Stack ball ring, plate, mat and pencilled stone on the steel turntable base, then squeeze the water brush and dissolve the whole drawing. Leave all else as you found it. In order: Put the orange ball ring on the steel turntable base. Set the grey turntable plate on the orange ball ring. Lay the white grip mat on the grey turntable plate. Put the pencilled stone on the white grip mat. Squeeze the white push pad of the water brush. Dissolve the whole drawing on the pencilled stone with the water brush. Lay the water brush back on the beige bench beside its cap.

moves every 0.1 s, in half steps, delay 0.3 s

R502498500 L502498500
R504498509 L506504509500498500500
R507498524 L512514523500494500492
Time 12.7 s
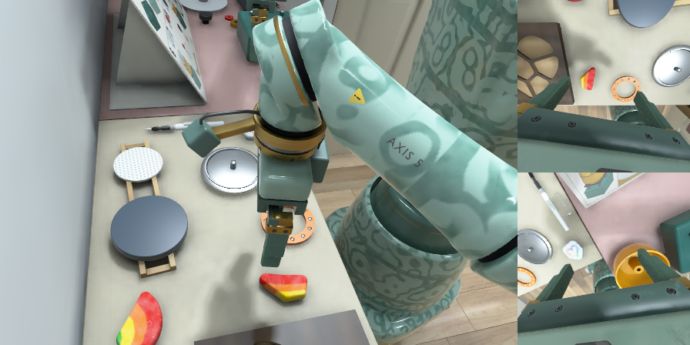C547 R504583415500600499501501600110e529529484 L510590317499600500500500600110e568550277

R513496547 L523530546500486500500
R518492571 L534544566500480500496
R523490586 L538550573500478500500
R524492593 L537552571500478500500
R523492586 L527544550502482500500
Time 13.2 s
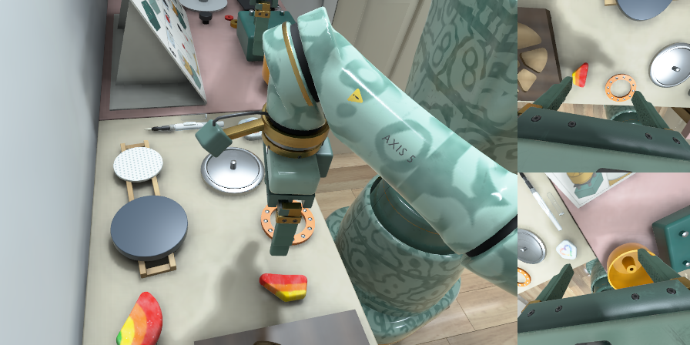C547 R506583422500600499501501600110e530529489 L514594323500600500493500600098e568551277

R521492580 L515536526502486498500
R516494560 L507522507
R511496539500500498500 L502510500500498500500
R506496520
hold
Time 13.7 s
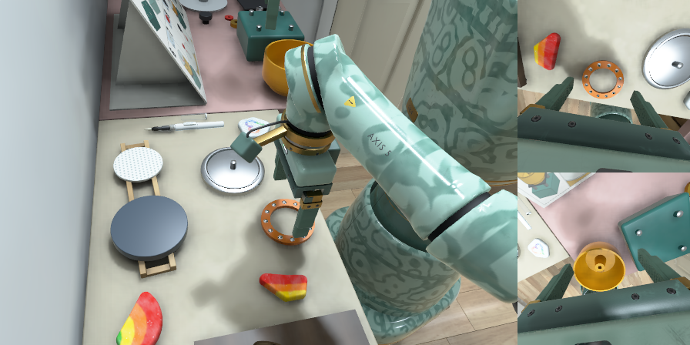C547 R511581444499600499501501600110e540527509 L520606336500600500477500597098e565557280

hold
R500500500
hold
L502508500
L504524501
L506534501
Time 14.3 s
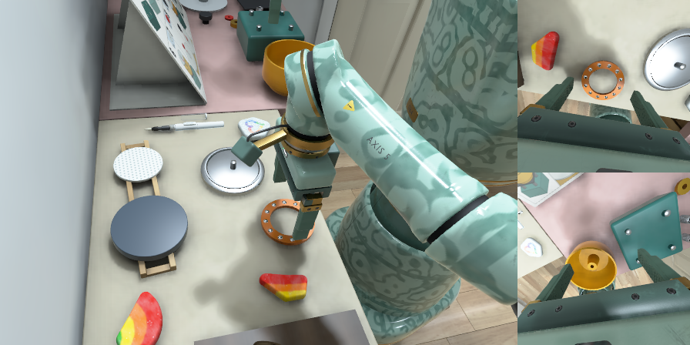C547 R512581448500600499501501600110e543527514 L520607336500600500477500597098e565558280

L506534499
L504528499
L502522500
L502514500
L500506500
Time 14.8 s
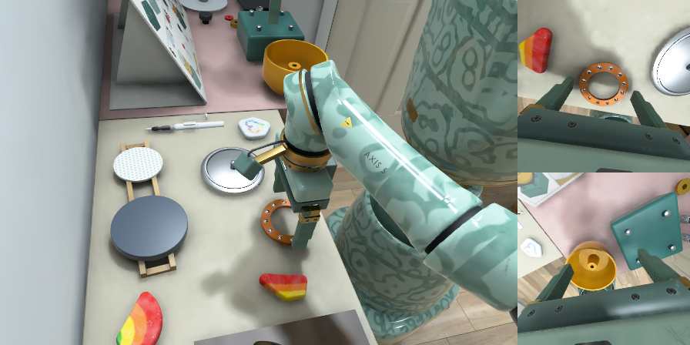C547 R512581448500600499501501600110e543527514 L521614336500600500477500597098e567561281

hold
hold
L502498500500500500481
hold
hold
hold
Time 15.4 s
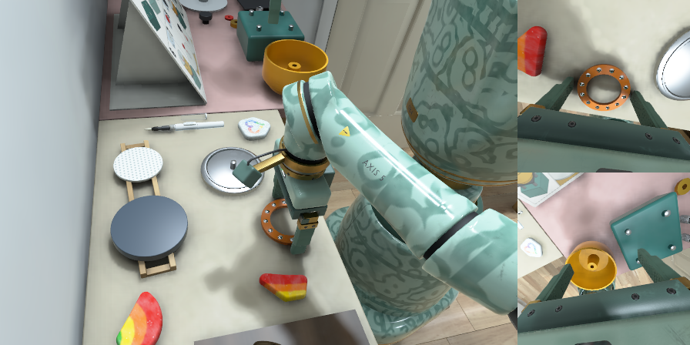C547 R512581448500600499501501600110e543527514 L521616336500600500477500597098e567562281

hold
L500498500500500500492
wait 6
L502498500
hold
hold
L500496500
L500482500
L497466504
L484450517
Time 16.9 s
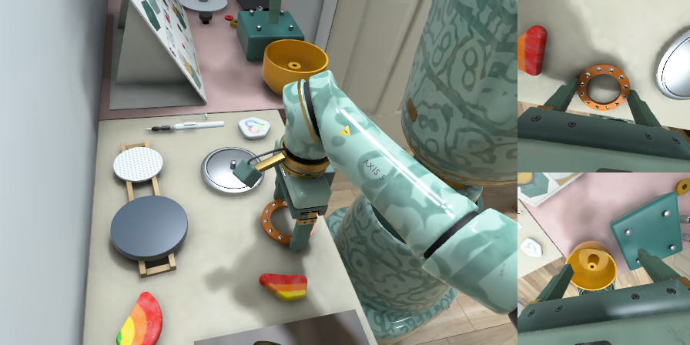C547 R512581448500600499501501600110e543527514 L521616336500600500477500597085e567562281

L467444532e454492527
L447460551
L434482562
L429492569
L429494567
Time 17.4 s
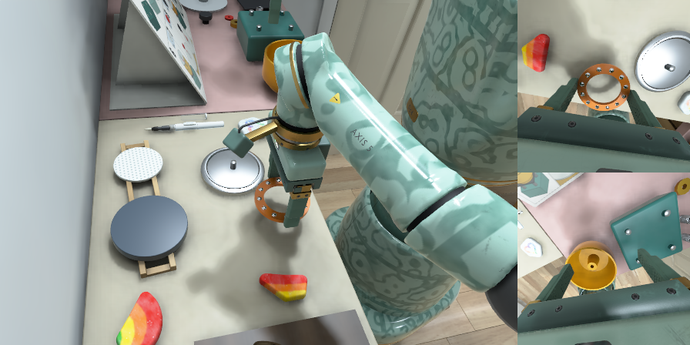C547 R512581448500600499501501600110e543527514 L516606341500600500477500597085e562559283

L434496562
L444498554
L464506536
L482514517500500502500
L495512503
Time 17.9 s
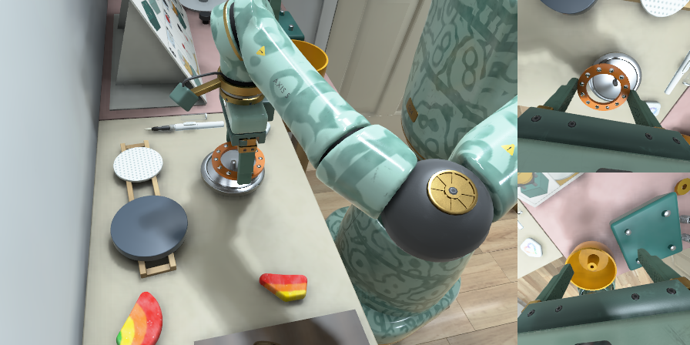C547 R512581448500600499501501600110e543527514 L498604357501600500477500597085e544560301

L500504500
hold
L502500500
hold
hold
L510506502
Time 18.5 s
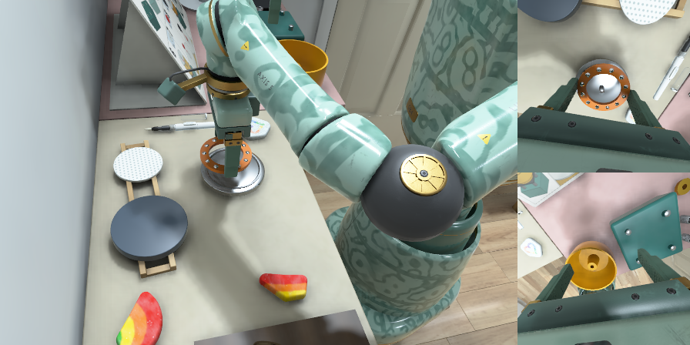C547 R512581448500600499501501600110e543527514 L495606361500600500477500597085e541562307

L518516504
L518520502
L514518501e509518498
L508516502e508518502
L504514503
L502512500
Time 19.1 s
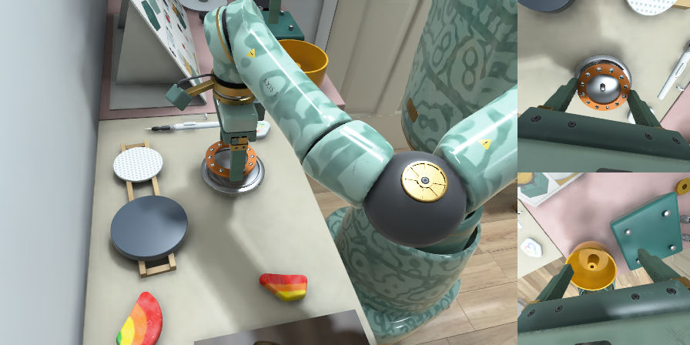C547 R512581448500600499501501600110e543527514 L497609361500600500477500597085e542563306

L502512500
hold
hold
hold
L500500500500500500513
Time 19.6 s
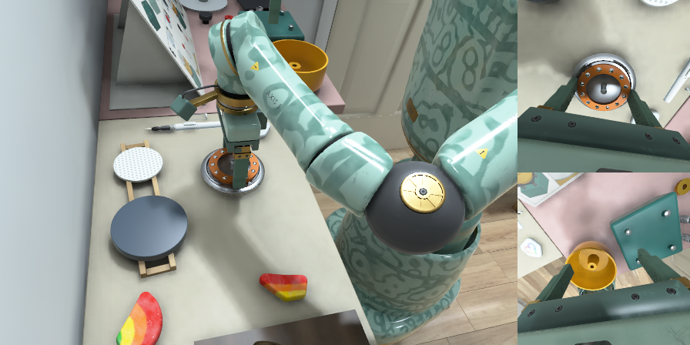C547 R512581448500600499501501600110e543527514 L498613361500600500477500597085e543567307

hold
hold
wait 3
L502482500
L499464496500500500506
L483452474
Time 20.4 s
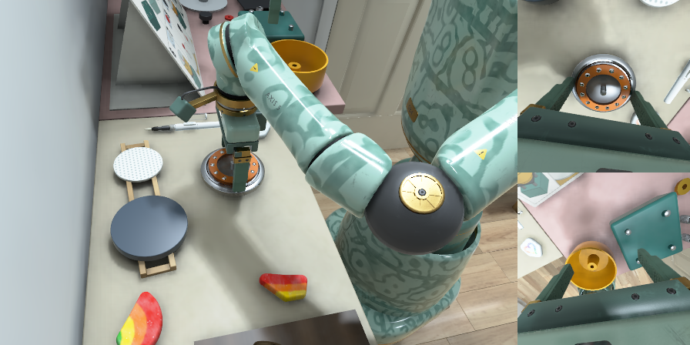C547 R512581448500600499501501600110e543527514 L498613361500600500477500597098e543567307

L468452449
L453464427
L445476418500500500512
L444484415e504494491
L444484415
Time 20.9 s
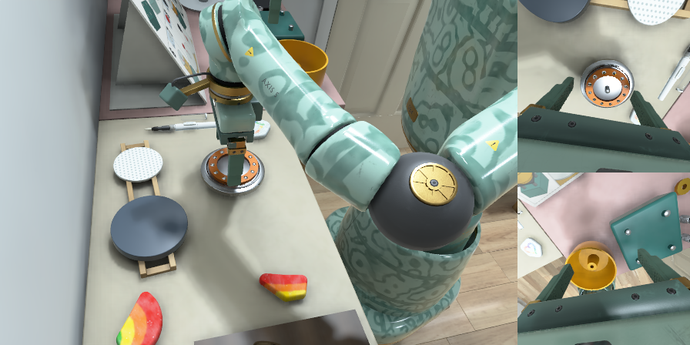C547 R512581448500600499501501600110e543527514 L495605356500600500477500597098e542561304

L449490420
L455494432
L472508458
L487518481
L497516495
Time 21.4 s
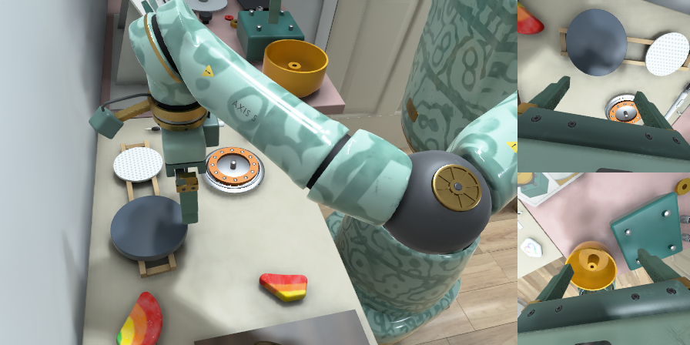C547 R512581448500600499501501600110e543527514 L480600335501600501477500597110e543558302

hold
hold
hold
L500516500
L498534500
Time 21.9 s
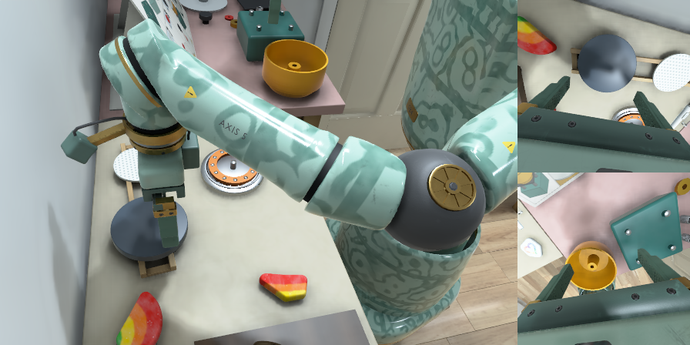C547 R512581448500600499501501600110e543527514 L476603329500600500477500597110e542559303

L496544499
L492542498
L484530497
L477514493
L475502493
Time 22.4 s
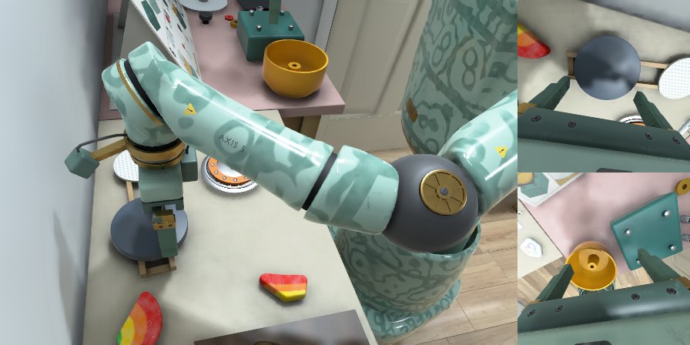C547 R512581448500600499501501600110e543527514 L475610329500600500477500597110e543562304

L477500493
L486500497
hold
hold
hold
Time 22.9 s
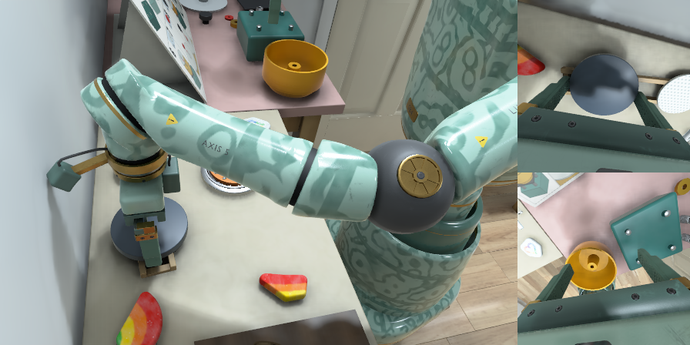C547 R512581448500600499501501600110e543527514 L470613327501600501477500597110e540562309

L502498500500500500492
hold
hold
hold
L500498500500500502493
L500498500500500502504
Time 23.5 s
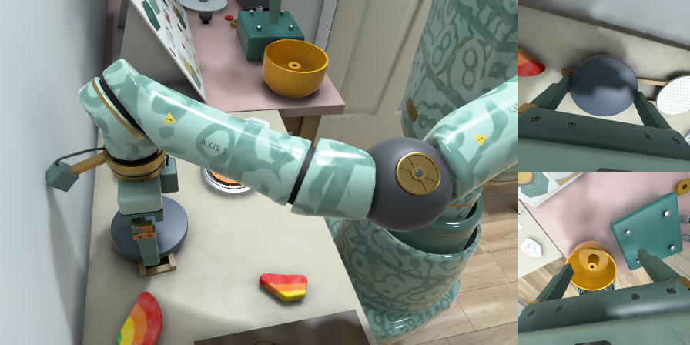C547 R512581448500600499501501600110e543527514 L469613327500600500477500597107e539562310

hold
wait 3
L502482500
L505464505
L523458527
L544464554
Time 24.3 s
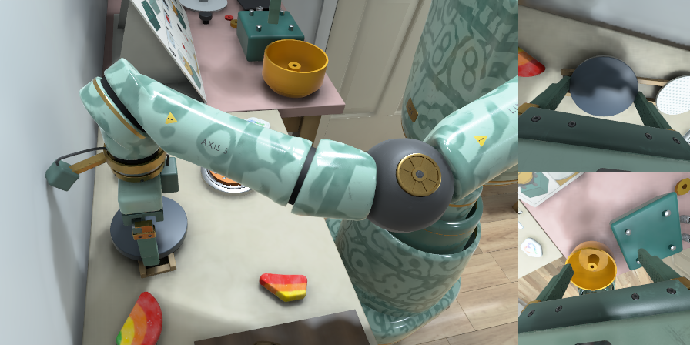C547 R512581448500600499501501600110e543527514 L469613327500600500477500597107e539562310

L558476575500500498500
L563488582
L567494585
L567494583
L564494578e496506507
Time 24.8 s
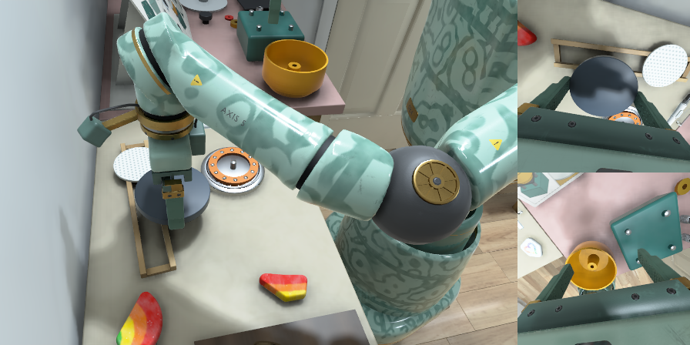C547 R512581448500600499501501600110e543527514 L478605339499600500477500597107e541561305

L555498570
L537508548
L520514524
L508512510
hold
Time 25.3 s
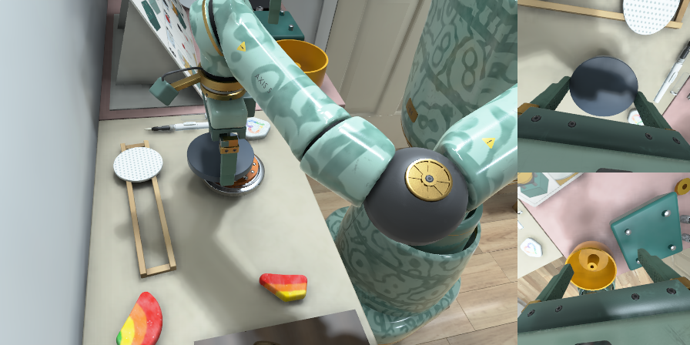C547 R512581448500600499501501600110e543527514 L494604359500600500477500597107e541562306

hold
hold
L504500499
L508502502
L510502502
L512502502
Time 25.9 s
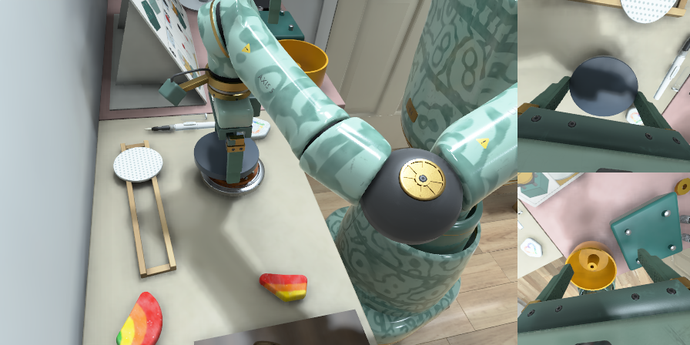C547 R512581448500600499501501600110e543527514 L495606361500600500477500597107e541563307

L512504502
L512506502
L508506502
L504506501
L502508500
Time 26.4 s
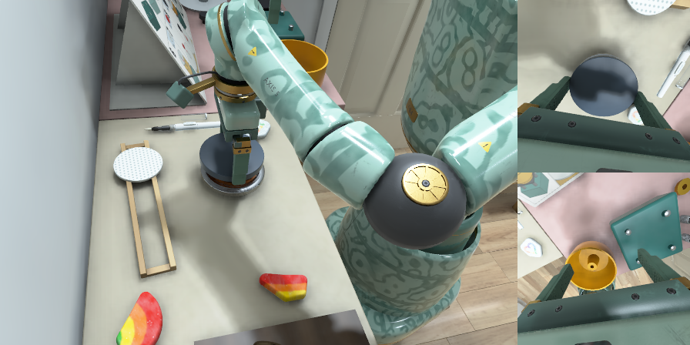C547 R512581448500600499501501600110e543527514 L497608361500600500477500597107e542564306

L502508500
L502506500
L502506500
L502506500
hold
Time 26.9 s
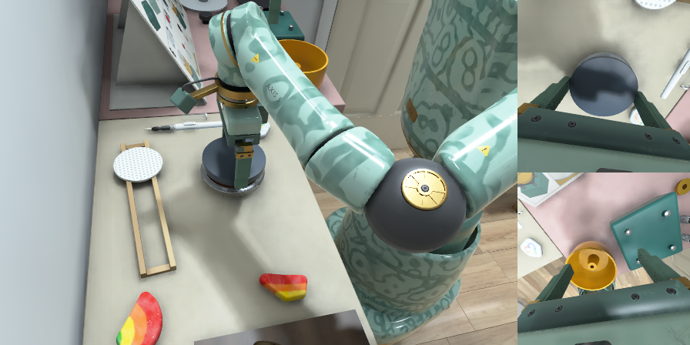C547 R512581448500600499501501600110e543527514 L498610361500600500477500597107e543565306

hold
L502500500500500500510
hold
hold
hold
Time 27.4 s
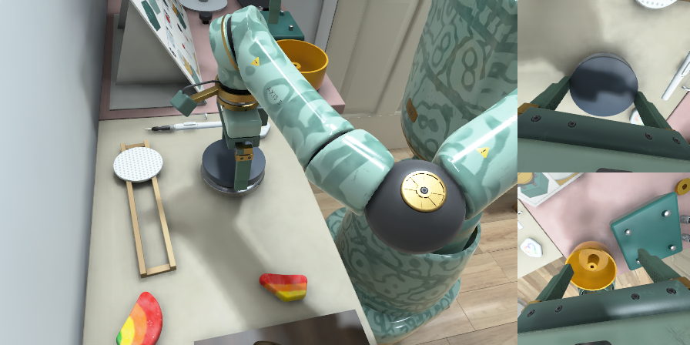C547 R512581448500600499501501600110e543527514 L498611361500600500477500597107e543566306

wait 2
L500482500
L494464499500500500497
L466456497
L436462495500500500495e473480533
L411474496e467488553
L401488496500500500492e466488567
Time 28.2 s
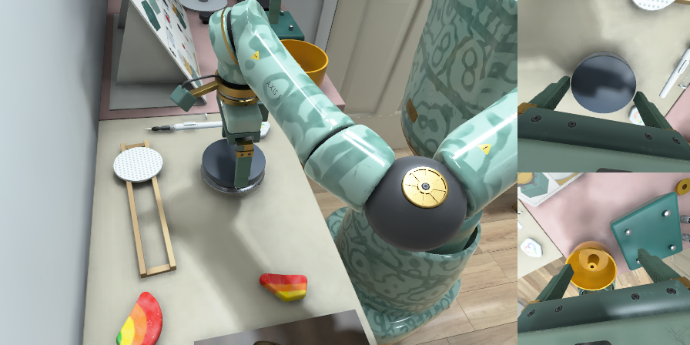C547 R512581448500600499501501600110e543527514 L498608362500600500477500597107e542564306

L395492495e464484576
L397494494
L405498493497500504500
L417502496
L449512498
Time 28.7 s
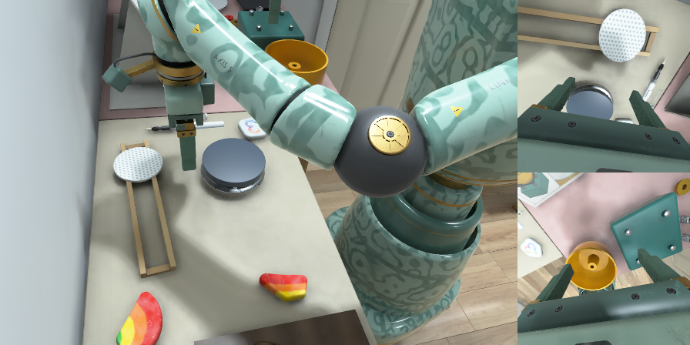C547 R512581448500600499501501600110e543527514 L475602360501600501477500597094e533559320

L478520498
L493514496
hold
L500500500
hold
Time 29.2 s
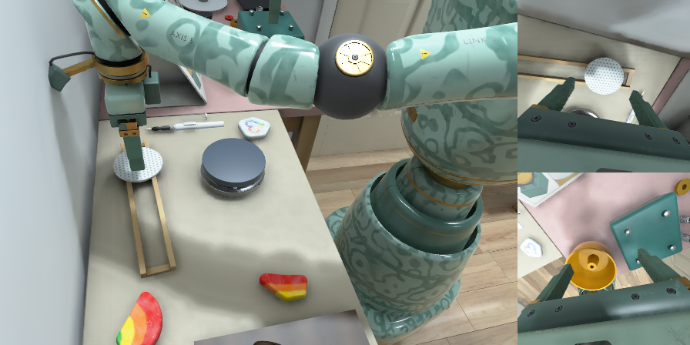C547 R512581448500600499501501600110e543527514 L459604359501600500477500597094e528552339

hold
hold
L500512500
L500526500
L498534500
L498532500
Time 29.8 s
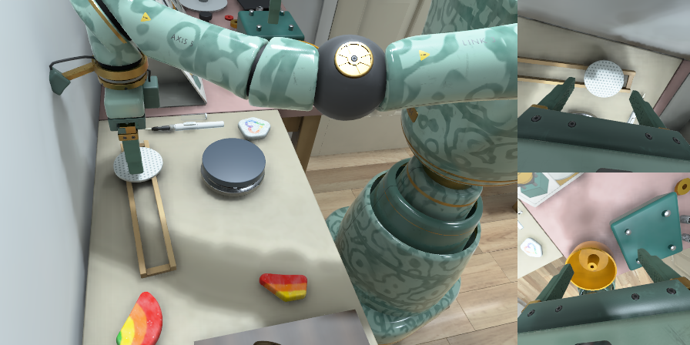C547 R512581448500600499501501600110e543527514 L458605359500600500476500597094e528552339

L500526500
L502518500
L502508498
L500502498
hold
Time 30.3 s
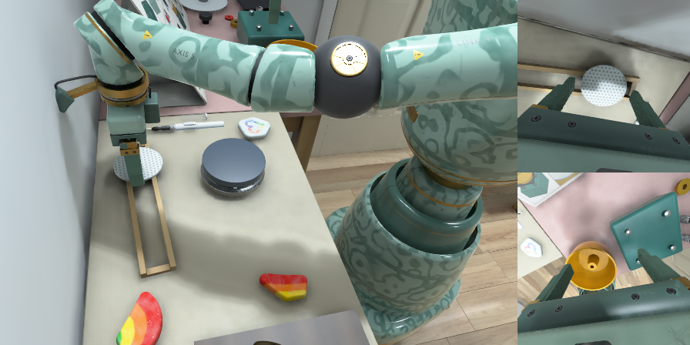C547 R512581448500600499501501600110e543527514 L458613359500600500477500597094e528554342

hold
L502498500500500500480
hold
hold
hold
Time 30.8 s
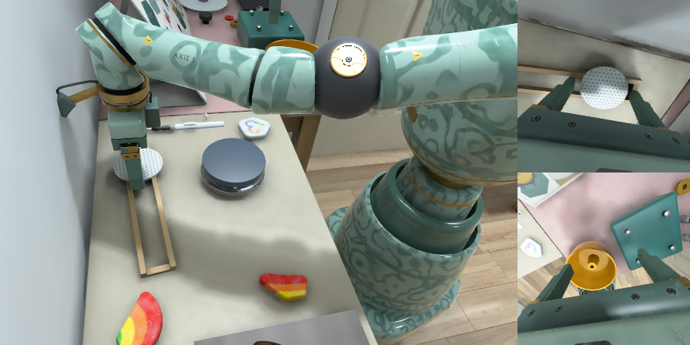C547 R512581448500600499501501600110e543527514 L458614359500600500476500597094e528554342

hold
L500500500500500500495
hold
hold
hold
hold
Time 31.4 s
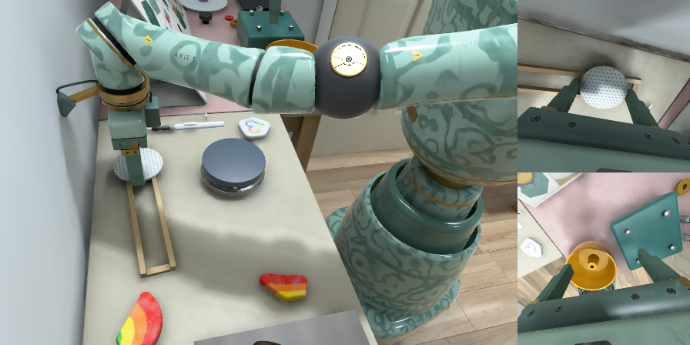C547 R512581448500600499501501600110e543527514 L458614359500600500476500597079e528554343

L502482500
L506464501
L524452501
L548450504
L573462502
L595480505e531526408
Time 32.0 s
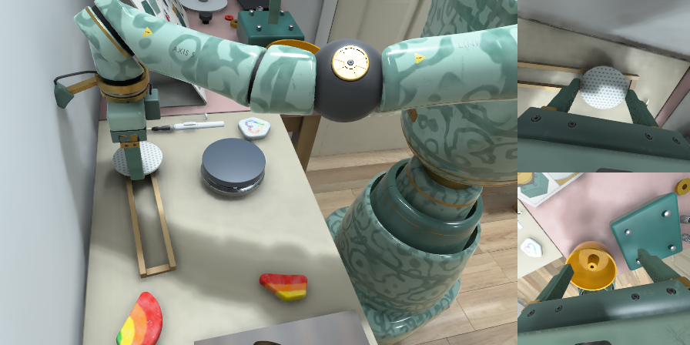C547 R512581448500600499501501600110e543527514 L458609359500600500476500597079e528554340

L607492505
L611496506
L605498507503500496500
L597500505
L571506504
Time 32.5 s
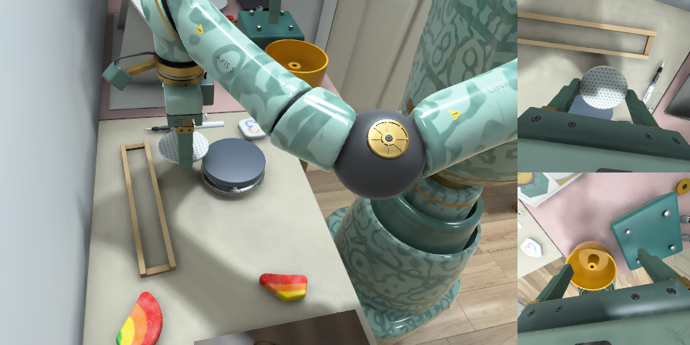C547 R512581448500600499501501600110e543527514 L480602360498600499477500597079e535561318

L540514502
L516514501
hold
L502500500
hold
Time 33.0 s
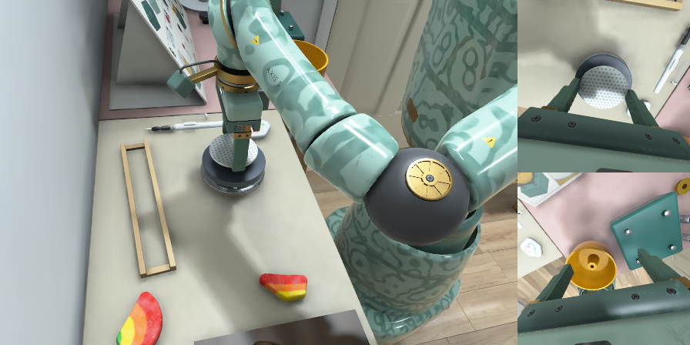C547 R512581448500600499501501600110e543527514 L498604361499600500477500597079e541562306

hold
L500506500
L500516500e505518507
L500518500
L500516500
L500510500
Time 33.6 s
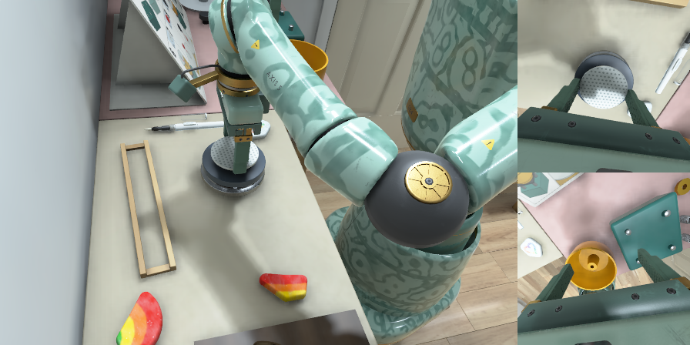C547 R512581448500600499501501600110e543527514 L498605361500600500477500597079e542562306

hold
L502500500
hold
L502500500500500500513
hold
hold
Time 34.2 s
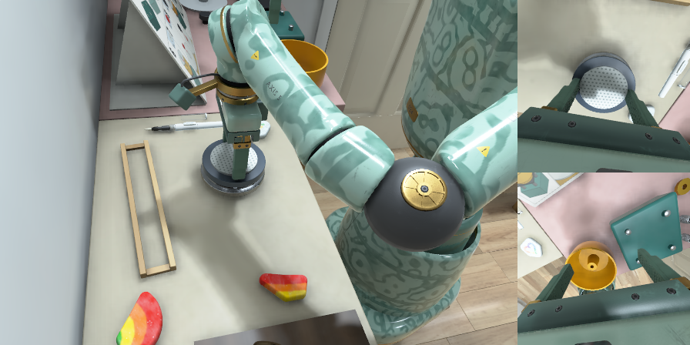C547 R512581448500600499501501600110e543527514 L498608361500600500477500597079e543566307

hold
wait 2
L500482500
L503464505500498500495
L512460533500492500500
L521468568500486500488
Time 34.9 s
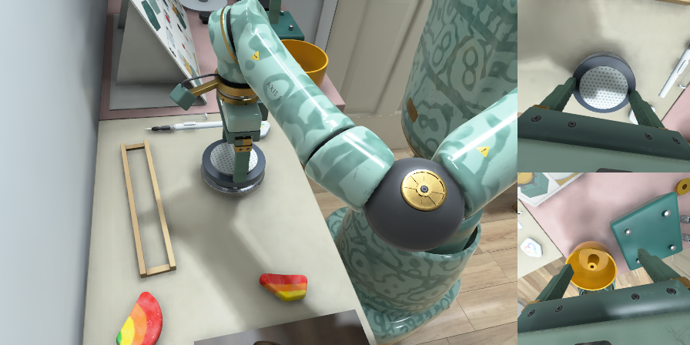C547 R512581448500600499501501600110e543527514 L498608361500600500477500597092e543566307

L528482591500482500500e467486552
L533496599500480500494e469496563
L532506592500480500500
L527510579500482500500
L516516552500488500500
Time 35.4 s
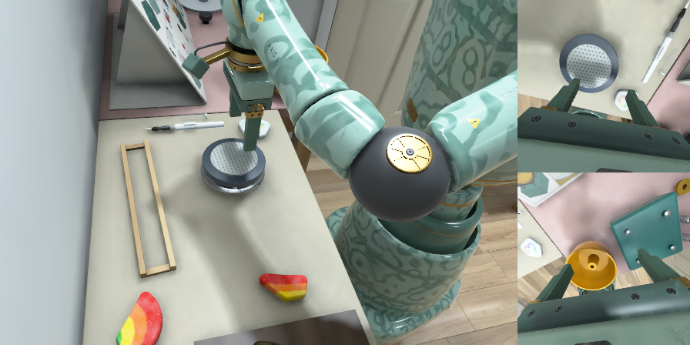C547 R512581448500600499501501600110e543527514 L502601373500600500468500595080e537560312

L507522524502492500500
L503516505
hold
hold
L502500500500500500500
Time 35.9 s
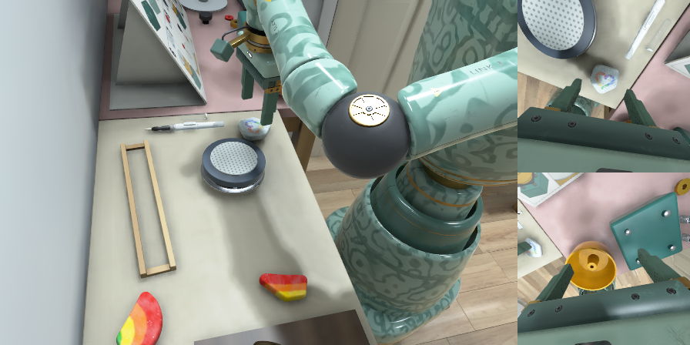C547 R512581448500600499501501600110e543527514 L507605390500600499455501589074e533560324

L502502500
L502510500
L500522502
L500530502
L500530502e509528506
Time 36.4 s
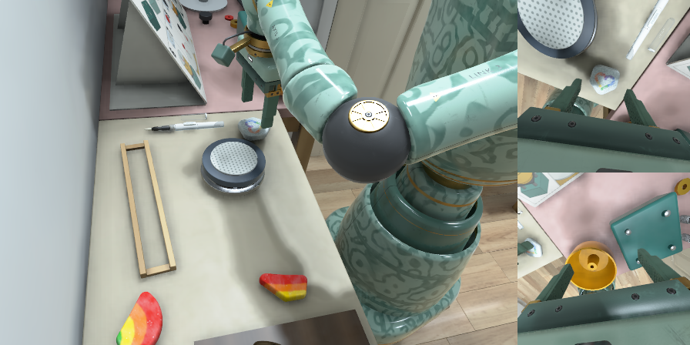C547 R512581448500600499501501600110e543527514 L507606390500600500455500589074e533561324

L502526500
L502522500
L500518498
L502516500
hold
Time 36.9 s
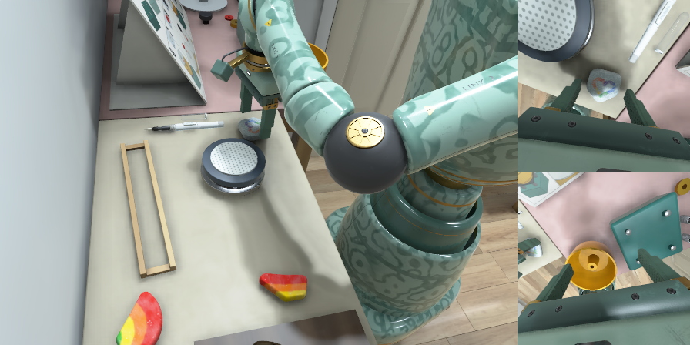C547 R512581448500600499501501600110e543527514 L507613391500600500455500589074e535567325

hold
hold
L500498498500500500477
hold
L500500500
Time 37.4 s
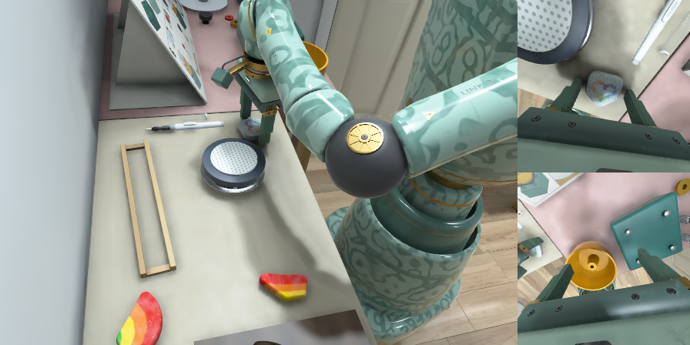C547 R512581448500600499501501600110e543527514 L507616391500600500455500589074e536569326

hold
hold
L502500500500500500490
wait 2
L500486500
L500468498
L498442491
L494428478
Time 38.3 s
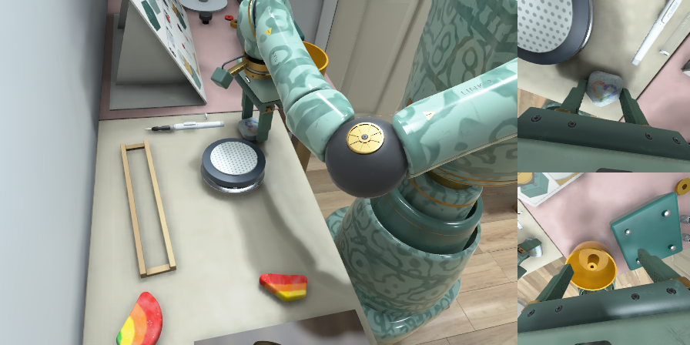C547 R512581448500600499501501600110e543527514 L507616391500600500455500589057e536569325

L485440452e497462463
L478464426e513482447
L475482411e522494439
L475490409
L477496420
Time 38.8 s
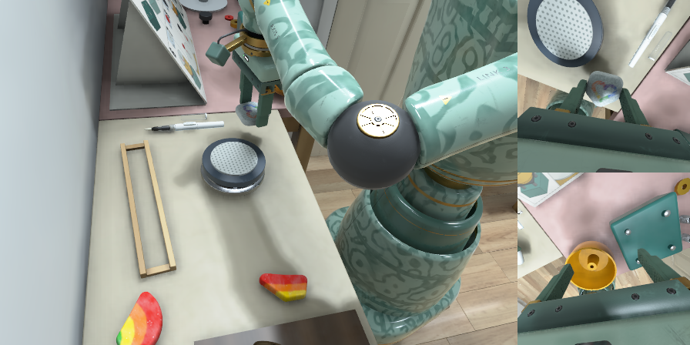C547 R512581448500600499501501600110e543527514 L505602384500600500455500589057e534560321

L481498433
L488506457
L494514478
hold
hold
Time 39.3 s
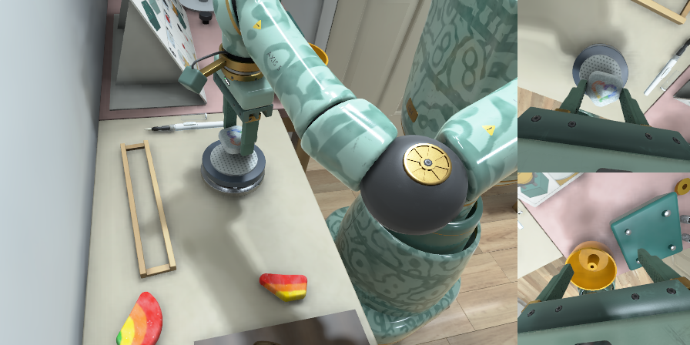C547 R512581448500600499501501600110e543527514 L499601363500600500455500589057e540558306

L502498500
hold
L502500500
L502506500
L502512500
L500514500
L500514500
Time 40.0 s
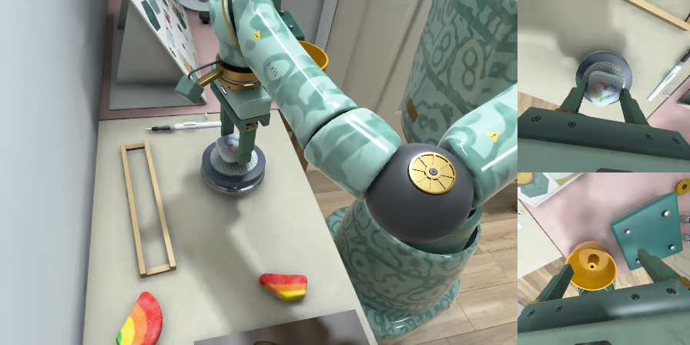C547 R512581448500600499501501600110e543527514 L498603362500600500455500589057e541560305

L500510500
L502508500
L502504500
hold
hold
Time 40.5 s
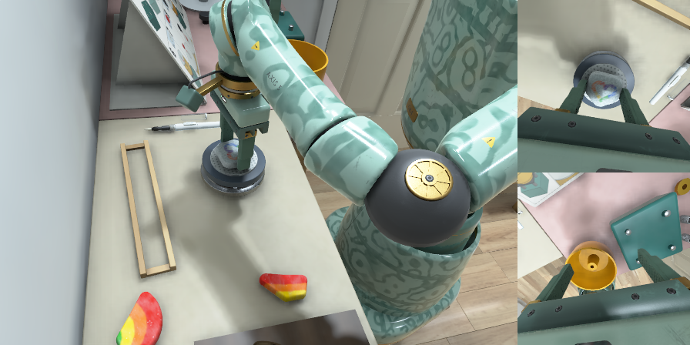C547 R512581448500600499501501600110e543527514 L498606362500600500455500589057e542562305

L500498500
hold
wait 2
L502500500500500500513
hold
hold
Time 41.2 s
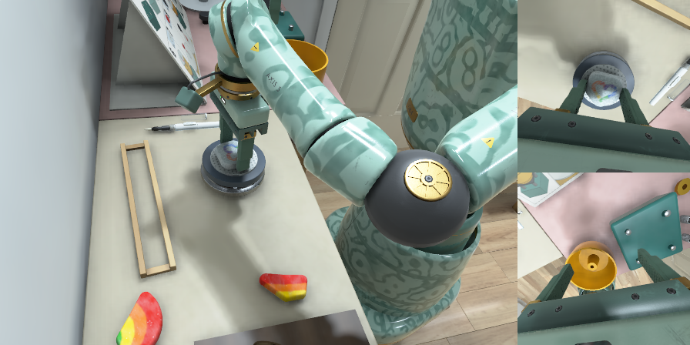C547 R512581448500600499501501600110e543527514 L498607362500600500455500589057e542562305

hold
L502480500
L497464504500500502479
L475462523496506509500
L452474547493514517460
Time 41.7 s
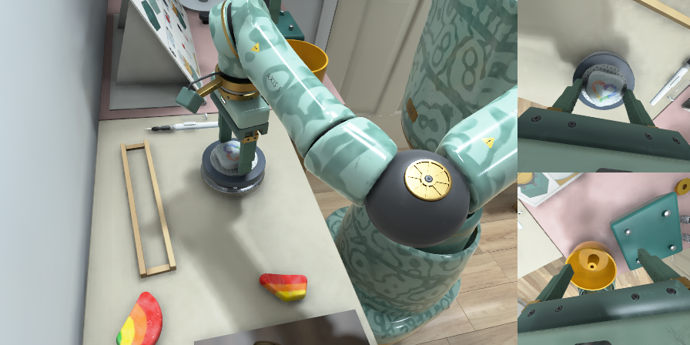C547 R512581448500600499501501600110e543527514 L498607362500600500455500589070e542562305

L431488568491518523473
L424500574491520527472
L426510573490520529500e481528586
L436518563490520529500
L460526539493516523500
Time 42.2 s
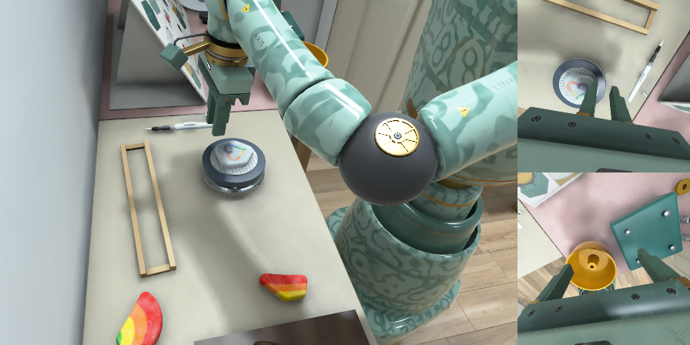C547 R512581448500600499501501600110e543527514 L487600372488599496464500593008e535558315

L482526517497510516500
L497518504
hold
L500500500
hold
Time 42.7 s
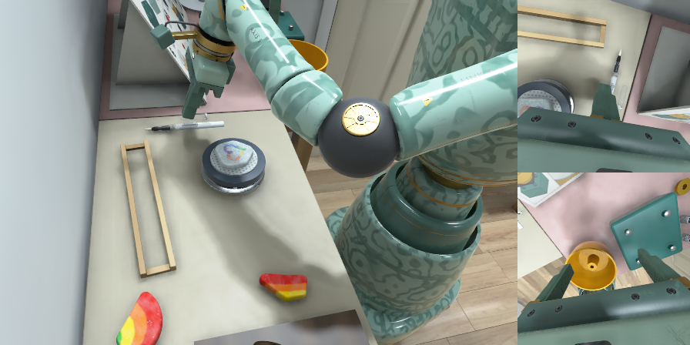C547 R512581448500600499501501600110e543527514 L476605383469595492476500597000e533565329

L500500502
L498508510
L494516519
L493520523
L494520519
L498518510
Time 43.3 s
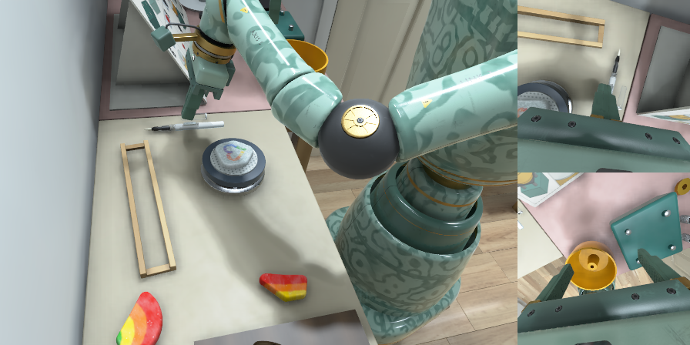C547 R512581448500600499501501600110e543527514 L475606384469595493476500597000e533566330

L499516504
L500518500
L502518500
L502512500
hold
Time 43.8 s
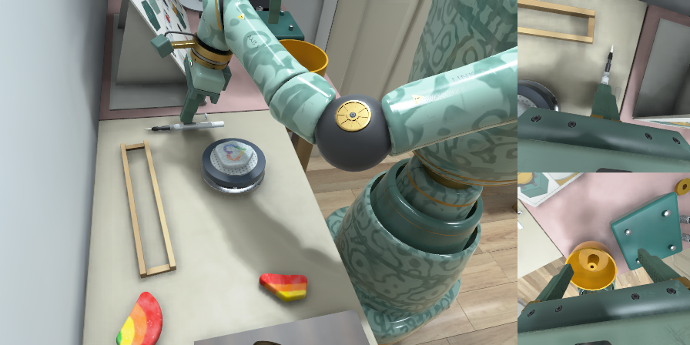C547 R512581448500600499501501600110e543527514 L474612388469595492476500597000e534568334

hold
hold
hold
hold
hold
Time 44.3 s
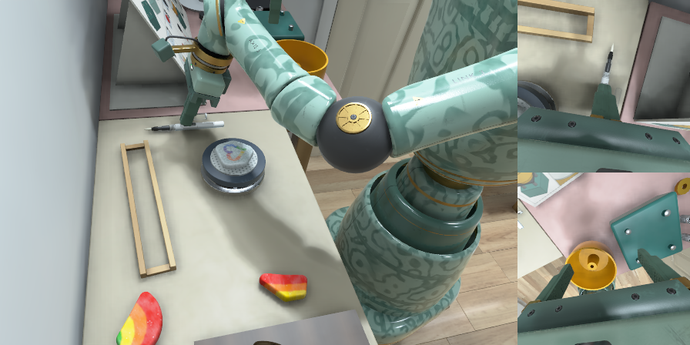C547 R512581448500600499501501600110e543527514 L474613388468595492476500597000e534568335

hold
hold
hold
hold
hold
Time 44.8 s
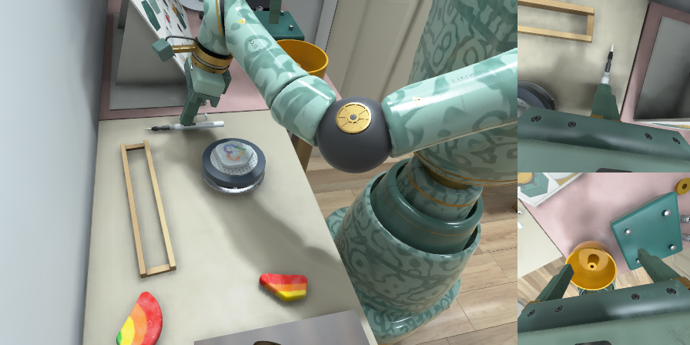C547 R512581448500600499501501600110e543527514 L474613388468595493476500597000e534568335

hold
L502506498
L502496498
L502486500
L502486500
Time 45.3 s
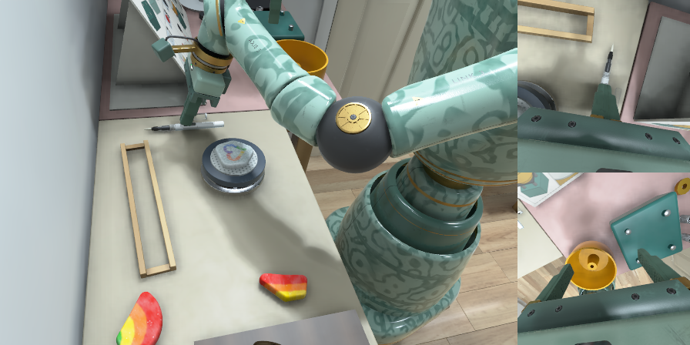C547 R512581448500600499501501600110e543527514 L474613388468595493476500597000e534568335

hold
hold
hold
L500500500500500502518
hold
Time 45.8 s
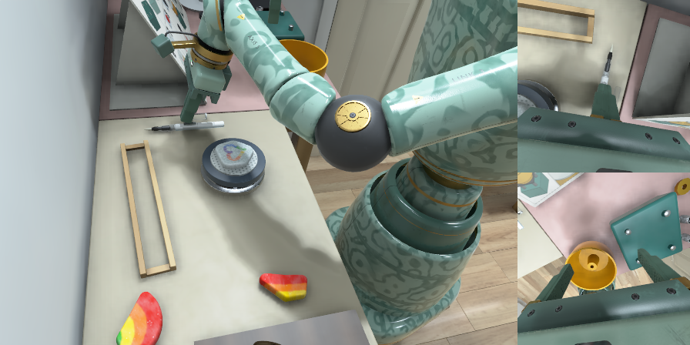C547 R512581448500600499501501600110e543527514 L474611388469595493476500597000e533568334

hold
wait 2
L496504497
L493508494
L495514495
L498516498
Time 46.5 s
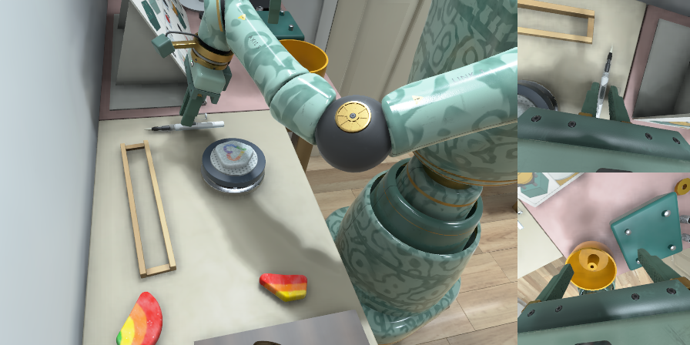C547 R512581448500600499501501600110e543527514 L474611388468594492476500597018e534568334

L502516500
L502512500
hold
hold
L500500500
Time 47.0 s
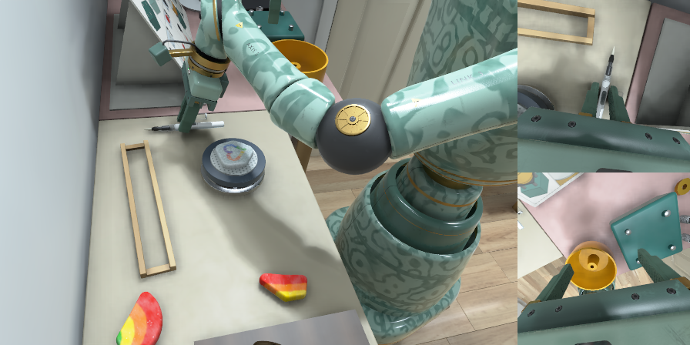C547 R512581448500600499501501600110e543527514 L473615387468594492476500597018e534569335

L500500500500500500482
hold
hold
hold
hold
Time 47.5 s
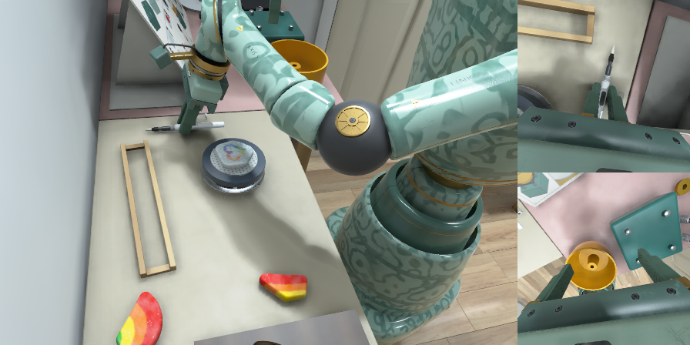C547 R512581448500600499501501600110e543527514 L473616387468594492476500597012e534569335

hold
L502480500
L502456500
L500424500
L500406498
L505410497500500498500
L511432494501498494500
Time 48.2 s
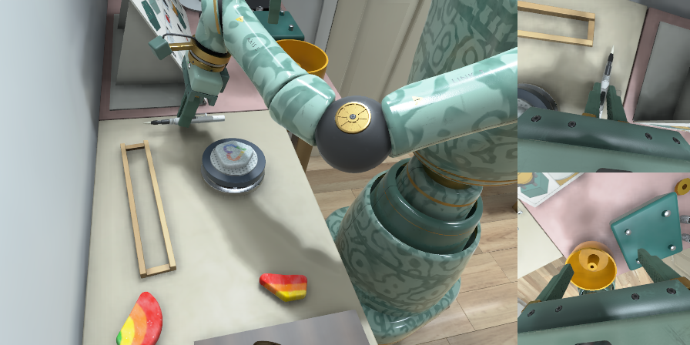C547 R512581448500600499501501600110e543527514 L473610387468594492476500597012e534568334

L516456493505492485500
L518474493509486473500
L521484496513484468500
L523486497515484466500
L524486495515486466500
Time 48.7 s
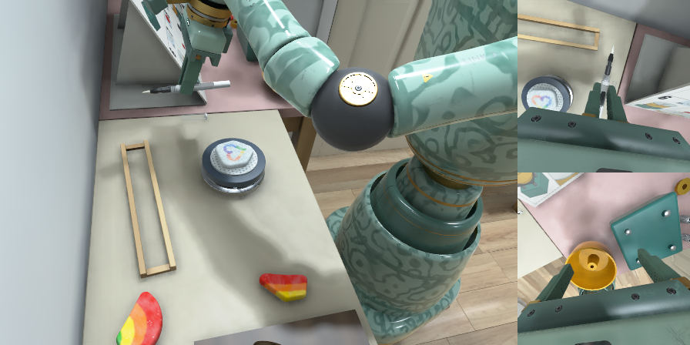C547 R512581448500600499501501600110e543527514 L475592386475597494473499596012e530558333

L524484493513484468500
L526484493513484468500
L526486493513484468500
L526486493515484468500
L526486495515484466500
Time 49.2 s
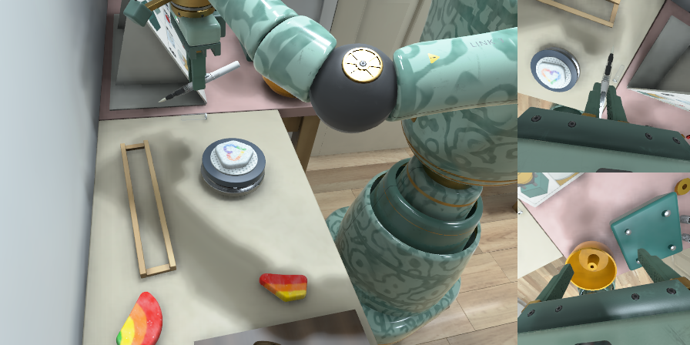C547 R512581448500600499501501600110e543527514 L481589385505600505459497591012e528551333

L521490496515484466500
L516496499516486471500
L512502502515486475500
L508506502513488478500
L504504501509494487500
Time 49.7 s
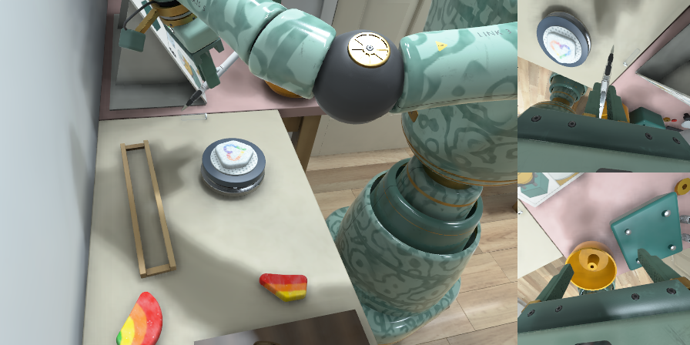C547 R512581448500600499501501600110e543527514 L487586383532592521446500584012e528547331

hold
L502498500
hold
L502500498
L512502490
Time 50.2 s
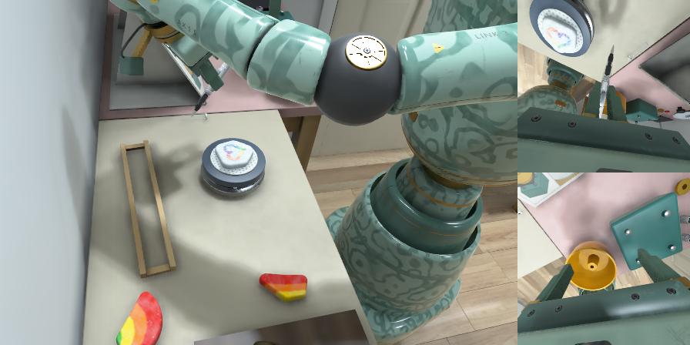C547 R512581448500600499501501600110e543527514 L488587384541586531441500580012e528548332

L526502483
L540502471
L548504465500500498500
L551504461
L550504465e526520442
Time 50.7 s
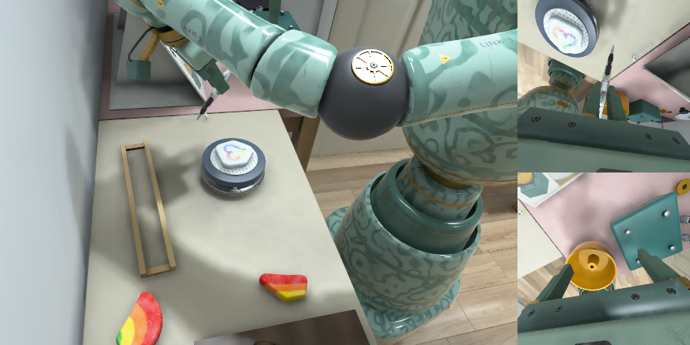C547 R512581448500600499501501600110e543527514 L491587381541586530441500580012e529549328

L540506473
L526508483
L512510492
L505510497
L502508500
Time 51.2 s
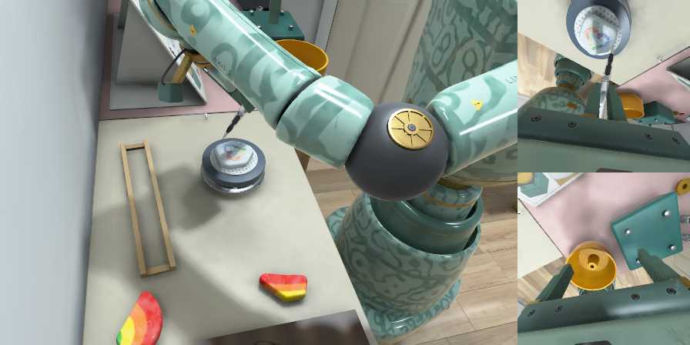C547 R512581448500600499501501600110e543527514 L503589373541586531440500580012e535554312

L500502500
hold
hold
hold
L502502498
hold
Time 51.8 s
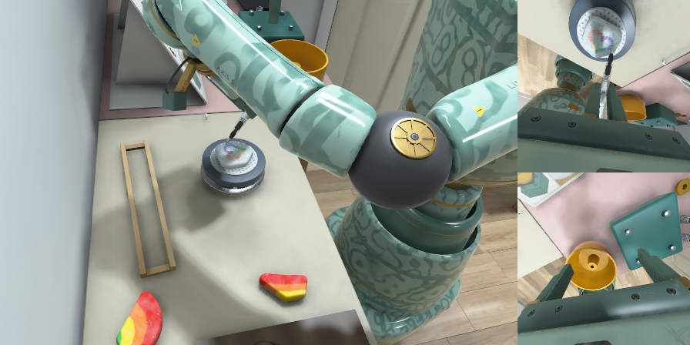C547 R512581448500600499501501600110e543527514 L504591372541586530441500580012e536555311

L500502492
L497502485
L500500482
L504500482
L509500486
L514500491
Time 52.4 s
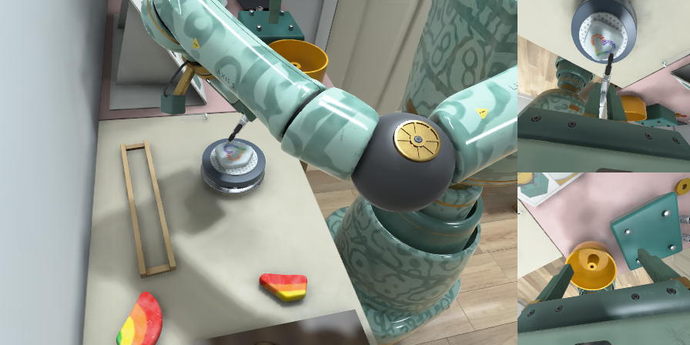C547 R512581448500600499501501600110e543527514 L503591370541586531441500580012e536555310

hold
L505500497
L500500492
L499500485
L501500484
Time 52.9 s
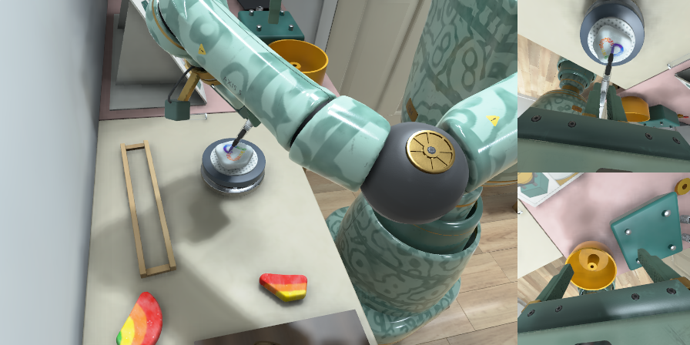C547 R512581448500600499501501600110e543527514 L505591368541586530441500580012e538555307

L506500483
L513500486
L516500491
L519500498
L518500504
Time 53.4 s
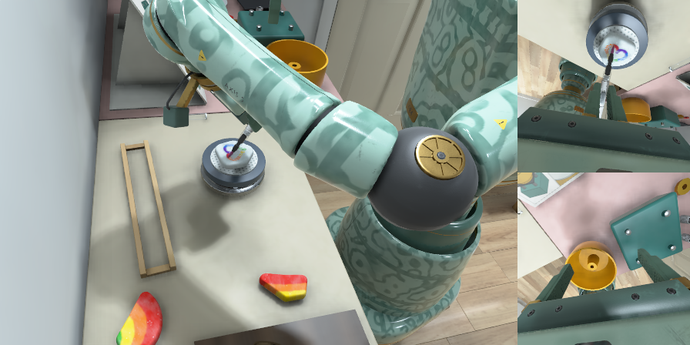C547 R512581448500600499501501600110e543527514 L506591364541586530441500580012e539555305

L515500507
L514500511
L511500515
L509500518
L507500518
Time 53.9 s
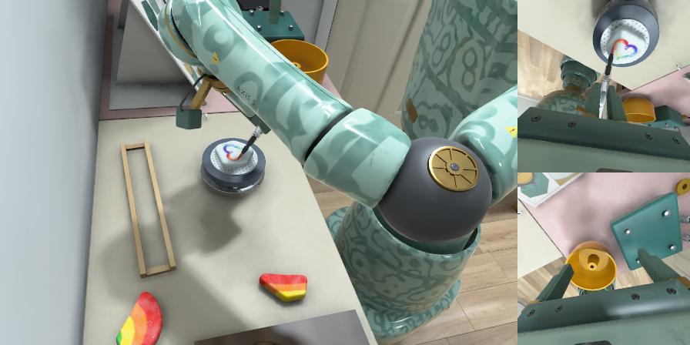C547 R512581448500600499501501600110e543527514 L510591364541586530440500580012e541555302

L507500516
L505500515
L504500513
L506500509
L509500506
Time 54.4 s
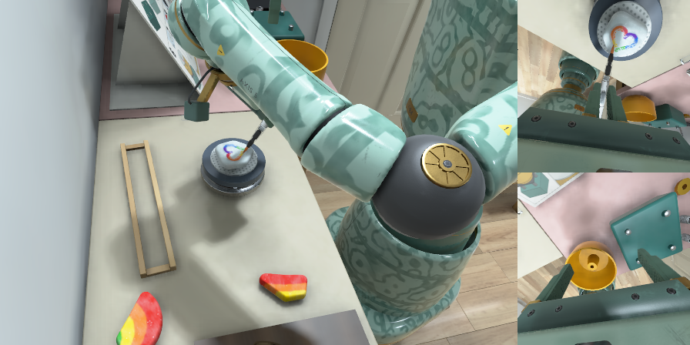C547 R512581448500600499501501600110e543527514 L511591368541586530441500580012e541555303

L509498506
L505500507
L499500506
L493500503
L492500500
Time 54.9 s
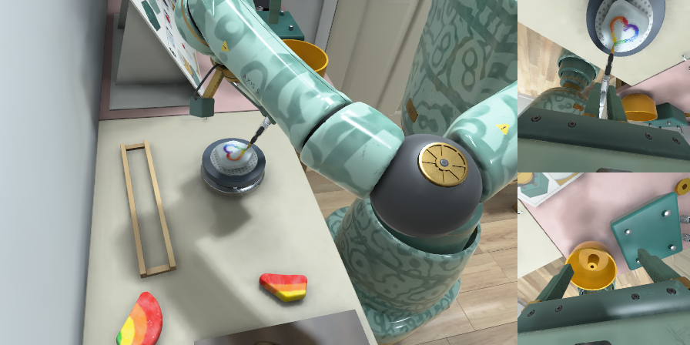C547 R512581448500600499501501600110e543527514 L513591371541586530441500580012e540556304

L489500502
L487500504
L484500507
L484500509
L484500507
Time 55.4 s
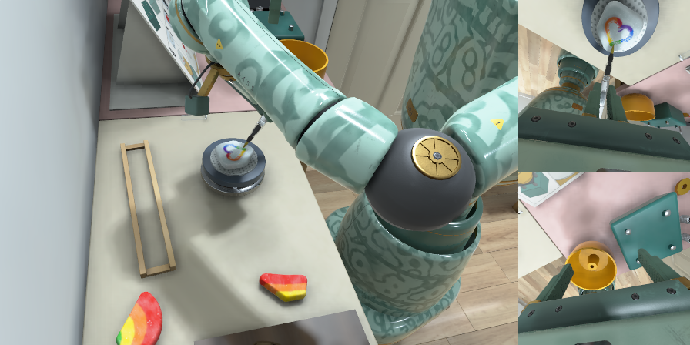C547 R512581448500600499501501600110e543527514 L511591371542586530441500580012e539555305

L487500505
L487500504
L487500502
L488500498
L489500494
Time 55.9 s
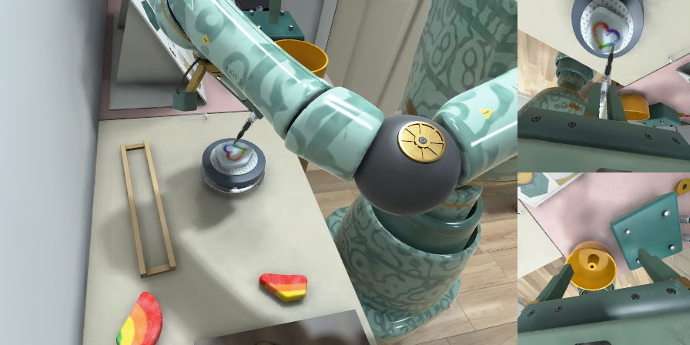C547 R512581448500600499501501600110e543527514 L507591373542586530441500580012e537555309

L490500490
L496500491
L504500491
L506500489
L507500487
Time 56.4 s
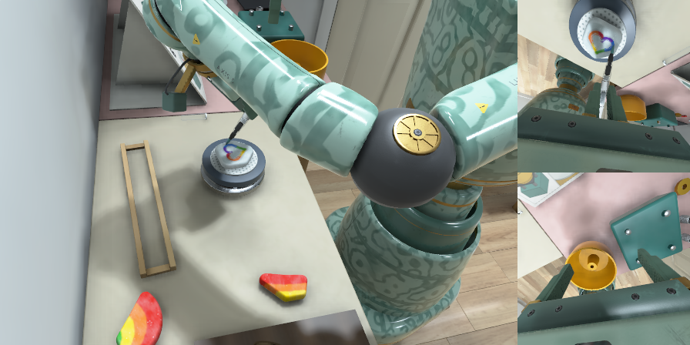C547 R512581448500600499501501600110e543527514 L504591372542586531441500580012e536554310

L509500487
L510500490
L511500494
L512500500
L510500502
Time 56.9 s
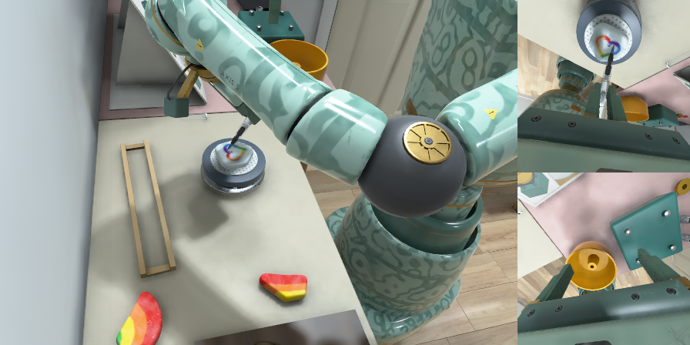C547 R512581448500600499501501600110e543527514 L505591369541586530441500580012e537554308

L506500499
L499500494
L494500489
L495500485
L499500484
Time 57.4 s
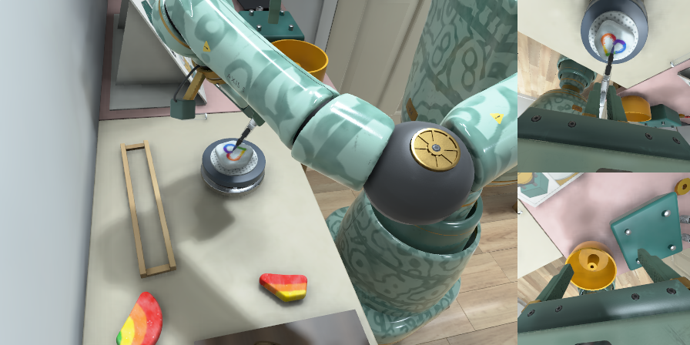C547 R512581448500600499501501600110e543527514 L507591368541586530441500580012e538554306

L507500485
L513500488
L515500497
L516500503
L514500511
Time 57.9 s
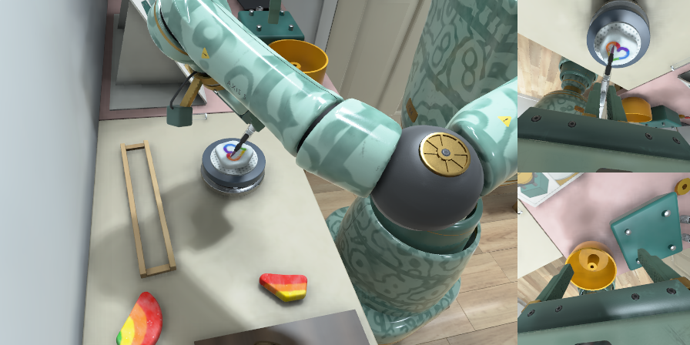C547 R512581448500600499501501600110e543527514 L507591365541586530441500580012e539554304

L511500515
L509500516
L507498516
L507500518
L507500518
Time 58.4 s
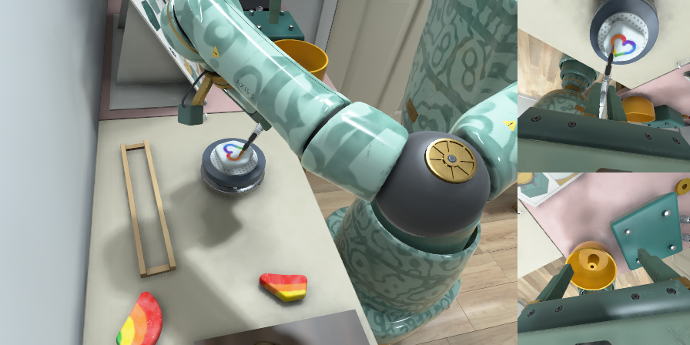C547 R512581448500600499501501600110e543527514 L510591366541586530441500580012e540554303

L505500513
L500500508
L493500505
L485500505
L482500507
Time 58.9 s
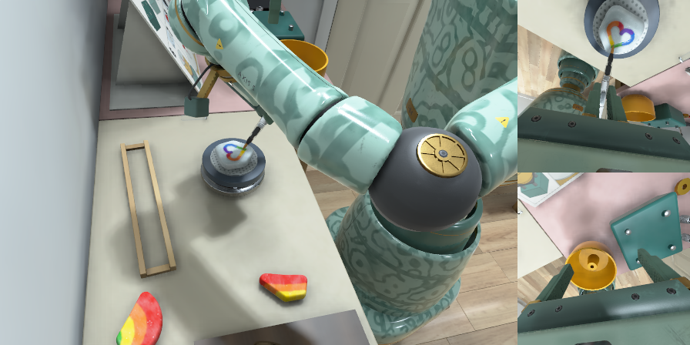C547 R512581448500600499501501600110e543527514 L511591370541586530441500580012e539554304

L482500507
L485500505
L485500503
L488500500
L491500496
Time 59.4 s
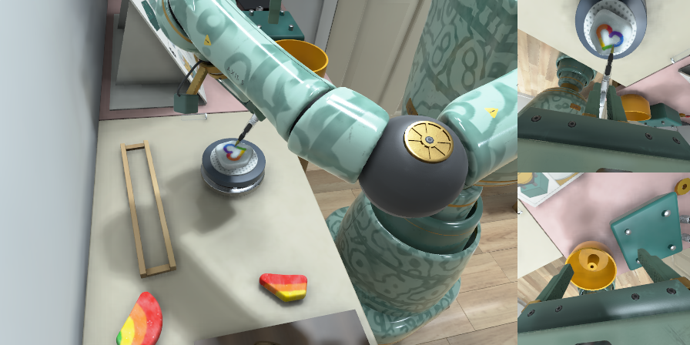C547 R512581448500600499501501600110e543527514 L507591372542586530441501580012e537554307

L494500491
L499500485
hold
hold
hold
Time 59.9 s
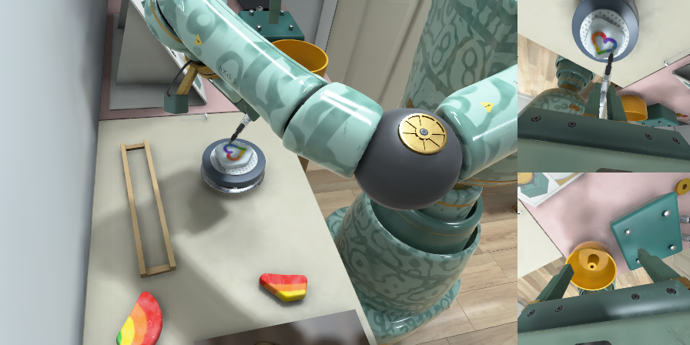C547 R512581448500600499501501600110e543527514 L504591371541586531441500580012e536553309

L502482500
L500468500500500502500
L489472506496504509500
L475488513490510518500
L463504519487512526500
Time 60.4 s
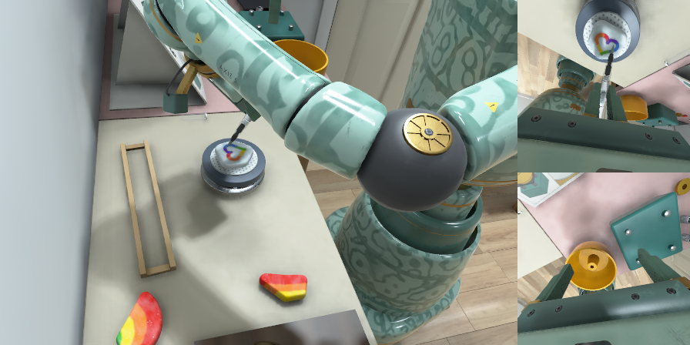C547 R512581448500600499501501600110e543527514 L504589370541586530441500580012e537552308

L459512522485514532500
L458516524487516534500
L458518524485516534500
L456518524485516534500e490520539
L456516524485516534500
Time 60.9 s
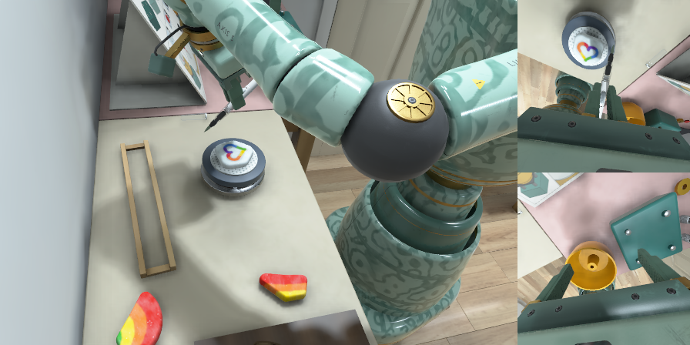C547 R512581448500600499501501600110e543527514 L496588374525595518449497586012e533549314

L456514524485514534500
L456514524485514534500
L456514524485516534500
L458516524485516534500
L463520521485516534500
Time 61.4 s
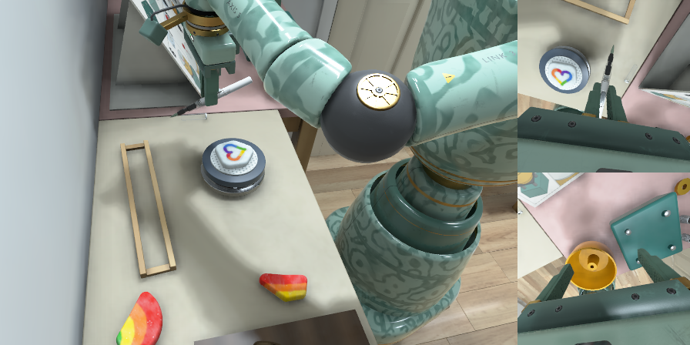C547 R512581448500600499501501600110e543527514 L485593380498600503462497593012e531553323

L468524518487516532500
L477540514492510521500
L484556509
L493566505
L500564502
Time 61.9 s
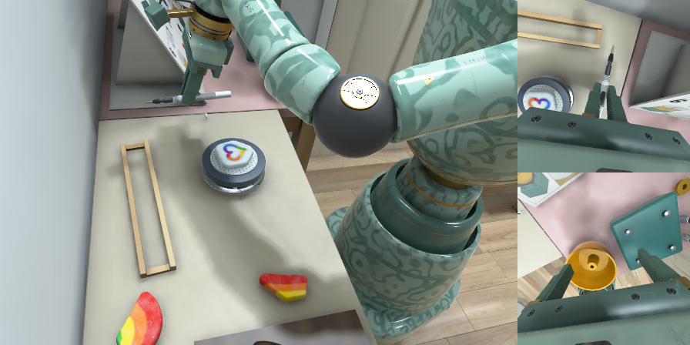C547 R512581448500600499501501600110e543527514 L475598385470595493476500597012e530558331

L502548500
L502532500
L502520500
L502514500
L500508500
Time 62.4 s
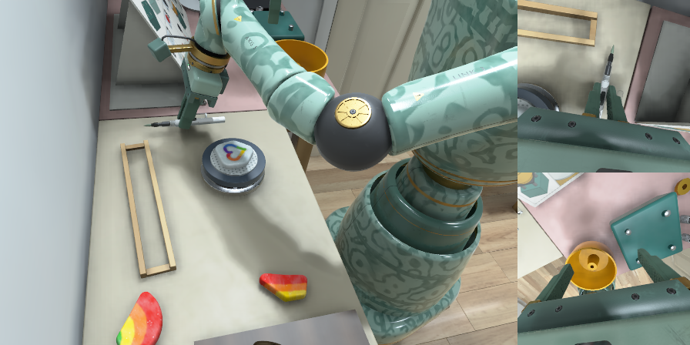C547 R512581448500600499501501600110e543527514 L473613386469595492476500597012e533566333

hold
L502498498500500502500
hold
hold
L500498500500500500510
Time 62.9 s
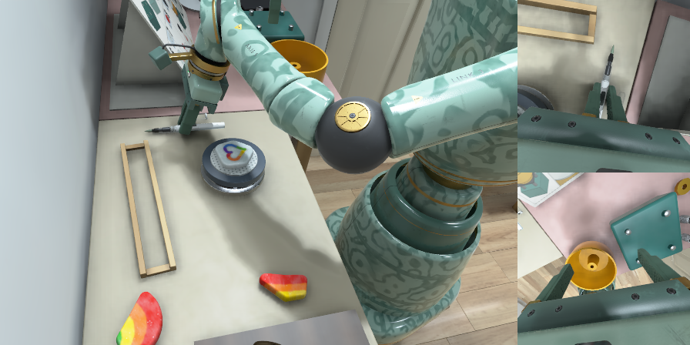C547 R512581448500600499501501600110e543527514 L473616386469595492476500597012e534568334

L500500500500500500507
hold
hold
L502496500
L502484500
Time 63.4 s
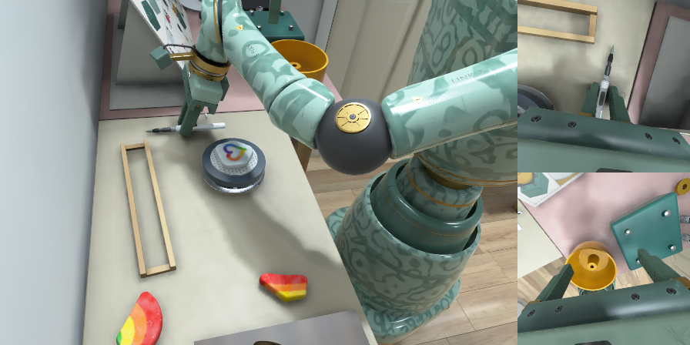C547 R512581448500600499501501600110e543527514 L473616386468595492476500597019e534568334

L502468500
L504444501
L510426500500500500521
L528418504
L544422507500500498518
L548432506
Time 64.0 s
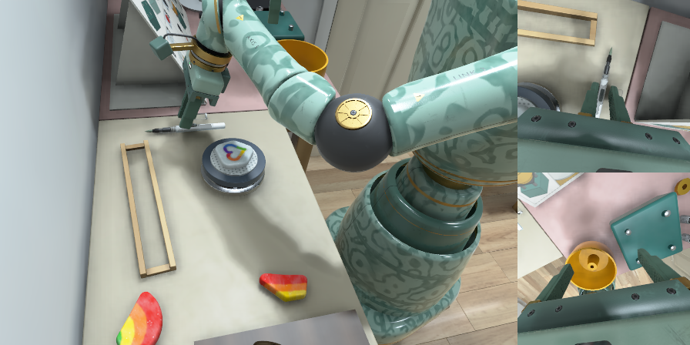C547 R512581448500600499501501600110e543527514 L473610386468594492476500597019e533565333

L544446505500500500505
L532464504
L520478502
L510488500
hold
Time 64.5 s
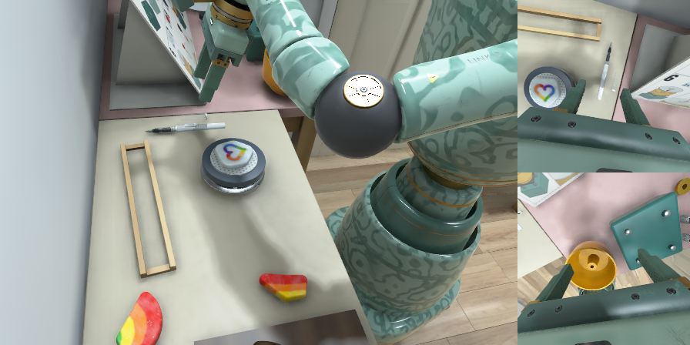C547 R512581448500600499501501600110e543527514 L483591388468594493476500597060e530556328

hold
hold
hold
hold
hold
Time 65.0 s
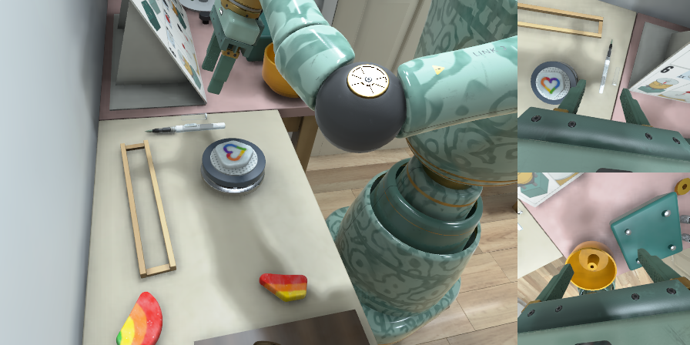C547 R512581448500600499501501600110e543527514 L485588388468594492476500597060e530553328

hold
hold
hold
hold
hold
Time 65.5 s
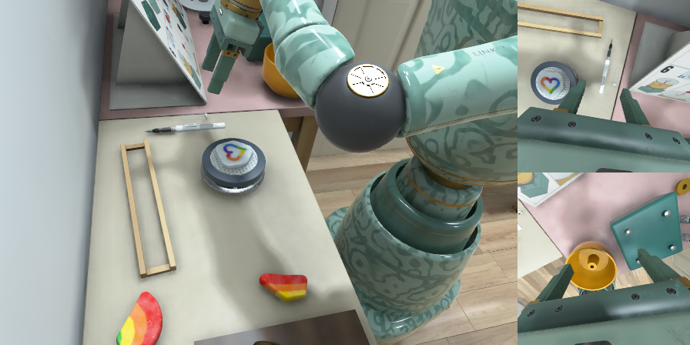C547 R512581448500600499501501600110e543527514 L485588388468594492476500597060e530553328

done
